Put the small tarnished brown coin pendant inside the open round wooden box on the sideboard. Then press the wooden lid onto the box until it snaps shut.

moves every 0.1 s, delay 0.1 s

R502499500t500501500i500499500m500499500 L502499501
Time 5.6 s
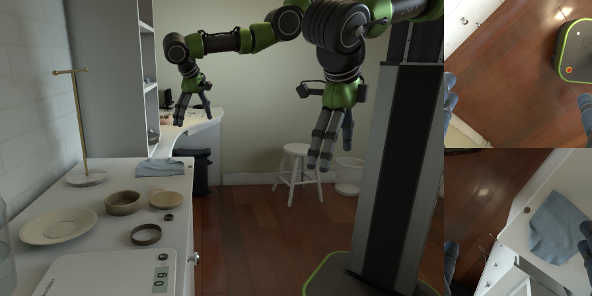C517 R475548492500600500434500425126t500425646i512574647m488574647e547473496 L553542383500600500566500575126t500575645i512426647m488426647e616456403

R499503498500493500500t500509500i500491500m500491500
R494509494500482500500t500512500i500488500m500488500
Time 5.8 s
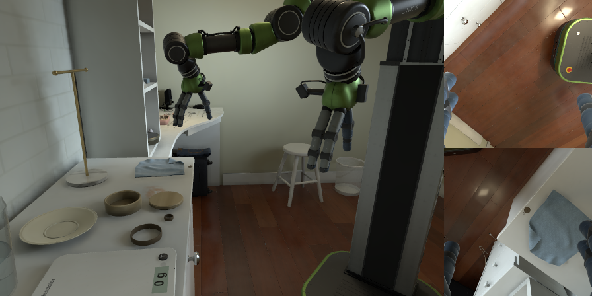C517 R476548492500600500434500425126t500426646i512573647m488573647e547473496 L553542383500600500566500575126t500575645i512426647m488426647e616456403

R491516492500472500500t500511500i500489500m500489500
R492520492500467500500t500510499i500490499m500490499 L502498500
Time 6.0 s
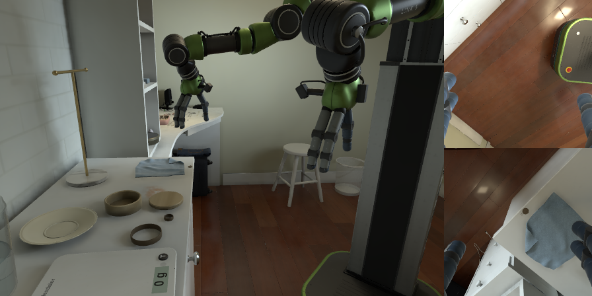C517 R474550491501600500443500418112t500434646i512564647m488564647e547473495 L553543383500600500566500575126t500575645i512426647m488426647e615455403

R494523494500465501500t500511500i500489500m500489500
R497525496500465501500t500511500i500489500m500489500
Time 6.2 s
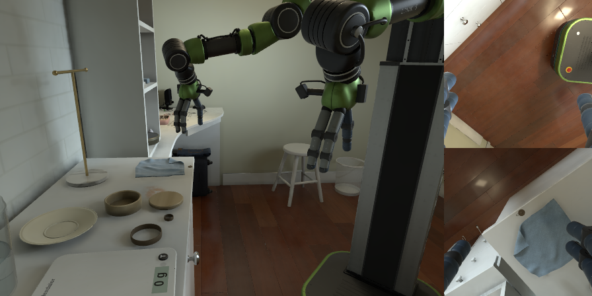C517 R472554490501600500460500408101t500440646i512558647m488558647e546472493 L553542383500600500566500575126t500575645i512426647m488426647e615455403

R499526497500465501500t500512500i500488500m500488500
R500526498500464501500t500511500i500489500m500489500
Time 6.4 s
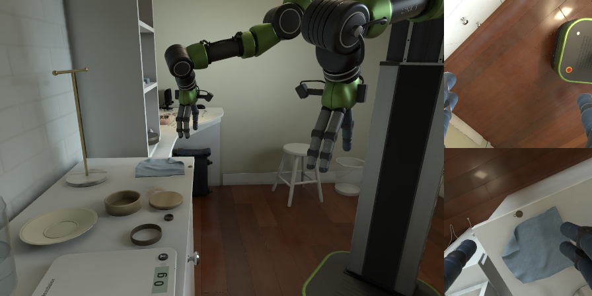C517 R472559489501600500480500402088t500447646i512552647m488552647e547473493 L553542383500600500566500575126t500575645i512426647m488426647e615455403

R501526499501464501500t500511500i500489500m500489500
R501526500501465501500t500512500i500488500m500488500
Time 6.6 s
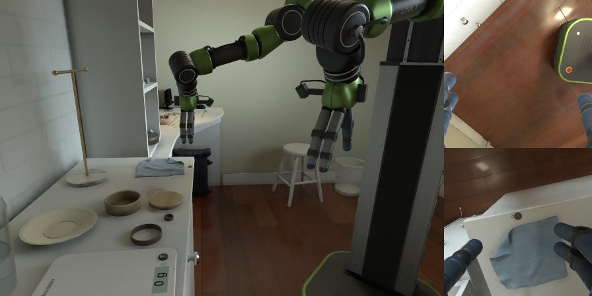C517 R471563489501600500501500400074t500454646i512545647m488545647e548473492 L553542383500600500566500575126t500575645i512426647m488426647e615455403

R501526500501472501500t500512500i500488500m500488500
R501526500501482501500t500512500i500488500m500488500
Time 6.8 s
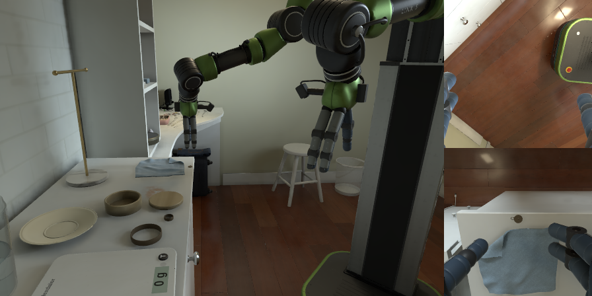C517 R471568489501600501521501402061t500460646i512539647m488539647e550475492 L553542383500600500566500575126t500575645i512426647m488426647e615455403

R502520500500491501500t500512500i500488500m500488500
R502511500t500512500i500488500m500488500
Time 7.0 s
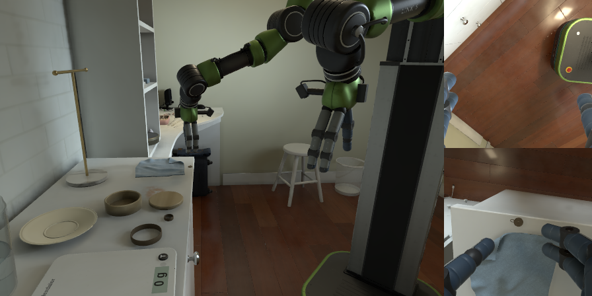C517 R471572489500600502531501405047t500467646i512532647m488532647e550475492 L553542383500600500566500575126t500575645i512426647m488426647e615455403

Rt500512500i500488500m500488500
R502500500t500508498i500494499m500494499
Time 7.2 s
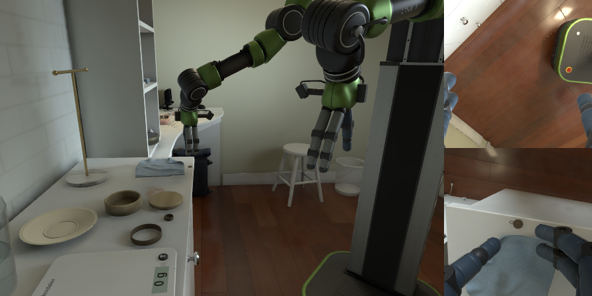C517 R471574489500600501532501405033t500474646i512525647m488525647e549474492 L553542383500600500566500575126t500575645i512426647m488426647e615455403

Rt500504500i500496500m500496500
Rt500507497i500494498m500494498
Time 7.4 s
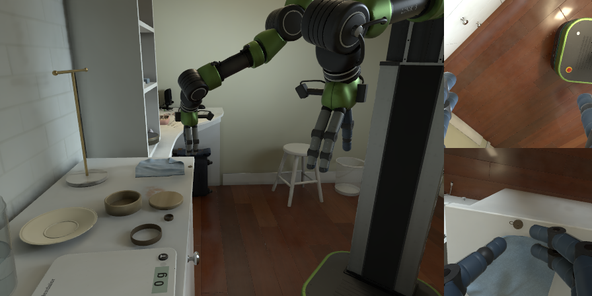C517 R471575489500600501532501405023t500480645i512520647m488520647e549474492 L553542383500600500566500575126t500575645i512426647m488426647e615455403

Rt500513495i500489496m500489496
Rt500503499i500497499m500497499
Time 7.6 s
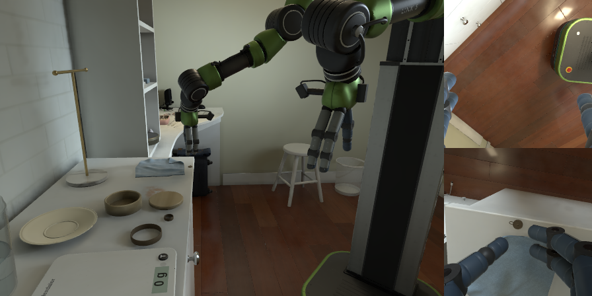C517 R471575488500600501532501405018t500483644i512518646m488518646e549474492 L553542383500600500566500575126t500575645i512426647m488426647e615455403

Rt500505499i500495499m500495499
R503497501t500492504i500505503m500505503
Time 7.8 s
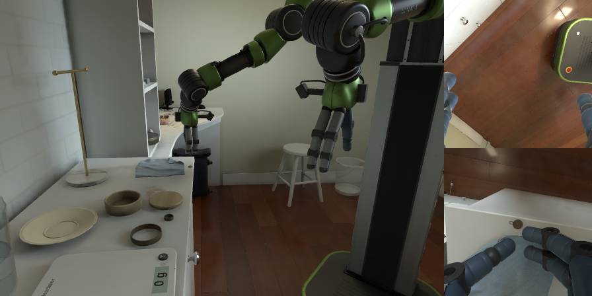C517 R471575488500600501532501405008t500488642i512513644m488513644e549474492 L553542383500600500566500575126t500575645i512426647m488426647e615455403

Ri500504502m500504502
hold
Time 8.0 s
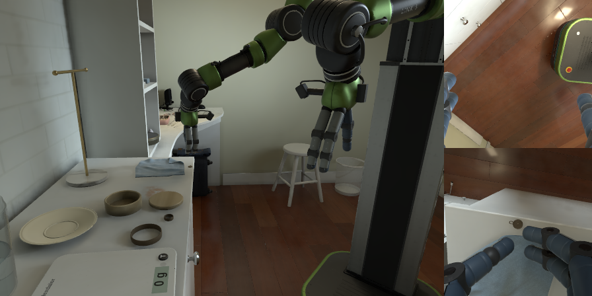C517 R471574489500600501532501405012t500485644i512515646m488515646e549474492 L553542383500600500566500575126t500575645i512426647m488426647e615455403

hold
R502498500t500499500
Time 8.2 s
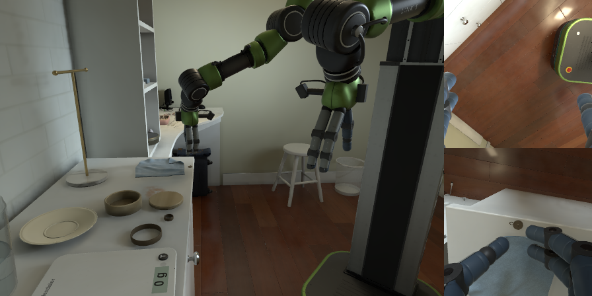C517 R471574489500600501532501405019t500481646i512517646m488517646e549474492 L553542383500600500566500575126t500575645i512426647m488426647e615455403

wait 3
L503499501
L503501501e499500499
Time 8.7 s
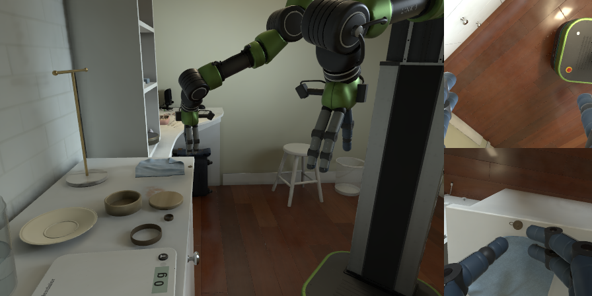C517 R472574489500600501532501405019t500481646i512517647m488517647e550474492 L553542383500600500566500575126t500575645i512426647m488426647e615455403

L503503501e498502499
Re503508500 L502505500e498503499
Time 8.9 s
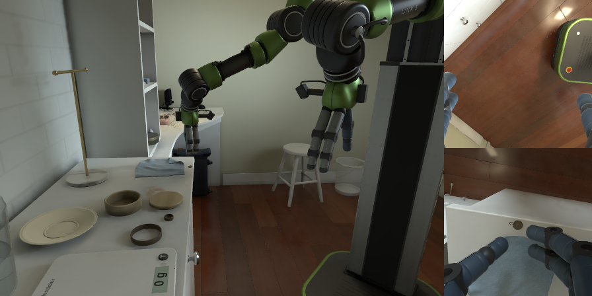C517 R472574489500600501532501405019t500481646i512517647m488517647e550474492 L553543383500600500566500575126t500575645i512426647m488426647e616456403

R501498500e504510501 L502506500e498505498
Re505512501 L502508500e498506498
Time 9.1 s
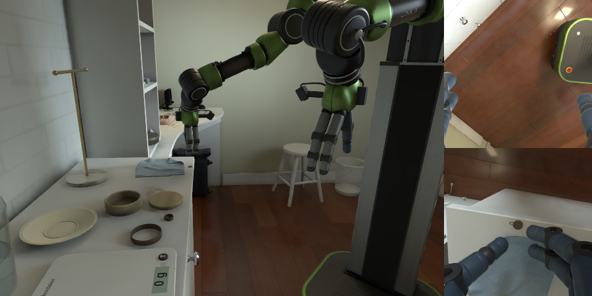C517 R471574489500600501532501405019t500481646i512517647m488517647e551476492 L553544383500600500566500575126t500575645i512426647m488426647e616457403

R502498500e506515501 L502510500e498508499
Re506517501 L503512501e498510499
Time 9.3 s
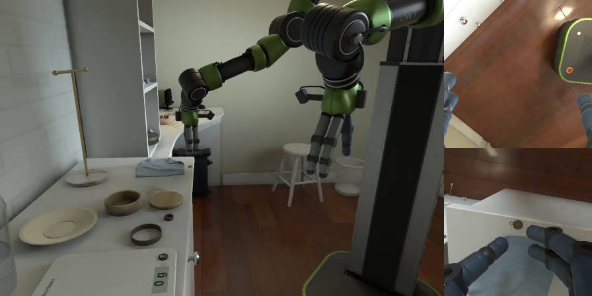C517 R471574489500600501532501405019t500481646i512517647m488517647e552478493 L553545383500600500566500575126t500575645i512426647m488426647e616458403

Re507519501 L502514501e498512499
Re507520501 L502515501e498514499
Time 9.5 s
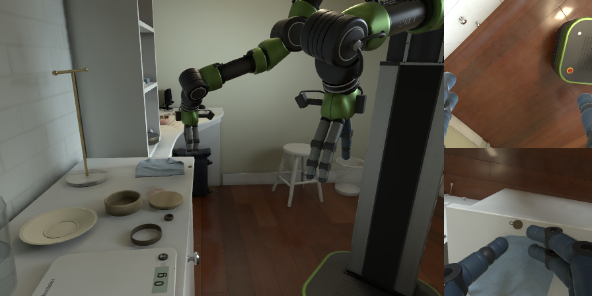C517 R471574489500600501532501405019t500481646i512517647m488517647e553481493 L553548383500600500566500575126t500575645i512426647m488426647e615460403

Re507522502 L502517500e498515499
Re506523501 L502518500e498517499
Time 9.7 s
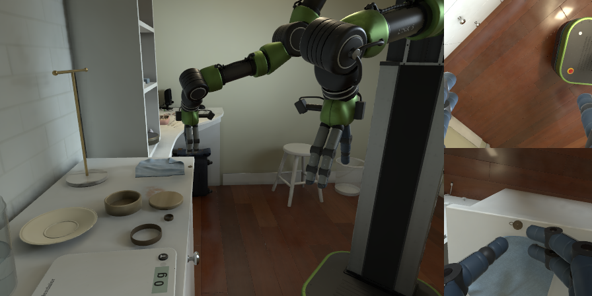C517 R472574489500600501532501405019t500481646i512517647m488517647e555485493 L553551383500600500566500575126t500575645i512426647m488426647e615463403

Re506524501 L502520500e498519499
Re506526501 L502522501e498520499
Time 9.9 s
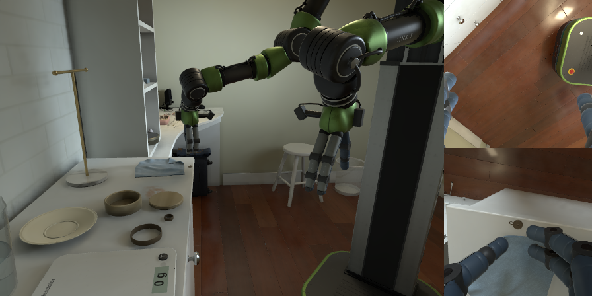C517 R471574489500600501532501405019t500481646i512517647m488517647e556489494 L553554383500600500566500575126t500575645i512426647m488426647e615466403

Re505527501 L502523501e498521499
Re505527501 L502524501e498522499
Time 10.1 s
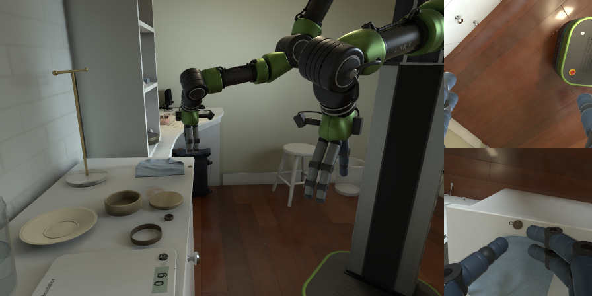C517 R471574489499600501532501405019t500481646i512517647m488517647e558494494 L553558383500600500566500575126t500575645i512426647m488426647e615470403

Re504528501 L502524500e498523499
Re503528501 L502526500e498524499
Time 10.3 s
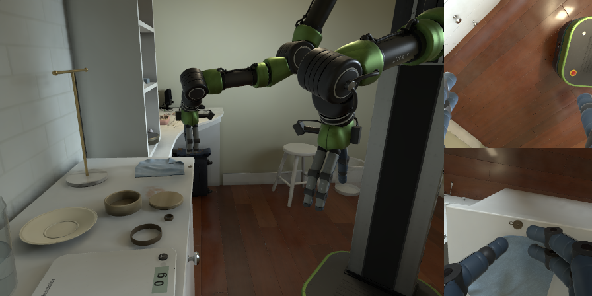C517 R472574489499600501532501405019t500481646i512517647m488517647e559498495 L553562383500600500566500575126t500575645i512426647m488426647e615474403

R501498500e502528500 L502527500e498525499
Re501528500 L502527500e498525499
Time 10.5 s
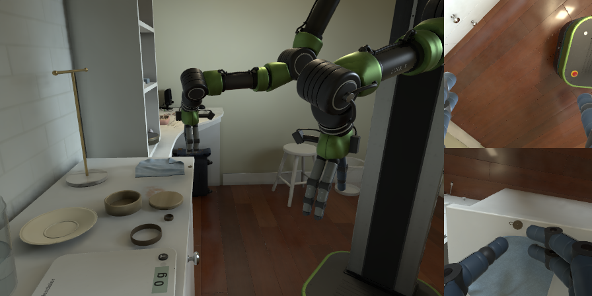C517 R472574489499600501532501405019t500481646i512517647m488517647e560503495 L553567383500600500566500575126t500575645i512426647m488426647e615479403

Re501528500 L502528500e497524498
Re500528500 L502528500e497523498
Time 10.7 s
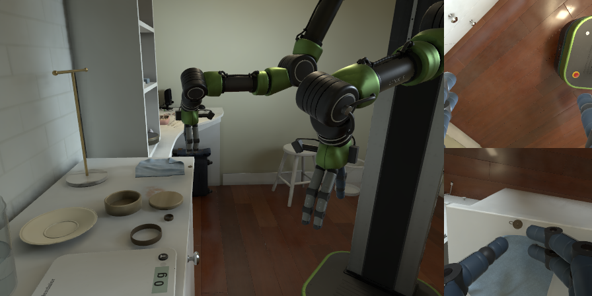C517 R471574488499600501532501405019t500481646i512517647m488517647e561508495 L553572383500600500566500575126t500575645i512426647m488426647e615483403

Re499527499 L502529501e496523498
Re498527499 L502529501e496522498
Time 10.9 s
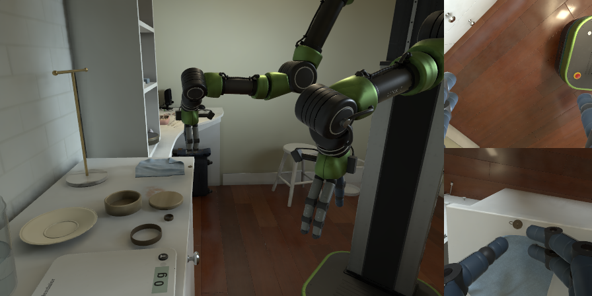C517 R471574488499600501532501405019t500481646i512517647m488517647e561513495 L553577383500600500566500575126t500575645i512426647m488426647e615488403

Re498526499 L502529501e496522498
Re497526499 L502529500e496522498
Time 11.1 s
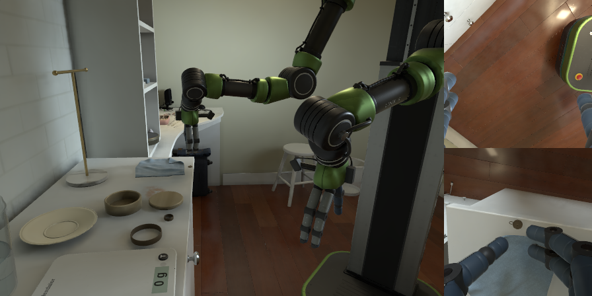C517 R471574488499600501532501405019t500481646i512517647m488517647e561518495 L553582383500600500566500575126t500575645i512426647m488426647e615492403

Re497526499 L502529500e496523498
Re496526499 L502528500e498525499
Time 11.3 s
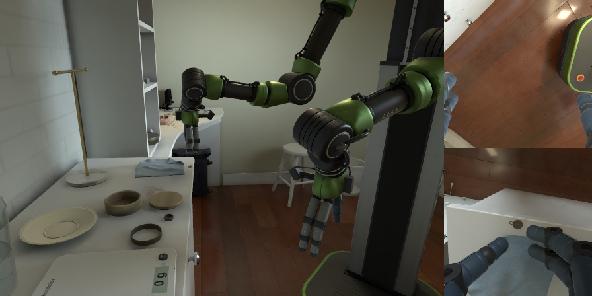C517 R472574489499600501532501405019t500481646i512517647m488517647e561523495 L553587383500600500566500575126t500575645i512426647m488426647e614496403

Re495526498 L502527501e499526499
Re495525498 L502526501e499526499
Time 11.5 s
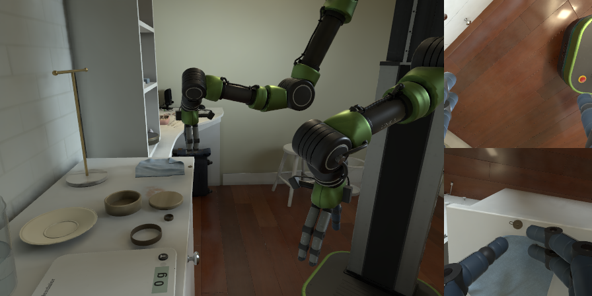C517 R472574489499600501532501405019t500481646i512517647m488517647e561527495 L553592383500600500566500575126t500575645i512426647m488426647e614500403

Re494524498 L502527501e498525499
Re494524498 L502526501e499525499
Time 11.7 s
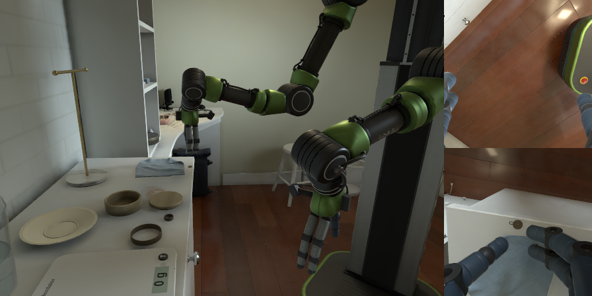C517 R472574489499600501532501405019t500481646i512517647m488517647e560532495 L553597383500600500566500575126t500575645i512426647m488426647e614505403

Re493524498 L502525500e499526499
Re493524498 L502524500e500528500
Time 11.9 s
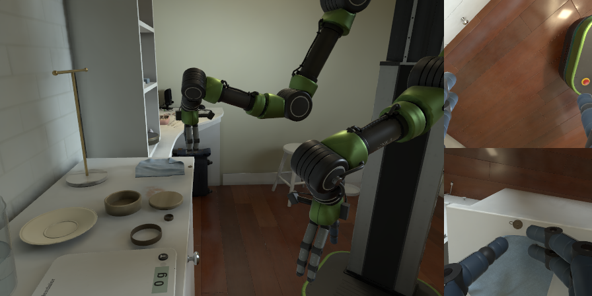C517 R471574489499600501532501405019t500481646i512517647m488517647e559536495 L553601383500600500566500575126t500575645i512426647m488426647e614510403

Re492524497 L502523500e501529500
Re492524497 L502522501e502531501
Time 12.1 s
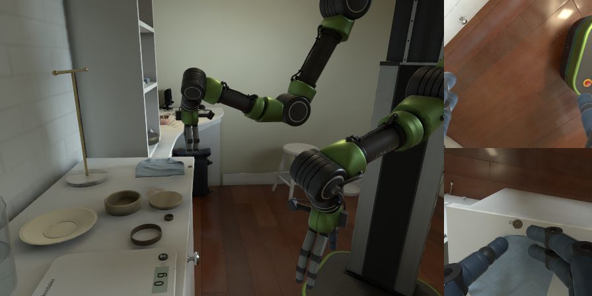C517 R472574488499600501532501405019t500481646i512517647m488517647e558540494 L553606383500600500566500575126t500575645i512426647m488426647e614515403

R501499501e492521497 L502521501e502528501
Re492518497 L502519501e500523500
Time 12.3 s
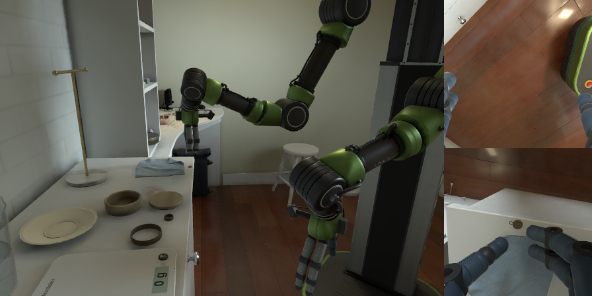C517 R472574489499600501532501405019t500481646i512517647m488517647e557544494 L553609383500600500566500575126t500575645i512426647m488426647e615520403

Re493515498 L502518500e499518499
R502500500e494514498 L502516500e498515499
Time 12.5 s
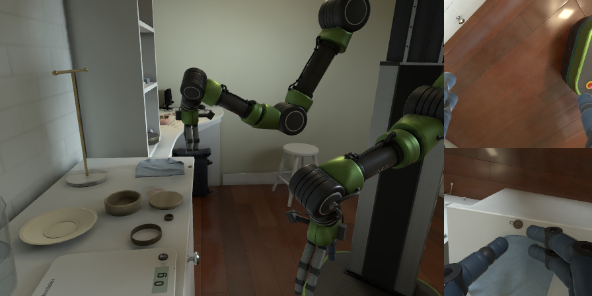C517 R471574489499600501532501405019t500481646i512517647m488517647e556548494 L553613383500600500566500575126t500575645i512426647m488426647e615525403

Re494512498 L502515500e498513499
Re495510498 L502513500e498511499
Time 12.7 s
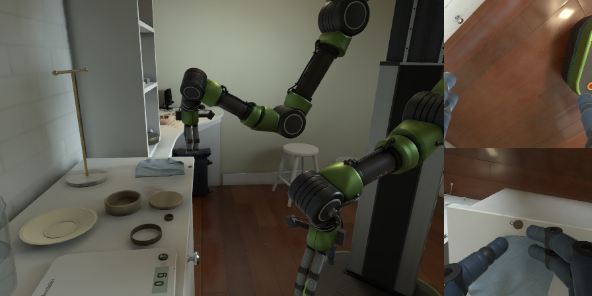C517 R472574489499600501532501405019t500481646i512517647m488517647e555550494 L553616383500600500566500575126t500575645i512426647m488426647e615528403

Re495509498 L502511501e498509499
L502509501e498507499
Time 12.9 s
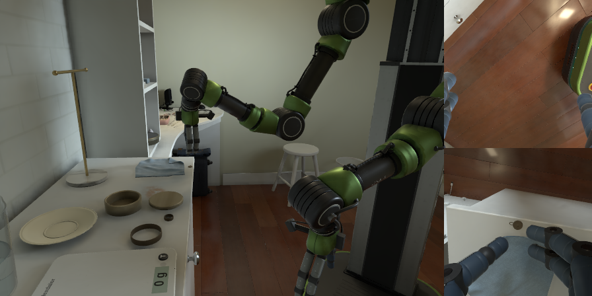C517 R472574489500600501532501405019t500481646i512517647m488517647e554552493 L553618383500600500566500575126t500575645i512426647m488426647e615531403

L502507501e498505499
L501505500e498503499
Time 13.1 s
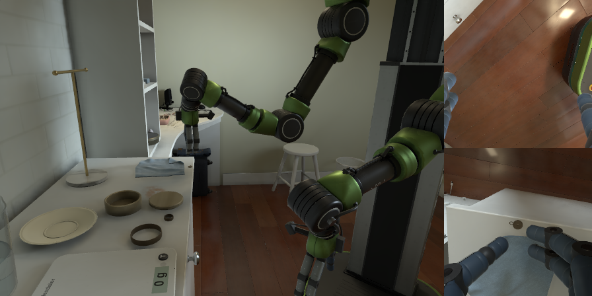C517 R472574489499600501532501405019t500481646i512517647m488517647e554554493 L553620383500600500566500575126t500575645i512426647m488426647e615532403

R501500500 L502504500
hold
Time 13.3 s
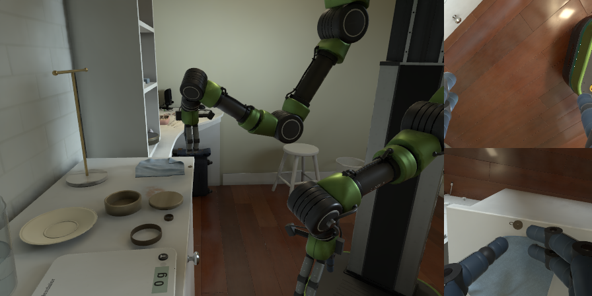C517 R472574489500600501532501405019t500481646i512517647m488517647e553555493 L553621383500600500566500575126t500575645i512426647m488426647e615534403

hold
hold
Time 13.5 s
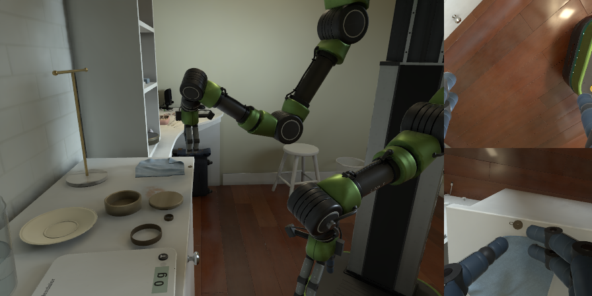C517 R472574489500600501532501405019t500481646i512517647m488517647e553555493 L553621383500600500566500575126t500575645i512426647m488426647e615534403

hold
R501503501500501500500
R500512502501505500500
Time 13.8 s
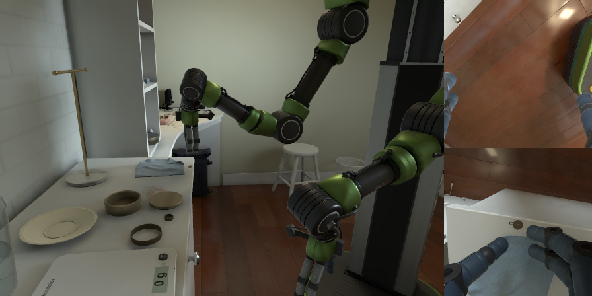C517 R472574489500600501532501405019t500481646i512517647m488517647e553555493 L554621383500600500566500575126t500575645i512426647m488426647e615534403

R499521502501509500500
R499528502501512500500
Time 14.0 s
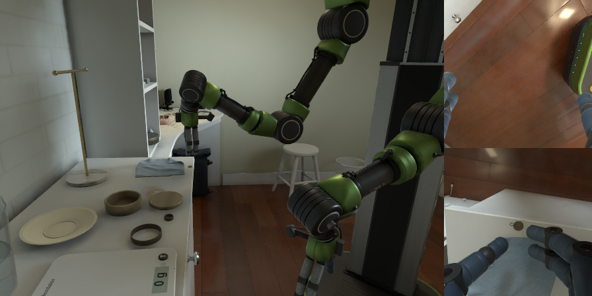C517 R471576489500600501529501404019t500481646i512517647m488517647e553555493 L554621383500600500566500575126t500575645i512426647m488426647e615534403

R499528502500512501500
R500524502500510501500
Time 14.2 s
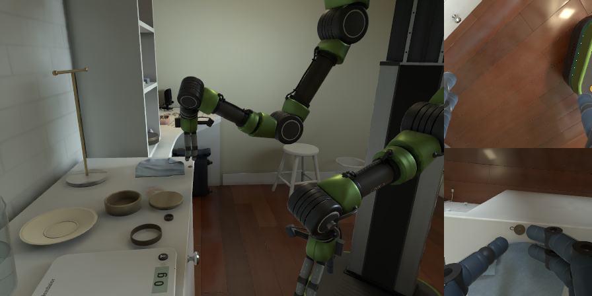C517 R471581489500600502522502403019t500481646i512517647m488517647e553555493 L553621383500600500566500575126t500575645i512426647m488426647e615534403

R501518501
R501512501
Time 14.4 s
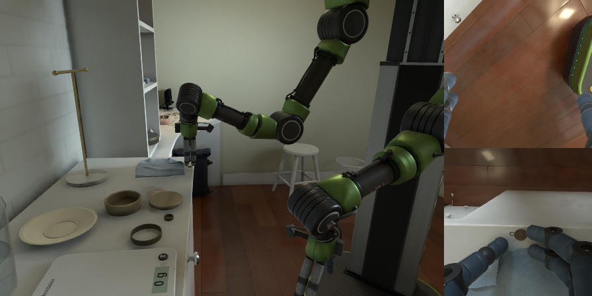C517 R471585489500600502517502401019t500481646i512517647m488517647e554555493 L553621383500600500566500575126t500575645i512426647m488426647e615534403

R501508500500501500500
hold
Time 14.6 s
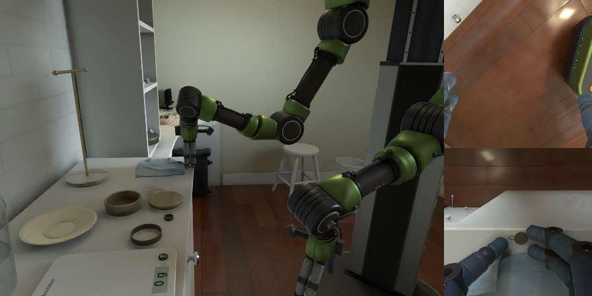C517 R471587489499600502516502401019t500481646i512517646m488517646e554556493 L554621383500600500566500575126t500575645i512426647m488426647e615534403

R501503500
R501501500i500501501m500501501 L500499501
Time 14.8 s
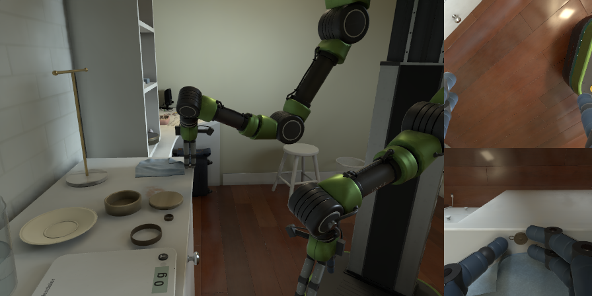C517 R471587489499600502515502401019t500481645i512517646m488517646e554555493 L554621383500600500566500575126t500575645i512426647m488426647e615534403

Ri500502501
Rm500502501
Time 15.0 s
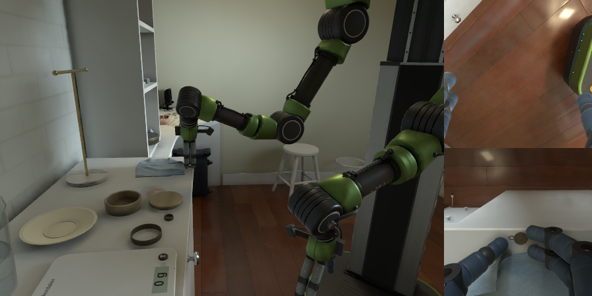C517 R471587489500600502515502401019t500481645i512517646m488517646e554555493 L554621383500600500566500575126t500575645i512426647m488426647e615534403

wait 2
Rt500504500i500498501m500498501
R501500501t500505500i500496500m500496500
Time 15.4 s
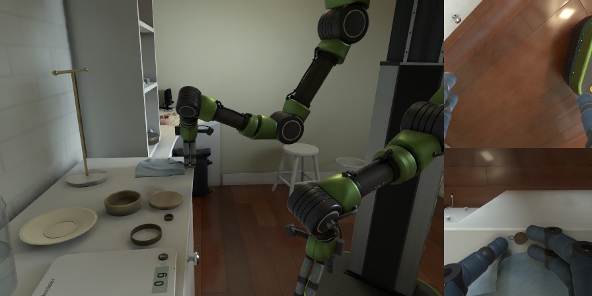C517 R471587489500600502515502401019t500481645i512517646m488517646e554556493 L553621383500600500566500575126t500575645i512426647m488426647e615534403

Rt500505500
R501500501t500505500i500495500m500495500
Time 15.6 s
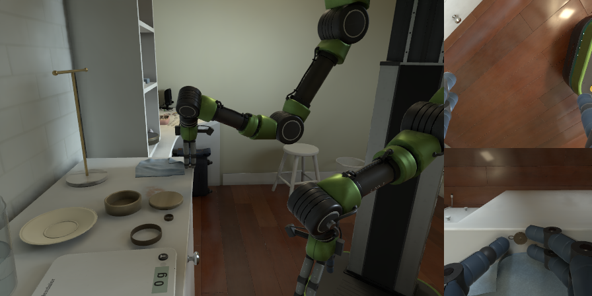C517 R471587489500600502515502401016t500483646i512516647m488516647e554555493 L553621383500600500566500575126t500575645i512426647m488426647e615534403

Rt500505500i500495500m500495500
Rt500505500m500495500
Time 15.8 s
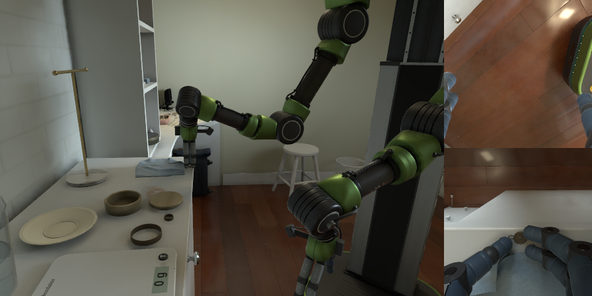C517 R470587489500600502515502401011t500486645i512514646m488514646e554555493 L553621383500600500566500575126t500575645i512426647m488426647e615534403

Rt500505500i500495500m500495500
Rt500505500i500495500m500495500
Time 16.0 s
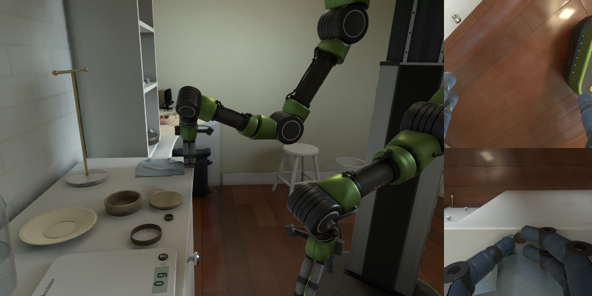C517 R470587489500600502515502401005t500489646i512511647m488511647e554555493 L553621383500600500566500575126t500575645i512426647m488426647e615534403

Rt500505500i500495500m500495500
Rt500502499i500499499m500499499
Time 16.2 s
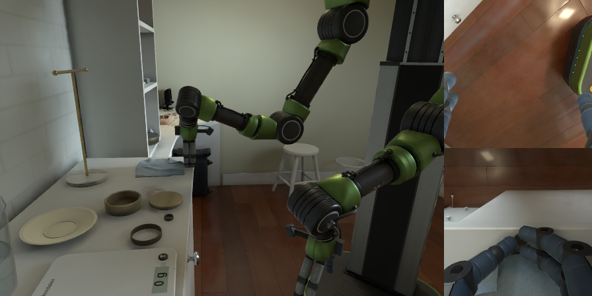C517 R470587490500600502515502401001t500491646i512509647m488509647e554555493 L553621383500600500566500575126t500575645i512426647m488426647e615534403

R502500500t500505497i500497498m500497498
Rt500507496i500495497m500495497
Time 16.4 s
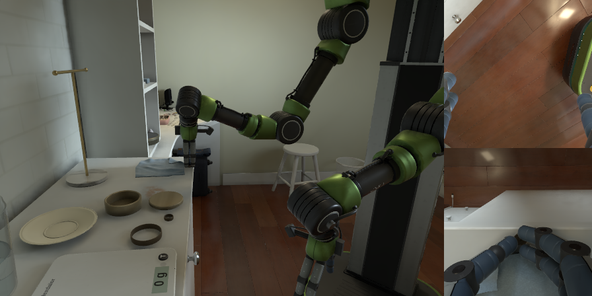C517 R470587490499600502515502401000t500491646i512509647m488508647e554555493 L553621383500600500566500575126t500575645i512426647m488426647e615534403

R502499500
hold
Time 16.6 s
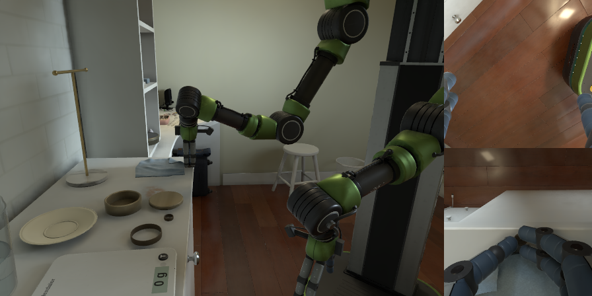C517 R470587490500600502515502401001t500491645i512509647m488508647e554556493 L553621383500600500566500575126t500575645i512426647m488426647e615534403

hold
R501496500t500504499i500497499m500497499
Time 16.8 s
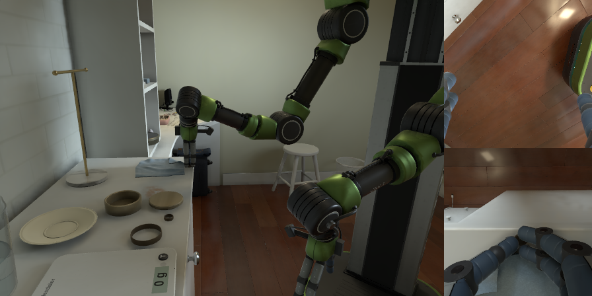C517 R471587489500600502515502401000t500492645i512509646m488508646e554556493 L553621383500600500566500575126t500575645i512426647m488426647e615534403

R501492500499500500500
R501488500
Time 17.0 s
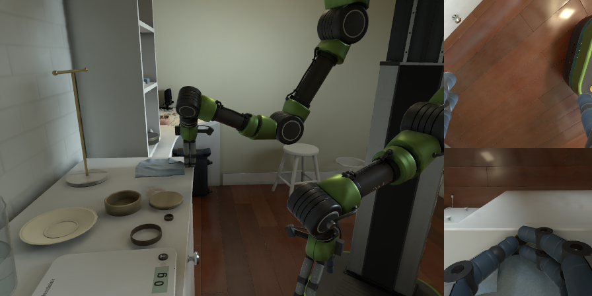C517 R471587489500600502515502401000t500492645i512509646m488508646e554556493 L553621383500600500566500575126t500575645i512426647m488426647e615534403

R501485500t500504498
R500481499500496500500
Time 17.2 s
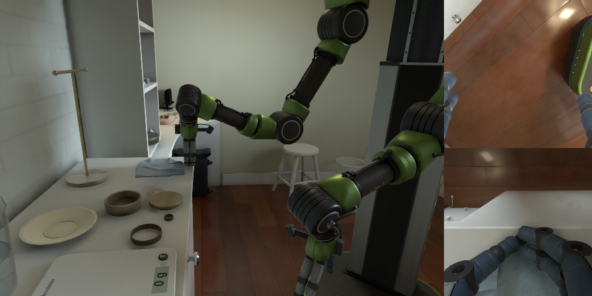C517 R471585489500600501515501401000t500492645i512509646m488508647e553555493 L553621383500600500566500575126t500575645i512426647m488426647e615534403

R499479496500492500500
R496478488500488500500
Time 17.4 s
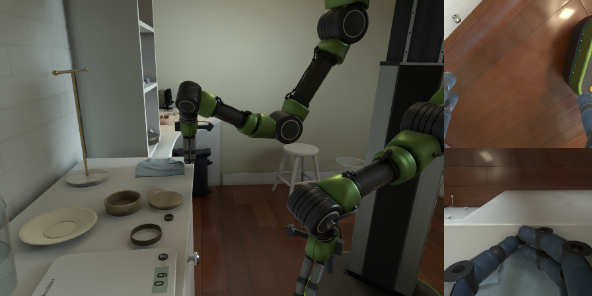C517 R470583489500600501516501401000t500492645i512509647m488508647e553555493 L553621383500600500566500575126t500575645i512426647m488426647e615534403

R492481479500485500500
R487487470500481500500
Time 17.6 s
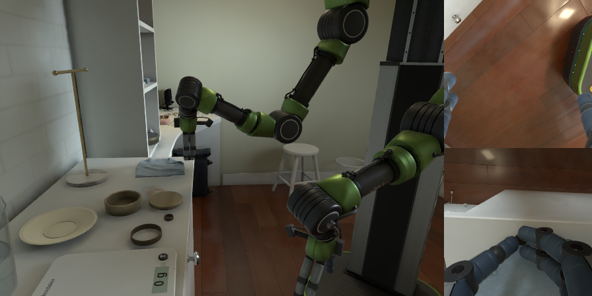C517 R470579488500600501522501403000t500492645i512509647m488508647e552554493 L553621383500600500566500575126t500575645i512426647m488426647e615534403

R484493463500479500500
R482497460500477500500
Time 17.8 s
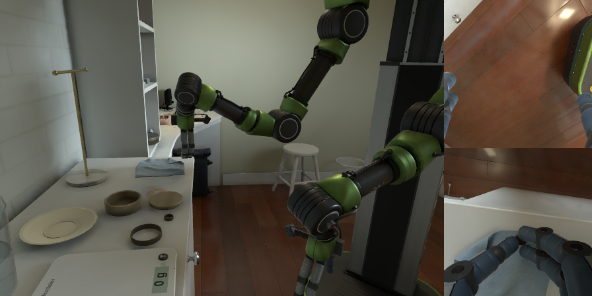C517 R468576484500600501532501405000t500492645i512509647m488508647e550553491 L553621383500600500566500575126t500575645i512426647m488426647e615534403

R482498458499477500500
R482499457499477501500
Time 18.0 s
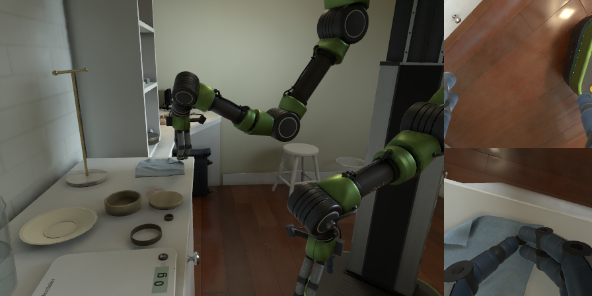C517 R465576477500600501544501410000t500492645i512509647m488508647e548551488 L553621383500600500566500575126t500575645i512426647m488426647e615534403

R482499458499477501500t500505498i500496498m500496498
R482499457499477501500i500495498
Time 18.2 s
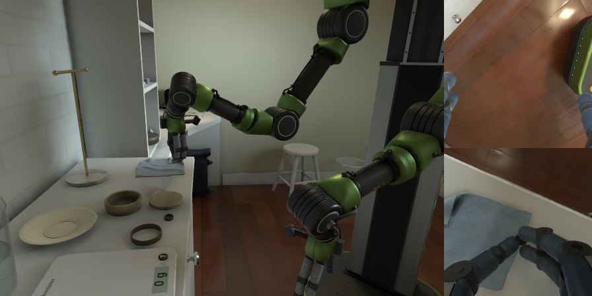C517 R461576470500600501556501417000t500492645i512509647m488508647e547550485 L553621383500600500566500575126t500575645i512426647m488426647e615534403

R481499458499477500500m500495498
R481499458499477500500
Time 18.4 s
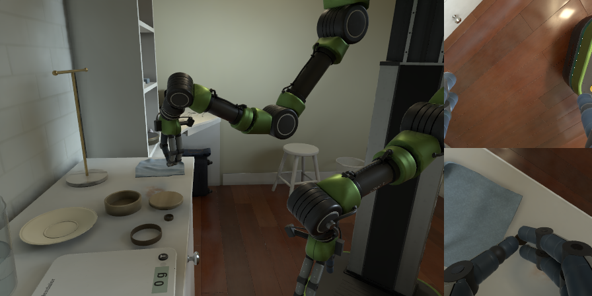C517 R458576463500600501567501425000t500492645i512509646m488508647e545548482 L553621383500600500566500575126t500575645i512426647m488426647e615534403

R482499458499476501500
R482499458499476501500
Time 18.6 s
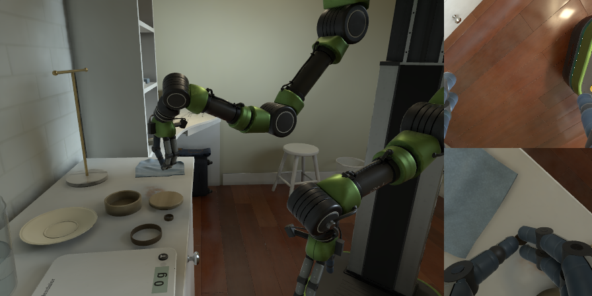C517 R454576456501600501576500435000t500492645i512509646m488508647e543545479 L553621383500600500566500575126t500575645i512426647m488426647e615534403

R482499458499477501500
R482499458500477501500
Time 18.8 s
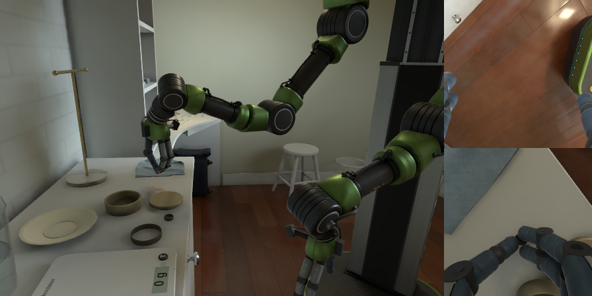C517 R451576448500600500584500446000t500492645i512509646m488508647e541543477 L553621383500600500566500575126t500575645i512426647m488426647e615534403

R482499458500477501500
R481499458499477501500
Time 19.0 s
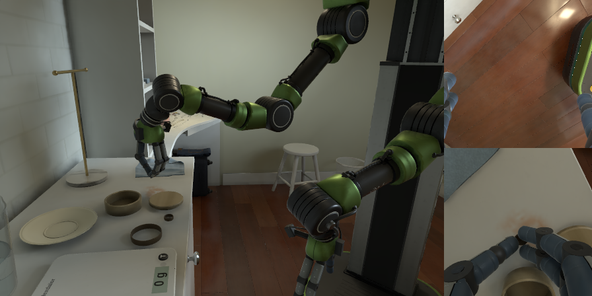C517 R448576441500600500591500458000t500492645i512509646m488508647e538539474 L553621383500600500566500575126t500575645i512426647m488426647e615534403

R481499457499477500500
R482499458499477500500
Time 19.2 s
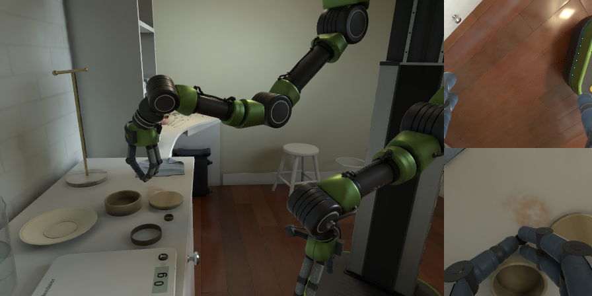C517 R444577434500600501596500471000t500492645i512509646m488508647e536535471 L553621383500600500566500575126t500575645i512426647m488426647e615534403

R482498459499477500500
R484498463499479501500
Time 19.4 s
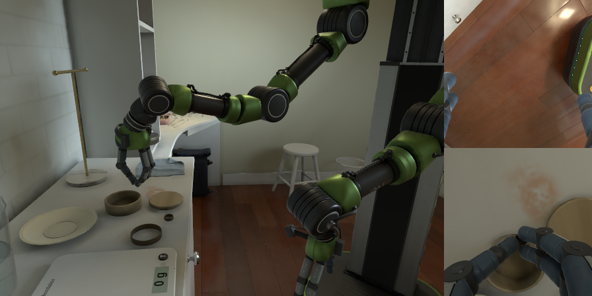C517 R441577427501600501599499484000t500492645i512509646m488508647e533530467 L553621383500600500566500575126t500575645i512426647m488426647e615534403

R487498469499483501500
R492499481499489501500
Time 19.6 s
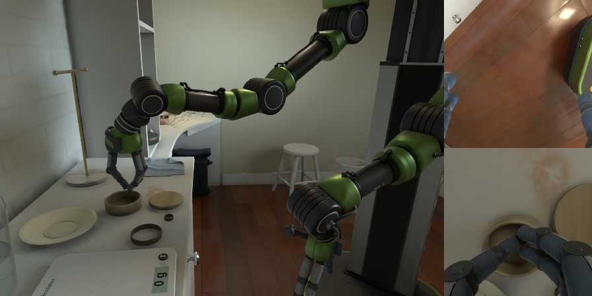C517 R438577420501600500600499497000t500492645i512509646m488508647e529523464 L553621383500600500566500575126t500575645i512426647m488426647e615534403

R497498491
hold
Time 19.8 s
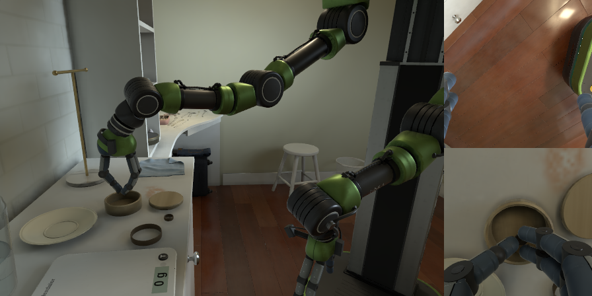C517 R436577416501600500600499505000t500492645i512509646m488508647e527518462 L553621383500600500566500575126t500575645i512426647m488426647e615534403

hold
hold
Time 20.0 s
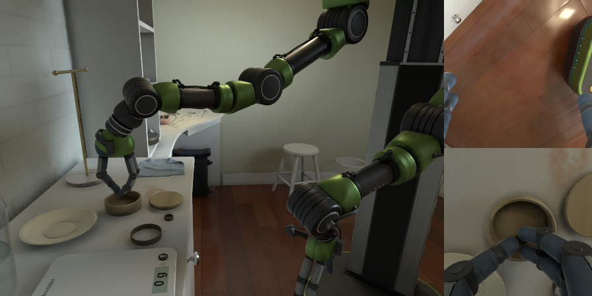C517 R435577415500600500600500507000t500492645i512509646m488508647e527518462 L553621383500600500566500575126t500575645i512426647m488426647e616534403

R503506502
R503513502
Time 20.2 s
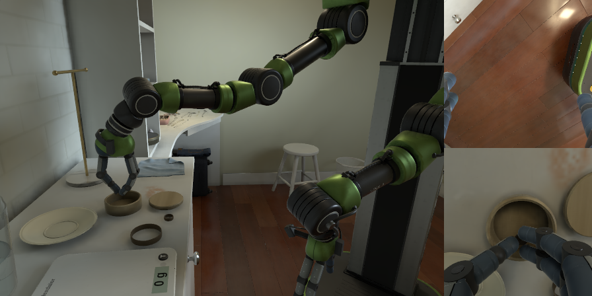C517 R435577415500600500600500507000t500492645i512509646m488508647e527518462 L553621383500600500566500575126t500575645i512426647m488426647e616534403

R503519503
R502519502
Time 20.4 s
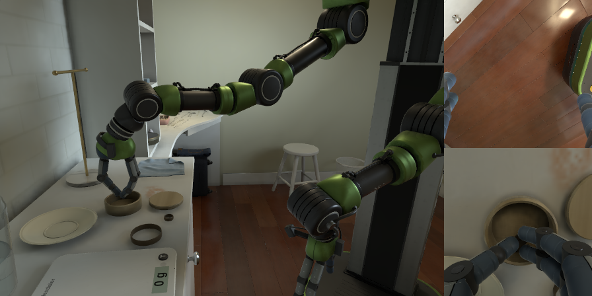C517 R436580415500600500600500507000t500492645i512509646m488508647e527518462 L553621383500600500566500575126t500575645i512426647m488426647e616534403

R502516502
R502512501
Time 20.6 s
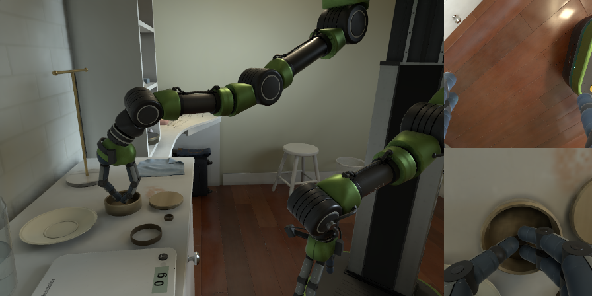C517 R435583415500600500600500507000t500492645i512509646m488508647e527518462 L553621383500600500566500575126t500575645i512426647m488426647e615534403

hold
hold
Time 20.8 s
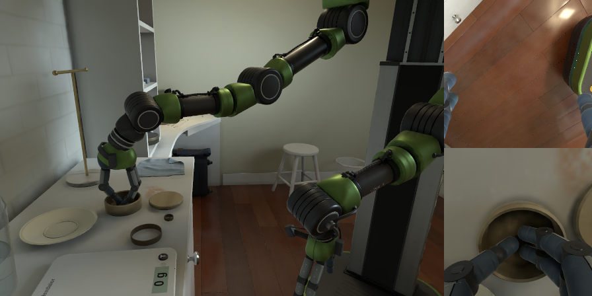C517 R435585416500600500600500507000t500492645i512509646m488508647e527517462 L553621383500600500566500575126t500575645i512426647m488426647e615534403

hold
R503499501
hold
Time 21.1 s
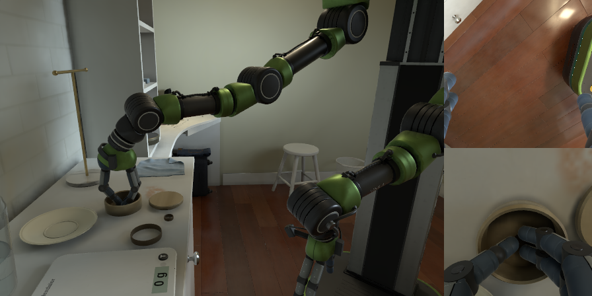C517 R435586416500600500600500507000t500492645i512509646m488508647e526517462 L553621383500600500566500575126t500575645i512426647m488426647e615534403

hold
R503498501501500500500t500504498i500496498m500497498
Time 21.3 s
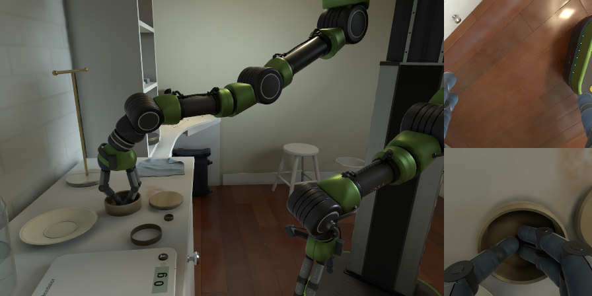C517 R435586416500600500600500507000t500492645i512509646m488508647e527517462 L553621383500600500566500575126t500575645i512426647m488426647e615534403

R502497501t500500499i500500499m500500499
R502491500t500494500i500504500m500505500
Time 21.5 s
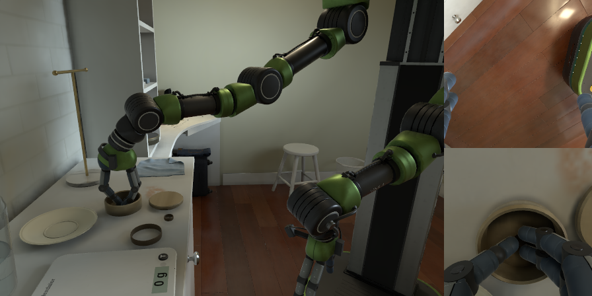C517 R435586416500600500600500507000t500492645i512509646m488508646e527517462 L553621383500600500566500575126t500575645i512426647m488426647e615534403

R502483500t500493500i500506500m500506500
R503475500t500492501i500506501m500507501
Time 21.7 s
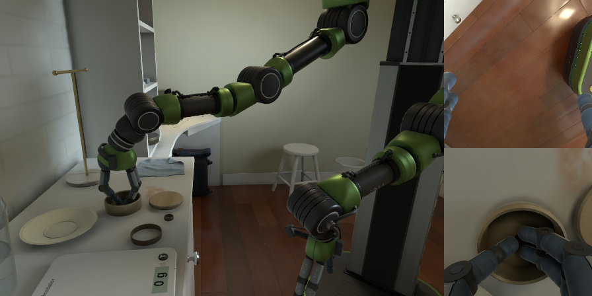C517 R435585416500600500600500507001t500491645i512509646m488509646e526516462 L553621383500600500566500575126t500575645i512426647m488426647e615534403

R503473501t500496501m500504501
R503480501
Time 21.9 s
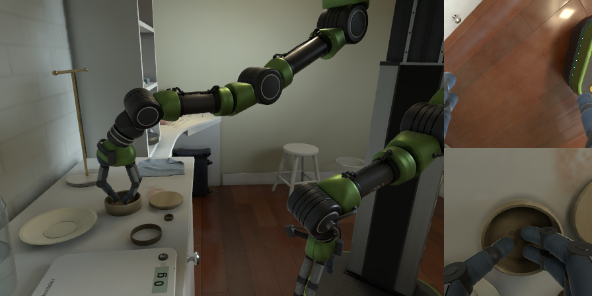C517 R435582415500600500600500506010t500486645i512513646m488513646e527518462 L553621383500600500566500575126t500575645i512426647m488426647e615534403

R502489501
hold
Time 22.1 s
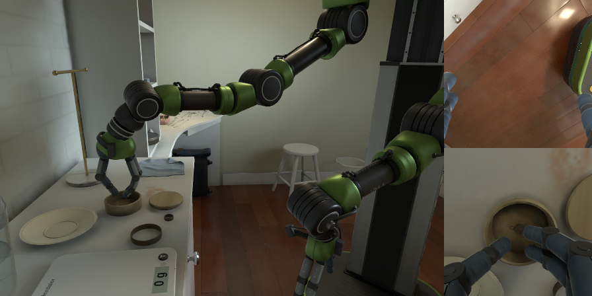C517 R436578415500600500600500507013t500484646i512515647m488515647e527519462 L553621383500600500566500575126t500575645i512426647m488426647e616534403

hold
hold
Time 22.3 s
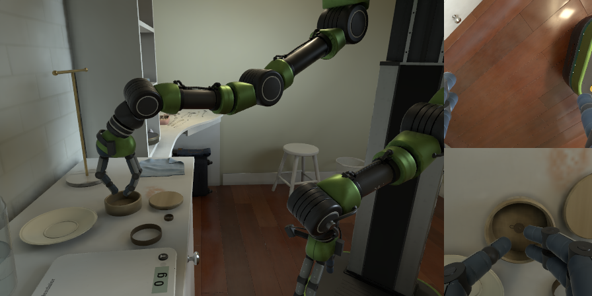C517 R436577415500600500600500507014t500484646i512515647m488515647e527518462 L553621383500600500566500575126t500575645i512426647m488426647e615534403

hold
R512498503500504501500t500492500i500508500m500508500
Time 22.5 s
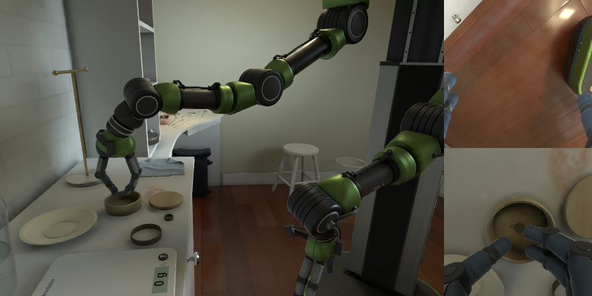C517 R436577415500600500600500507014t500484646i512515647m488515647e527518462 L553621383500600500566500575126t500575645i512426647m488426647e615534403

R523499506500509501500t500484500i500516500m500516500
R535500509500514500500t500477500i500524500m500524500
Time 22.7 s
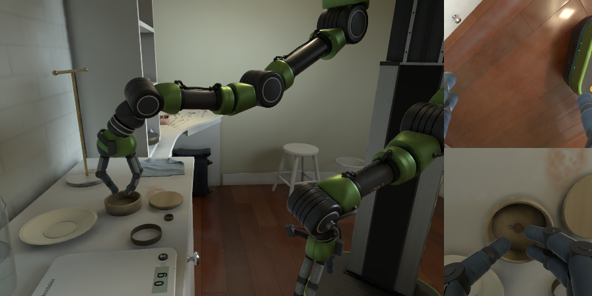C517 R437577416500600500600500504020t500481646i512518647m488518647e528519462 L553621383500600500566500575126t500575645i512426647m488426647e615534403

R542499510500518500500t500473500i500527500m500527500
R546499511500520500500t500472499i500529499m500529499
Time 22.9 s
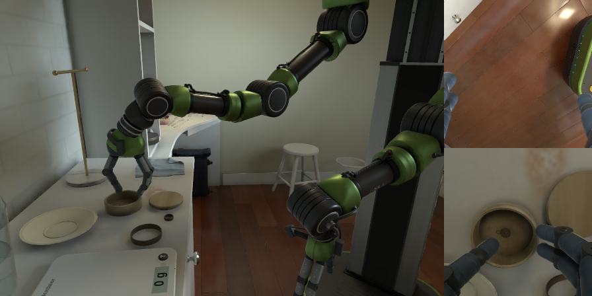C517 R443577417500600500600500496047t500467646i512531647m488532647e532526464 L553621383500600500566500575126t500575645i512426647m488426647e615534403

R547500512500521500500t500472499i500528499m500529499
R545503511500520500500t500479499i500522499m500521499
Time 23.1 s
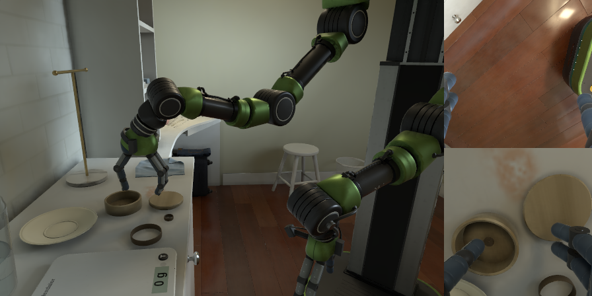C517 R450577419499600500599501484081t500450646i512548647m488548647e538533465 L553621383500600500566500575126t500575645i512426647m488426647e615534403

R540508510500518499500i500513500
R528513507501513499500
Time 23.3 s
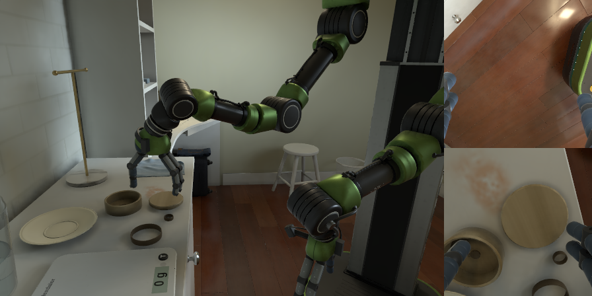C517 R457578421499600500596501473109t500436646i512562647m488562647e543539466 L553621383500600500566500575126t500575645i512426647m488426647e615534403

R517516504501508499500m500502500
R508512502
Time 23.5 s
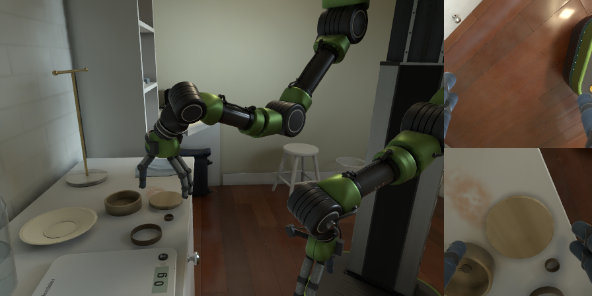C517 R462580422499600500594501466114t500434645i512566647m488565647e546542467 L553621383500600500566500575126t500575645i512426647m488426647e615534403

hold
hold
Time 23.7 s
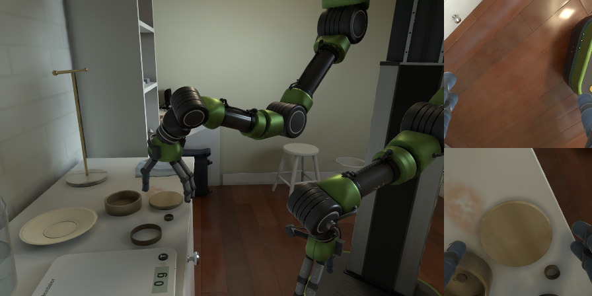C517 R463582422500600500593500464115t500434645i512566647m488566647e548543468 L553621383500600500566500575126t500575645i512426647m488426647e615534403

R501500500
hold
R501499500
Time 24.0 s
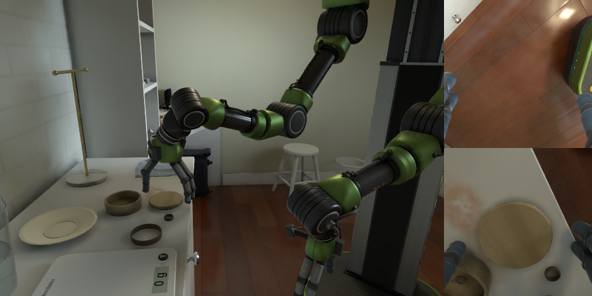C517 R463583422500600500593500464115t500433645i512566647m488566647e548543468 L553621383500600500566500575126t500575645i512426647m488426647e615534403

hold
R501499500
R499502500
R498506500
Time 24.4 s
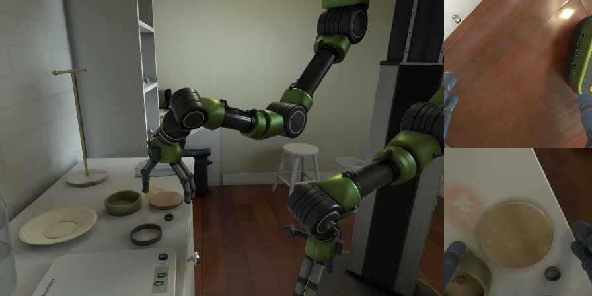C517 R463583422500600500593500464115t500433645i512566647m488566647e548543467 L553621383500600500566500575126t500575645i512426647m488426647e615534403

R498509501499500500500
R499510501
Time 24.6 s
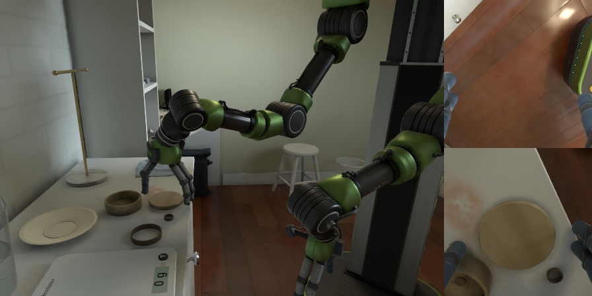C517 R462584422500600500593500464115t500433645i512566647m488566647e547543467 L553621383500600500566500575126t500575645i512426647m488426647e615534403

R500507501
hold
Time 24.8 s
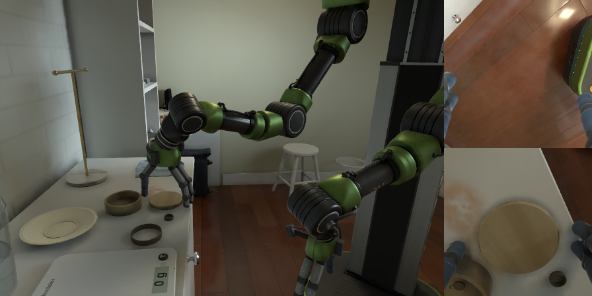C517 R462586422500600500593500464115t500433645i512566647m488566647e547543468 L553621383500600500566500575126t500575645i512426647m488426647e615534403

hold
hold
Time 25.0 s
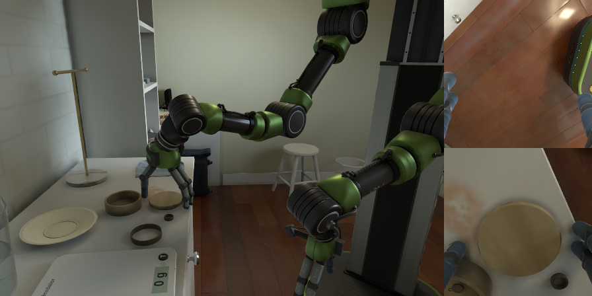C517 R462587422500600499593500464115t500433645i512566647m488566647e547543468 L553621383500600500566500575126t500575645i512426647m488426647e615534403

R502499500t500505500i500496500m500496500
Rt500513500i500489500m500488500
Ri500489500
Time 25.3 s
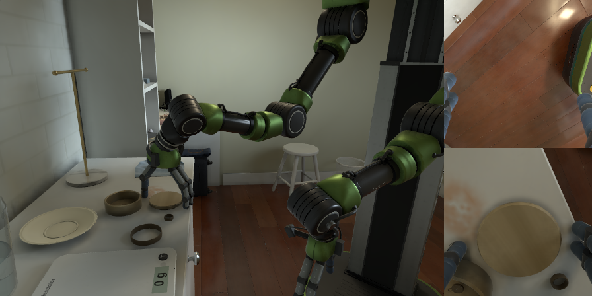C517 R462587422500600499593500464111t500436645i512564647m488564647e547543468 L553621383500600500566500575126t500575645i512426647m488426647e615534403

Rt500512500i500489500m500489500
Rt500511500i500489500m500488500
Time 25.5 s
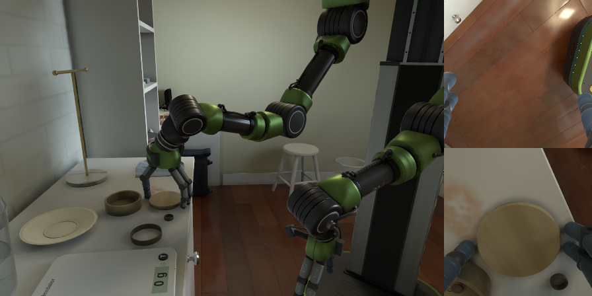C517 R462587422500600499593500464094t500445645i512556647m488555647e547543468 L553621383500600500566500575126t500575645i512426647m488426647e615534403

Rt500505500i500490500m500490500
Rt500501500i500501500m500501500
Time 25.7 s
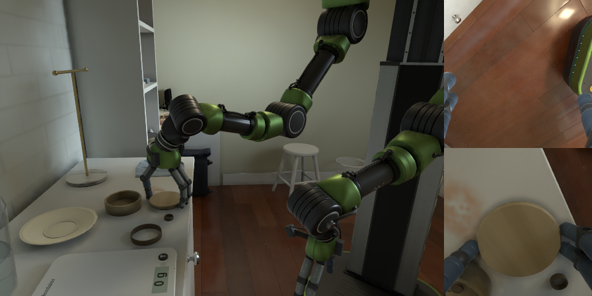C517 R462587422500600499593500464084t500449645i512551647m488551647e547543468 L553621383500600500566500575126t500575645i512426647m488426647e615534403

Rt500511500i500494500m500494500
Rt500524498i500486500m500486500
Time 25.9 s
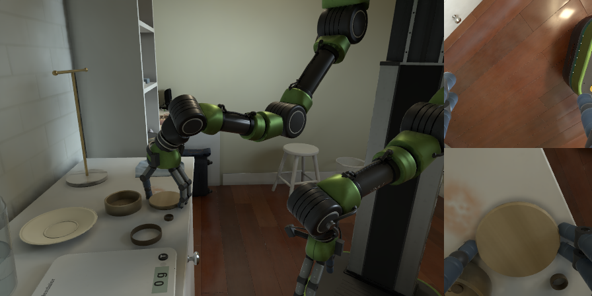C517 R462587422500600499593500464085t500448645i512551647m488551647e547543468 L553621383500600500566500575126t500575645i512426647m488426647e615534403

Rt500532496i500477499m500477499
Rt500529496m500476499
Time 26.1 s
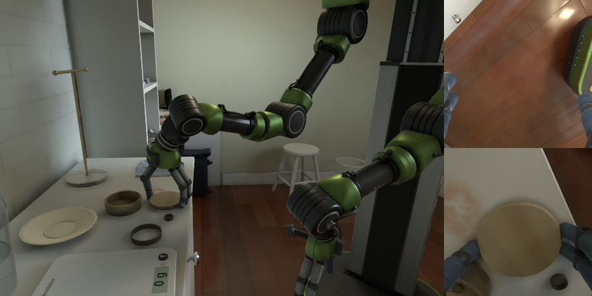C517 R462587422500600499593500464082t500452645i512551647m488551647e547543468 L553621383500600500566500575126t500575645i512426647m488426647e615534403

Rt500530495i500474498m500474498
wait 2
R501492500
R501484500501500501500t500528496i500475498
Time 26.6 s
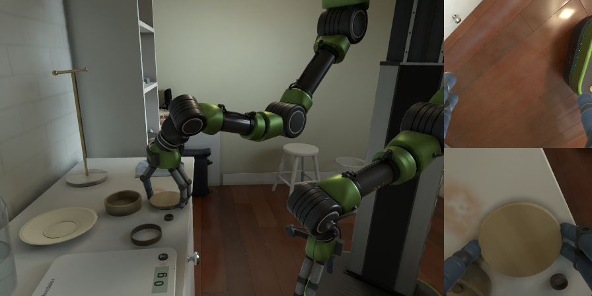C517 R462587422500600499593500464081t500452645i512551647m488551647e547543468 L553621383500600500566500575126t500575645i512426647m488426647e615534403

R498474499501499501500
R493470498501497501500
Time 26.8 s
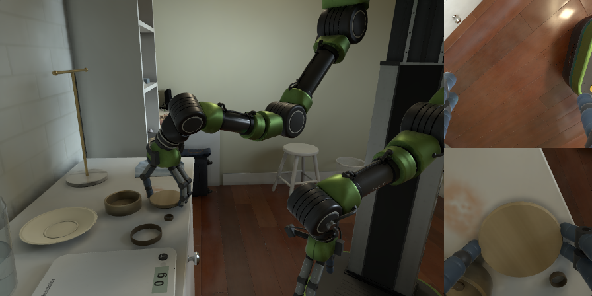C517 R462585422500600500593500464081t500452645i512551647m488551647e547543468 L553621383500600500566500575126t500575645i512426647m488426647e615534403

R481475495500491500500
R470485492500485500500
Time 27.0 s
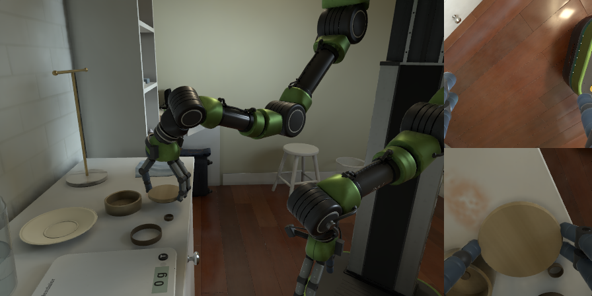C517 R461581422499600500594501465081t500452645i512551647m488551647e546542467 L553621383500600500566500575126t500575645i512426647m488426647e615534403

R462495490500481500500
R459499489500479500500
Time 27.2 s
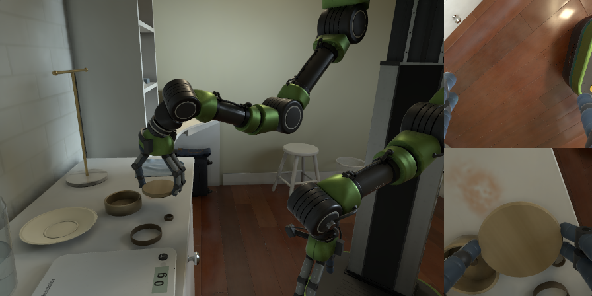C517 R456578421500600500596500472081t500452645i512551647m488551647e543538466 L553621383500600500566500575126t500575645i512426647m488426647e615534403

R460500490500480500500
R463500491499481501500
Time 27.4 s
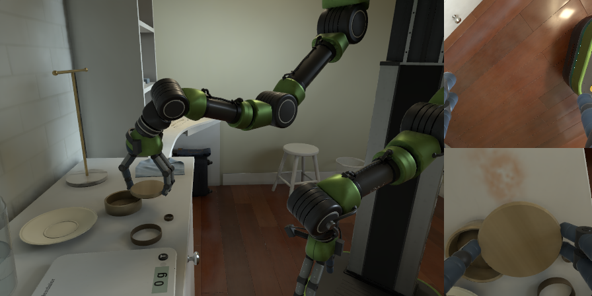C517 R449578419500600501599500484081t500452645i512551647m488551647e538533465 L553621383500600500566500575126t500575645i512426647m488426647e615534403

R469499492499484501500
R476499494499487501500
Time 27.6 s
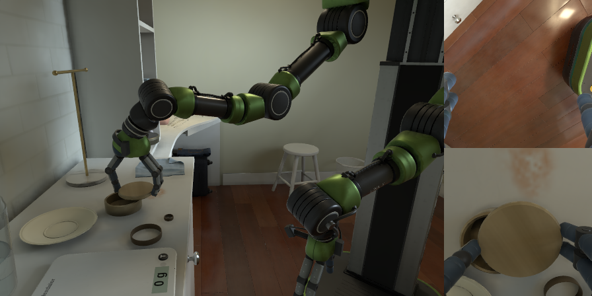C517 R443578417500600501600500495081t500452645i512551647m488551647e533527463 L553621383500600500566500575126t500575645i512426647m488426647e615534403

R486499496
hold
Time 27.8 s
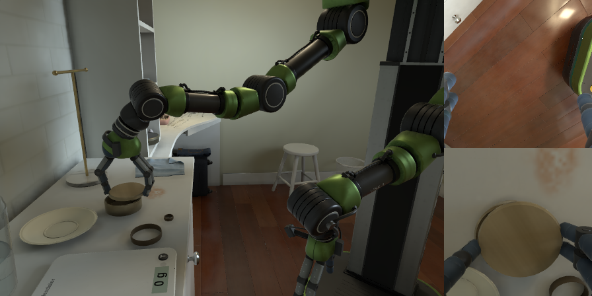C517 R438578416500600501600500503081t500452645i512551647m488551647e529522463 L553621383500600500566500575126t500575645i512426647m488426647e616534403

hold
hold
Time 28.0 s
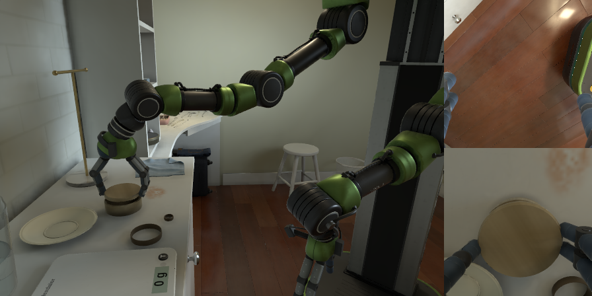C517 R436578416500600501600500506081t500452645i512551647m488551647e528519462 L553621383500600500566500575126t500575645i512426647m488426647e616534403

Rt500527496i500476498m500475498
hold
R502499500
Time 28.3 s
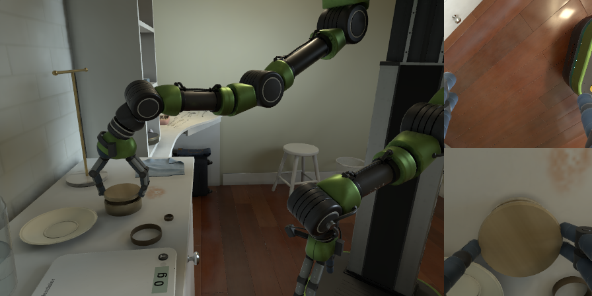C517 R436578416500600500600500506081t500452645i512551647m488551647e528519462 L553621383500600500566500575126t500575645i512426647m488426647e616534403

R502501500
R502503500
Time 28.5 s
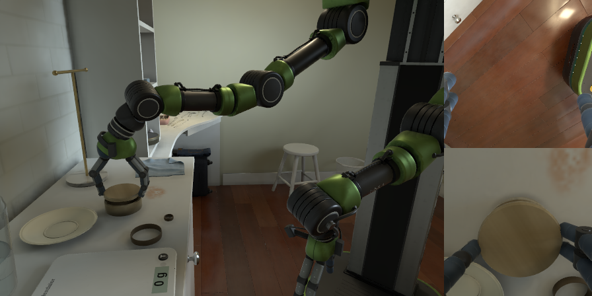C517 R436578416500600500600500506081t500452645i512551647m488551647e528519462 L553621383500600500566500575126t500575645i512426647m488426647e616534403

R502504500
R502504500
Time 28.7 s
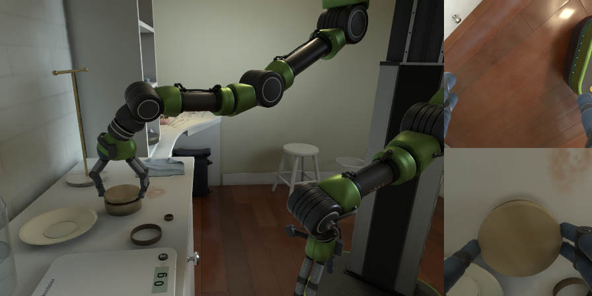C517 R436579415500600500600500506081t500452645i512551647m488551647e528519462 L553621383500600500566500575126t500575645i512426647m488426647e615534403

R502503500
R502503501
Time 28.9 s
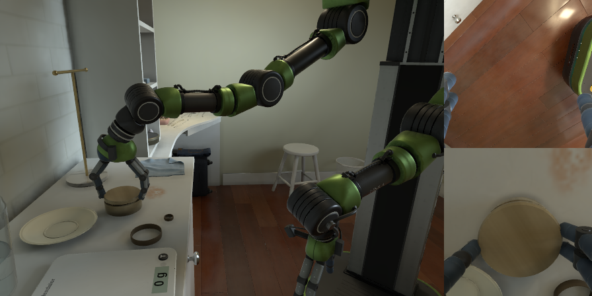C517 R436580415500600500600500506081t500452645i512551647m488551647e528519462 L553621383500600500566500575126t500575645i512426647m488426647e615534403

R502503501
R502504501
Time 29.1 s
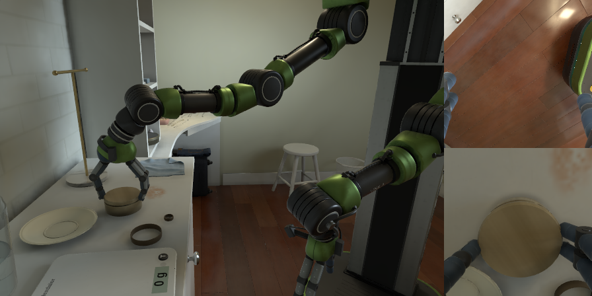C517 R436581415500600500600500506081t500452645i512551647m488551647e528519462 L553621383500600500566500575126t500575645i512426647m488426647e615534403

R502505501
R502507501
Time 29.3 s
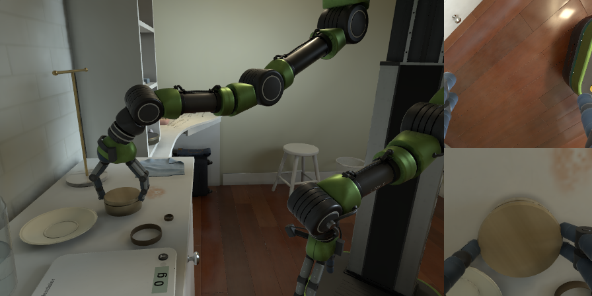C517 R436581415500600500600500506081t500452645i512551647m488551646e527518462 L553621383500600500566500575126t500575645i512426647m488426647e615534403

R502508501t500527497i500477499m500476499
R502508501t500525497i500478499m500477499
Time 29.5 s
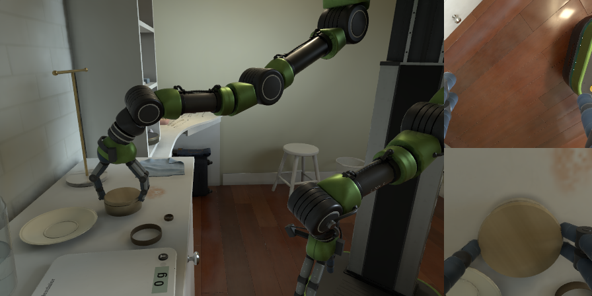C517 R436581415499600500600501506081t500453645i512551646m488551646e527518462 L554621383500600500566500575126t500575645i512426647m488426647e615534403

hold
hold
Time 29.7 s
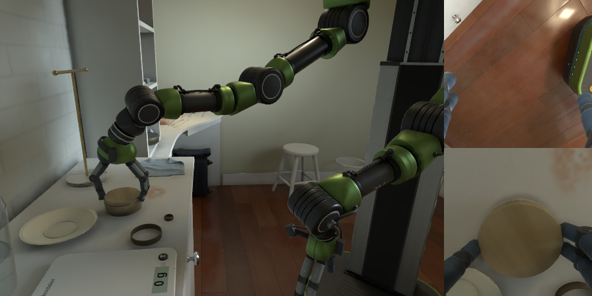C517 R436581415499600500600501506081t500453645i512551646m488551646e527517462 L554621383500600500566500575126t500575645i512426647m488426647e615534403

hold
R502505501t500512499i500488500m500488500
R503502501500500499500t500499500i500499500m500499500
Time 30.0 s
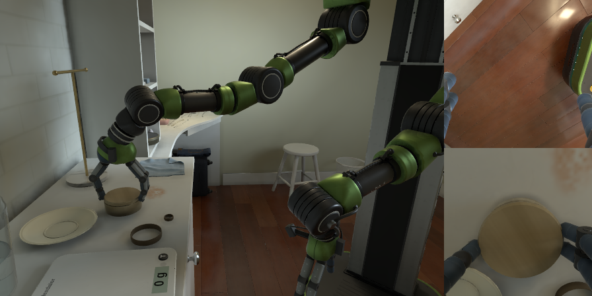C517 R436581415499600500600501506081t500453645i512551646m488551646e527517462 L554621383500600500566500575126t500575645i512426647m488426647e615534403

R502499501t500498500i500501500m500501500
R502494501t500497500i500503500m500502500
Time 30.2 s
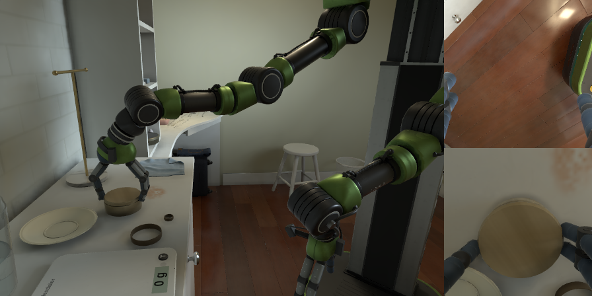C517 R436581415500600500600500506084t500451644i512552646m488552646e527517462 L553621383500600500566500575126t500575645i512426647m488426647e615534403

R503481501t500497500i500504500m500504500
R505468503t500490500i500508500m500508500
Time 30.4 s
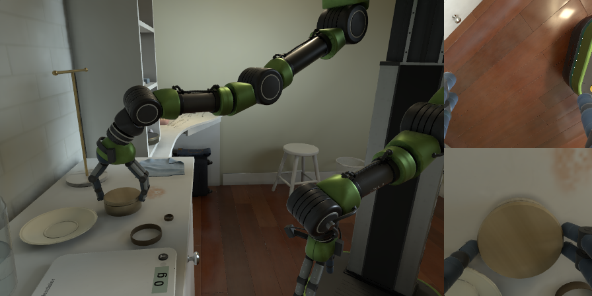C517 R435581415501600500600499506087t500450645i512554646m488554646e527517462 L553621383500600500566500575126t500575645i512426647m488426647e615534403

R511458506t500483500i500514500m500515500
R517454509t500486500i500510500m500510500
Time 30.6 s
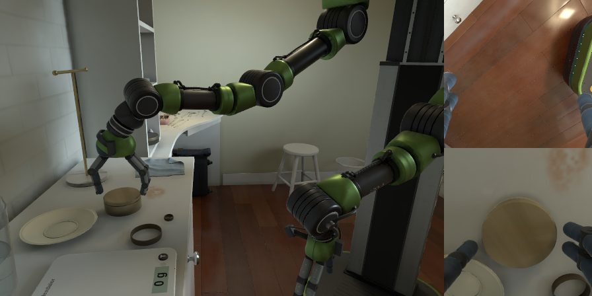C517 R436576416500600500600500506096t500445645i512558646m488558646e528519462 L553621383500600500566500575126t500575645i512426647m488426647e615534403

R523459512t500492500i500505500m500505500
R526467514t500498501 L502499500
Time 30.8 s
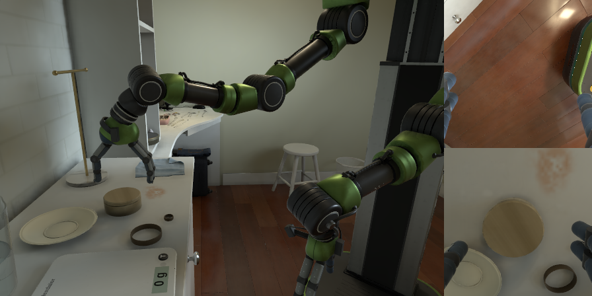C517 R439568417500600500600500506114t500434645i512566646m488566646e529523463 L553621383500600500566500575126t500575645i512426647m488426647e616534403

R521479511
hold
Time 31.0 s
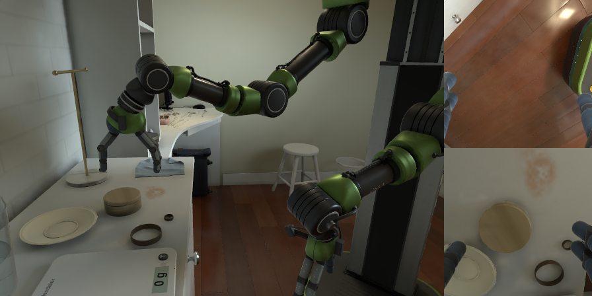C517 R443563420500600500600500506115t500433645i512566646m488566646e532527465 L553621383500600500566500575126t500575645i512426647m488426647e615534403

hold
hold
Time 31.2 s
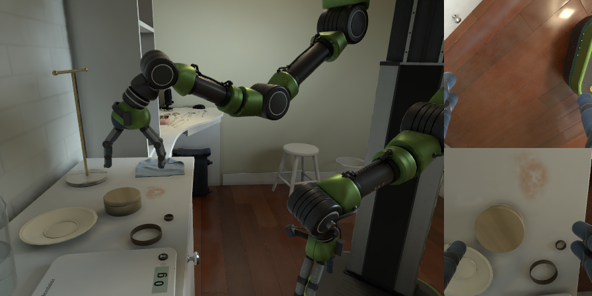C517 R444561420500600500600500506115t500433646i512566646m488566646e533529466 L553621383500600500566500575126t500575645i512426647m488426647e615534403

hold
hold
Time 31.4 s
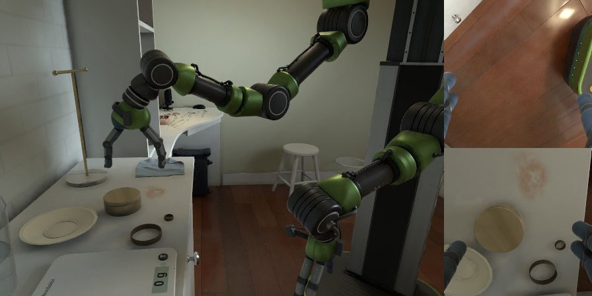C517 R444561420500600500600500506115t500434646i512566646m488566646e533529466 L553621383500600500566500575126t500575645i512426647m488426647e615534403

hold
hold
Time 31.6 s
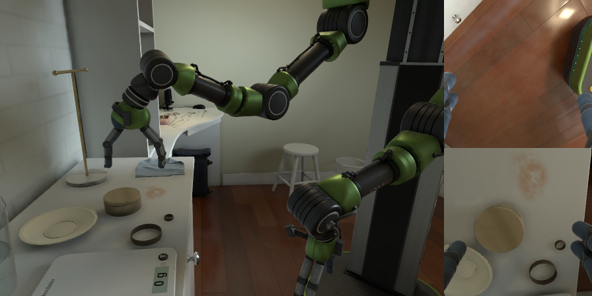C517 R444561420500600500600500506115t500434646i512566646m488566646e533529466 L553621383500600500566500575126t500575645i512426647m488426647e615534403

hold
hold
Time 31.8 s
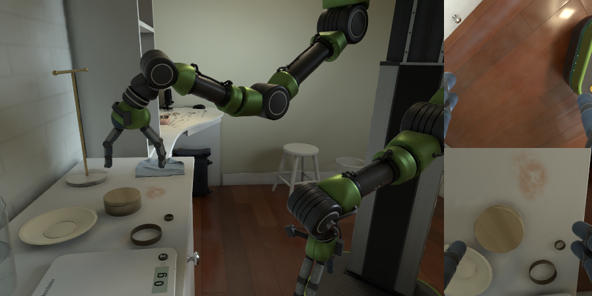C517 R445561420500600500600500506115t500434646i512566646m488566646e533529466 L553621383500600500566500575126t500575645i512426647m488426647e615534403

hold
hold
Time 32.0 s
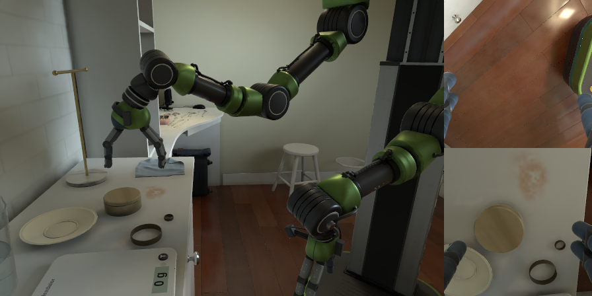C517 R444561420500600500600500506115t500434646i512566646m488566646e533529466 L553621383500600500566500575126t500575645i512426647m488426647e615534403

done
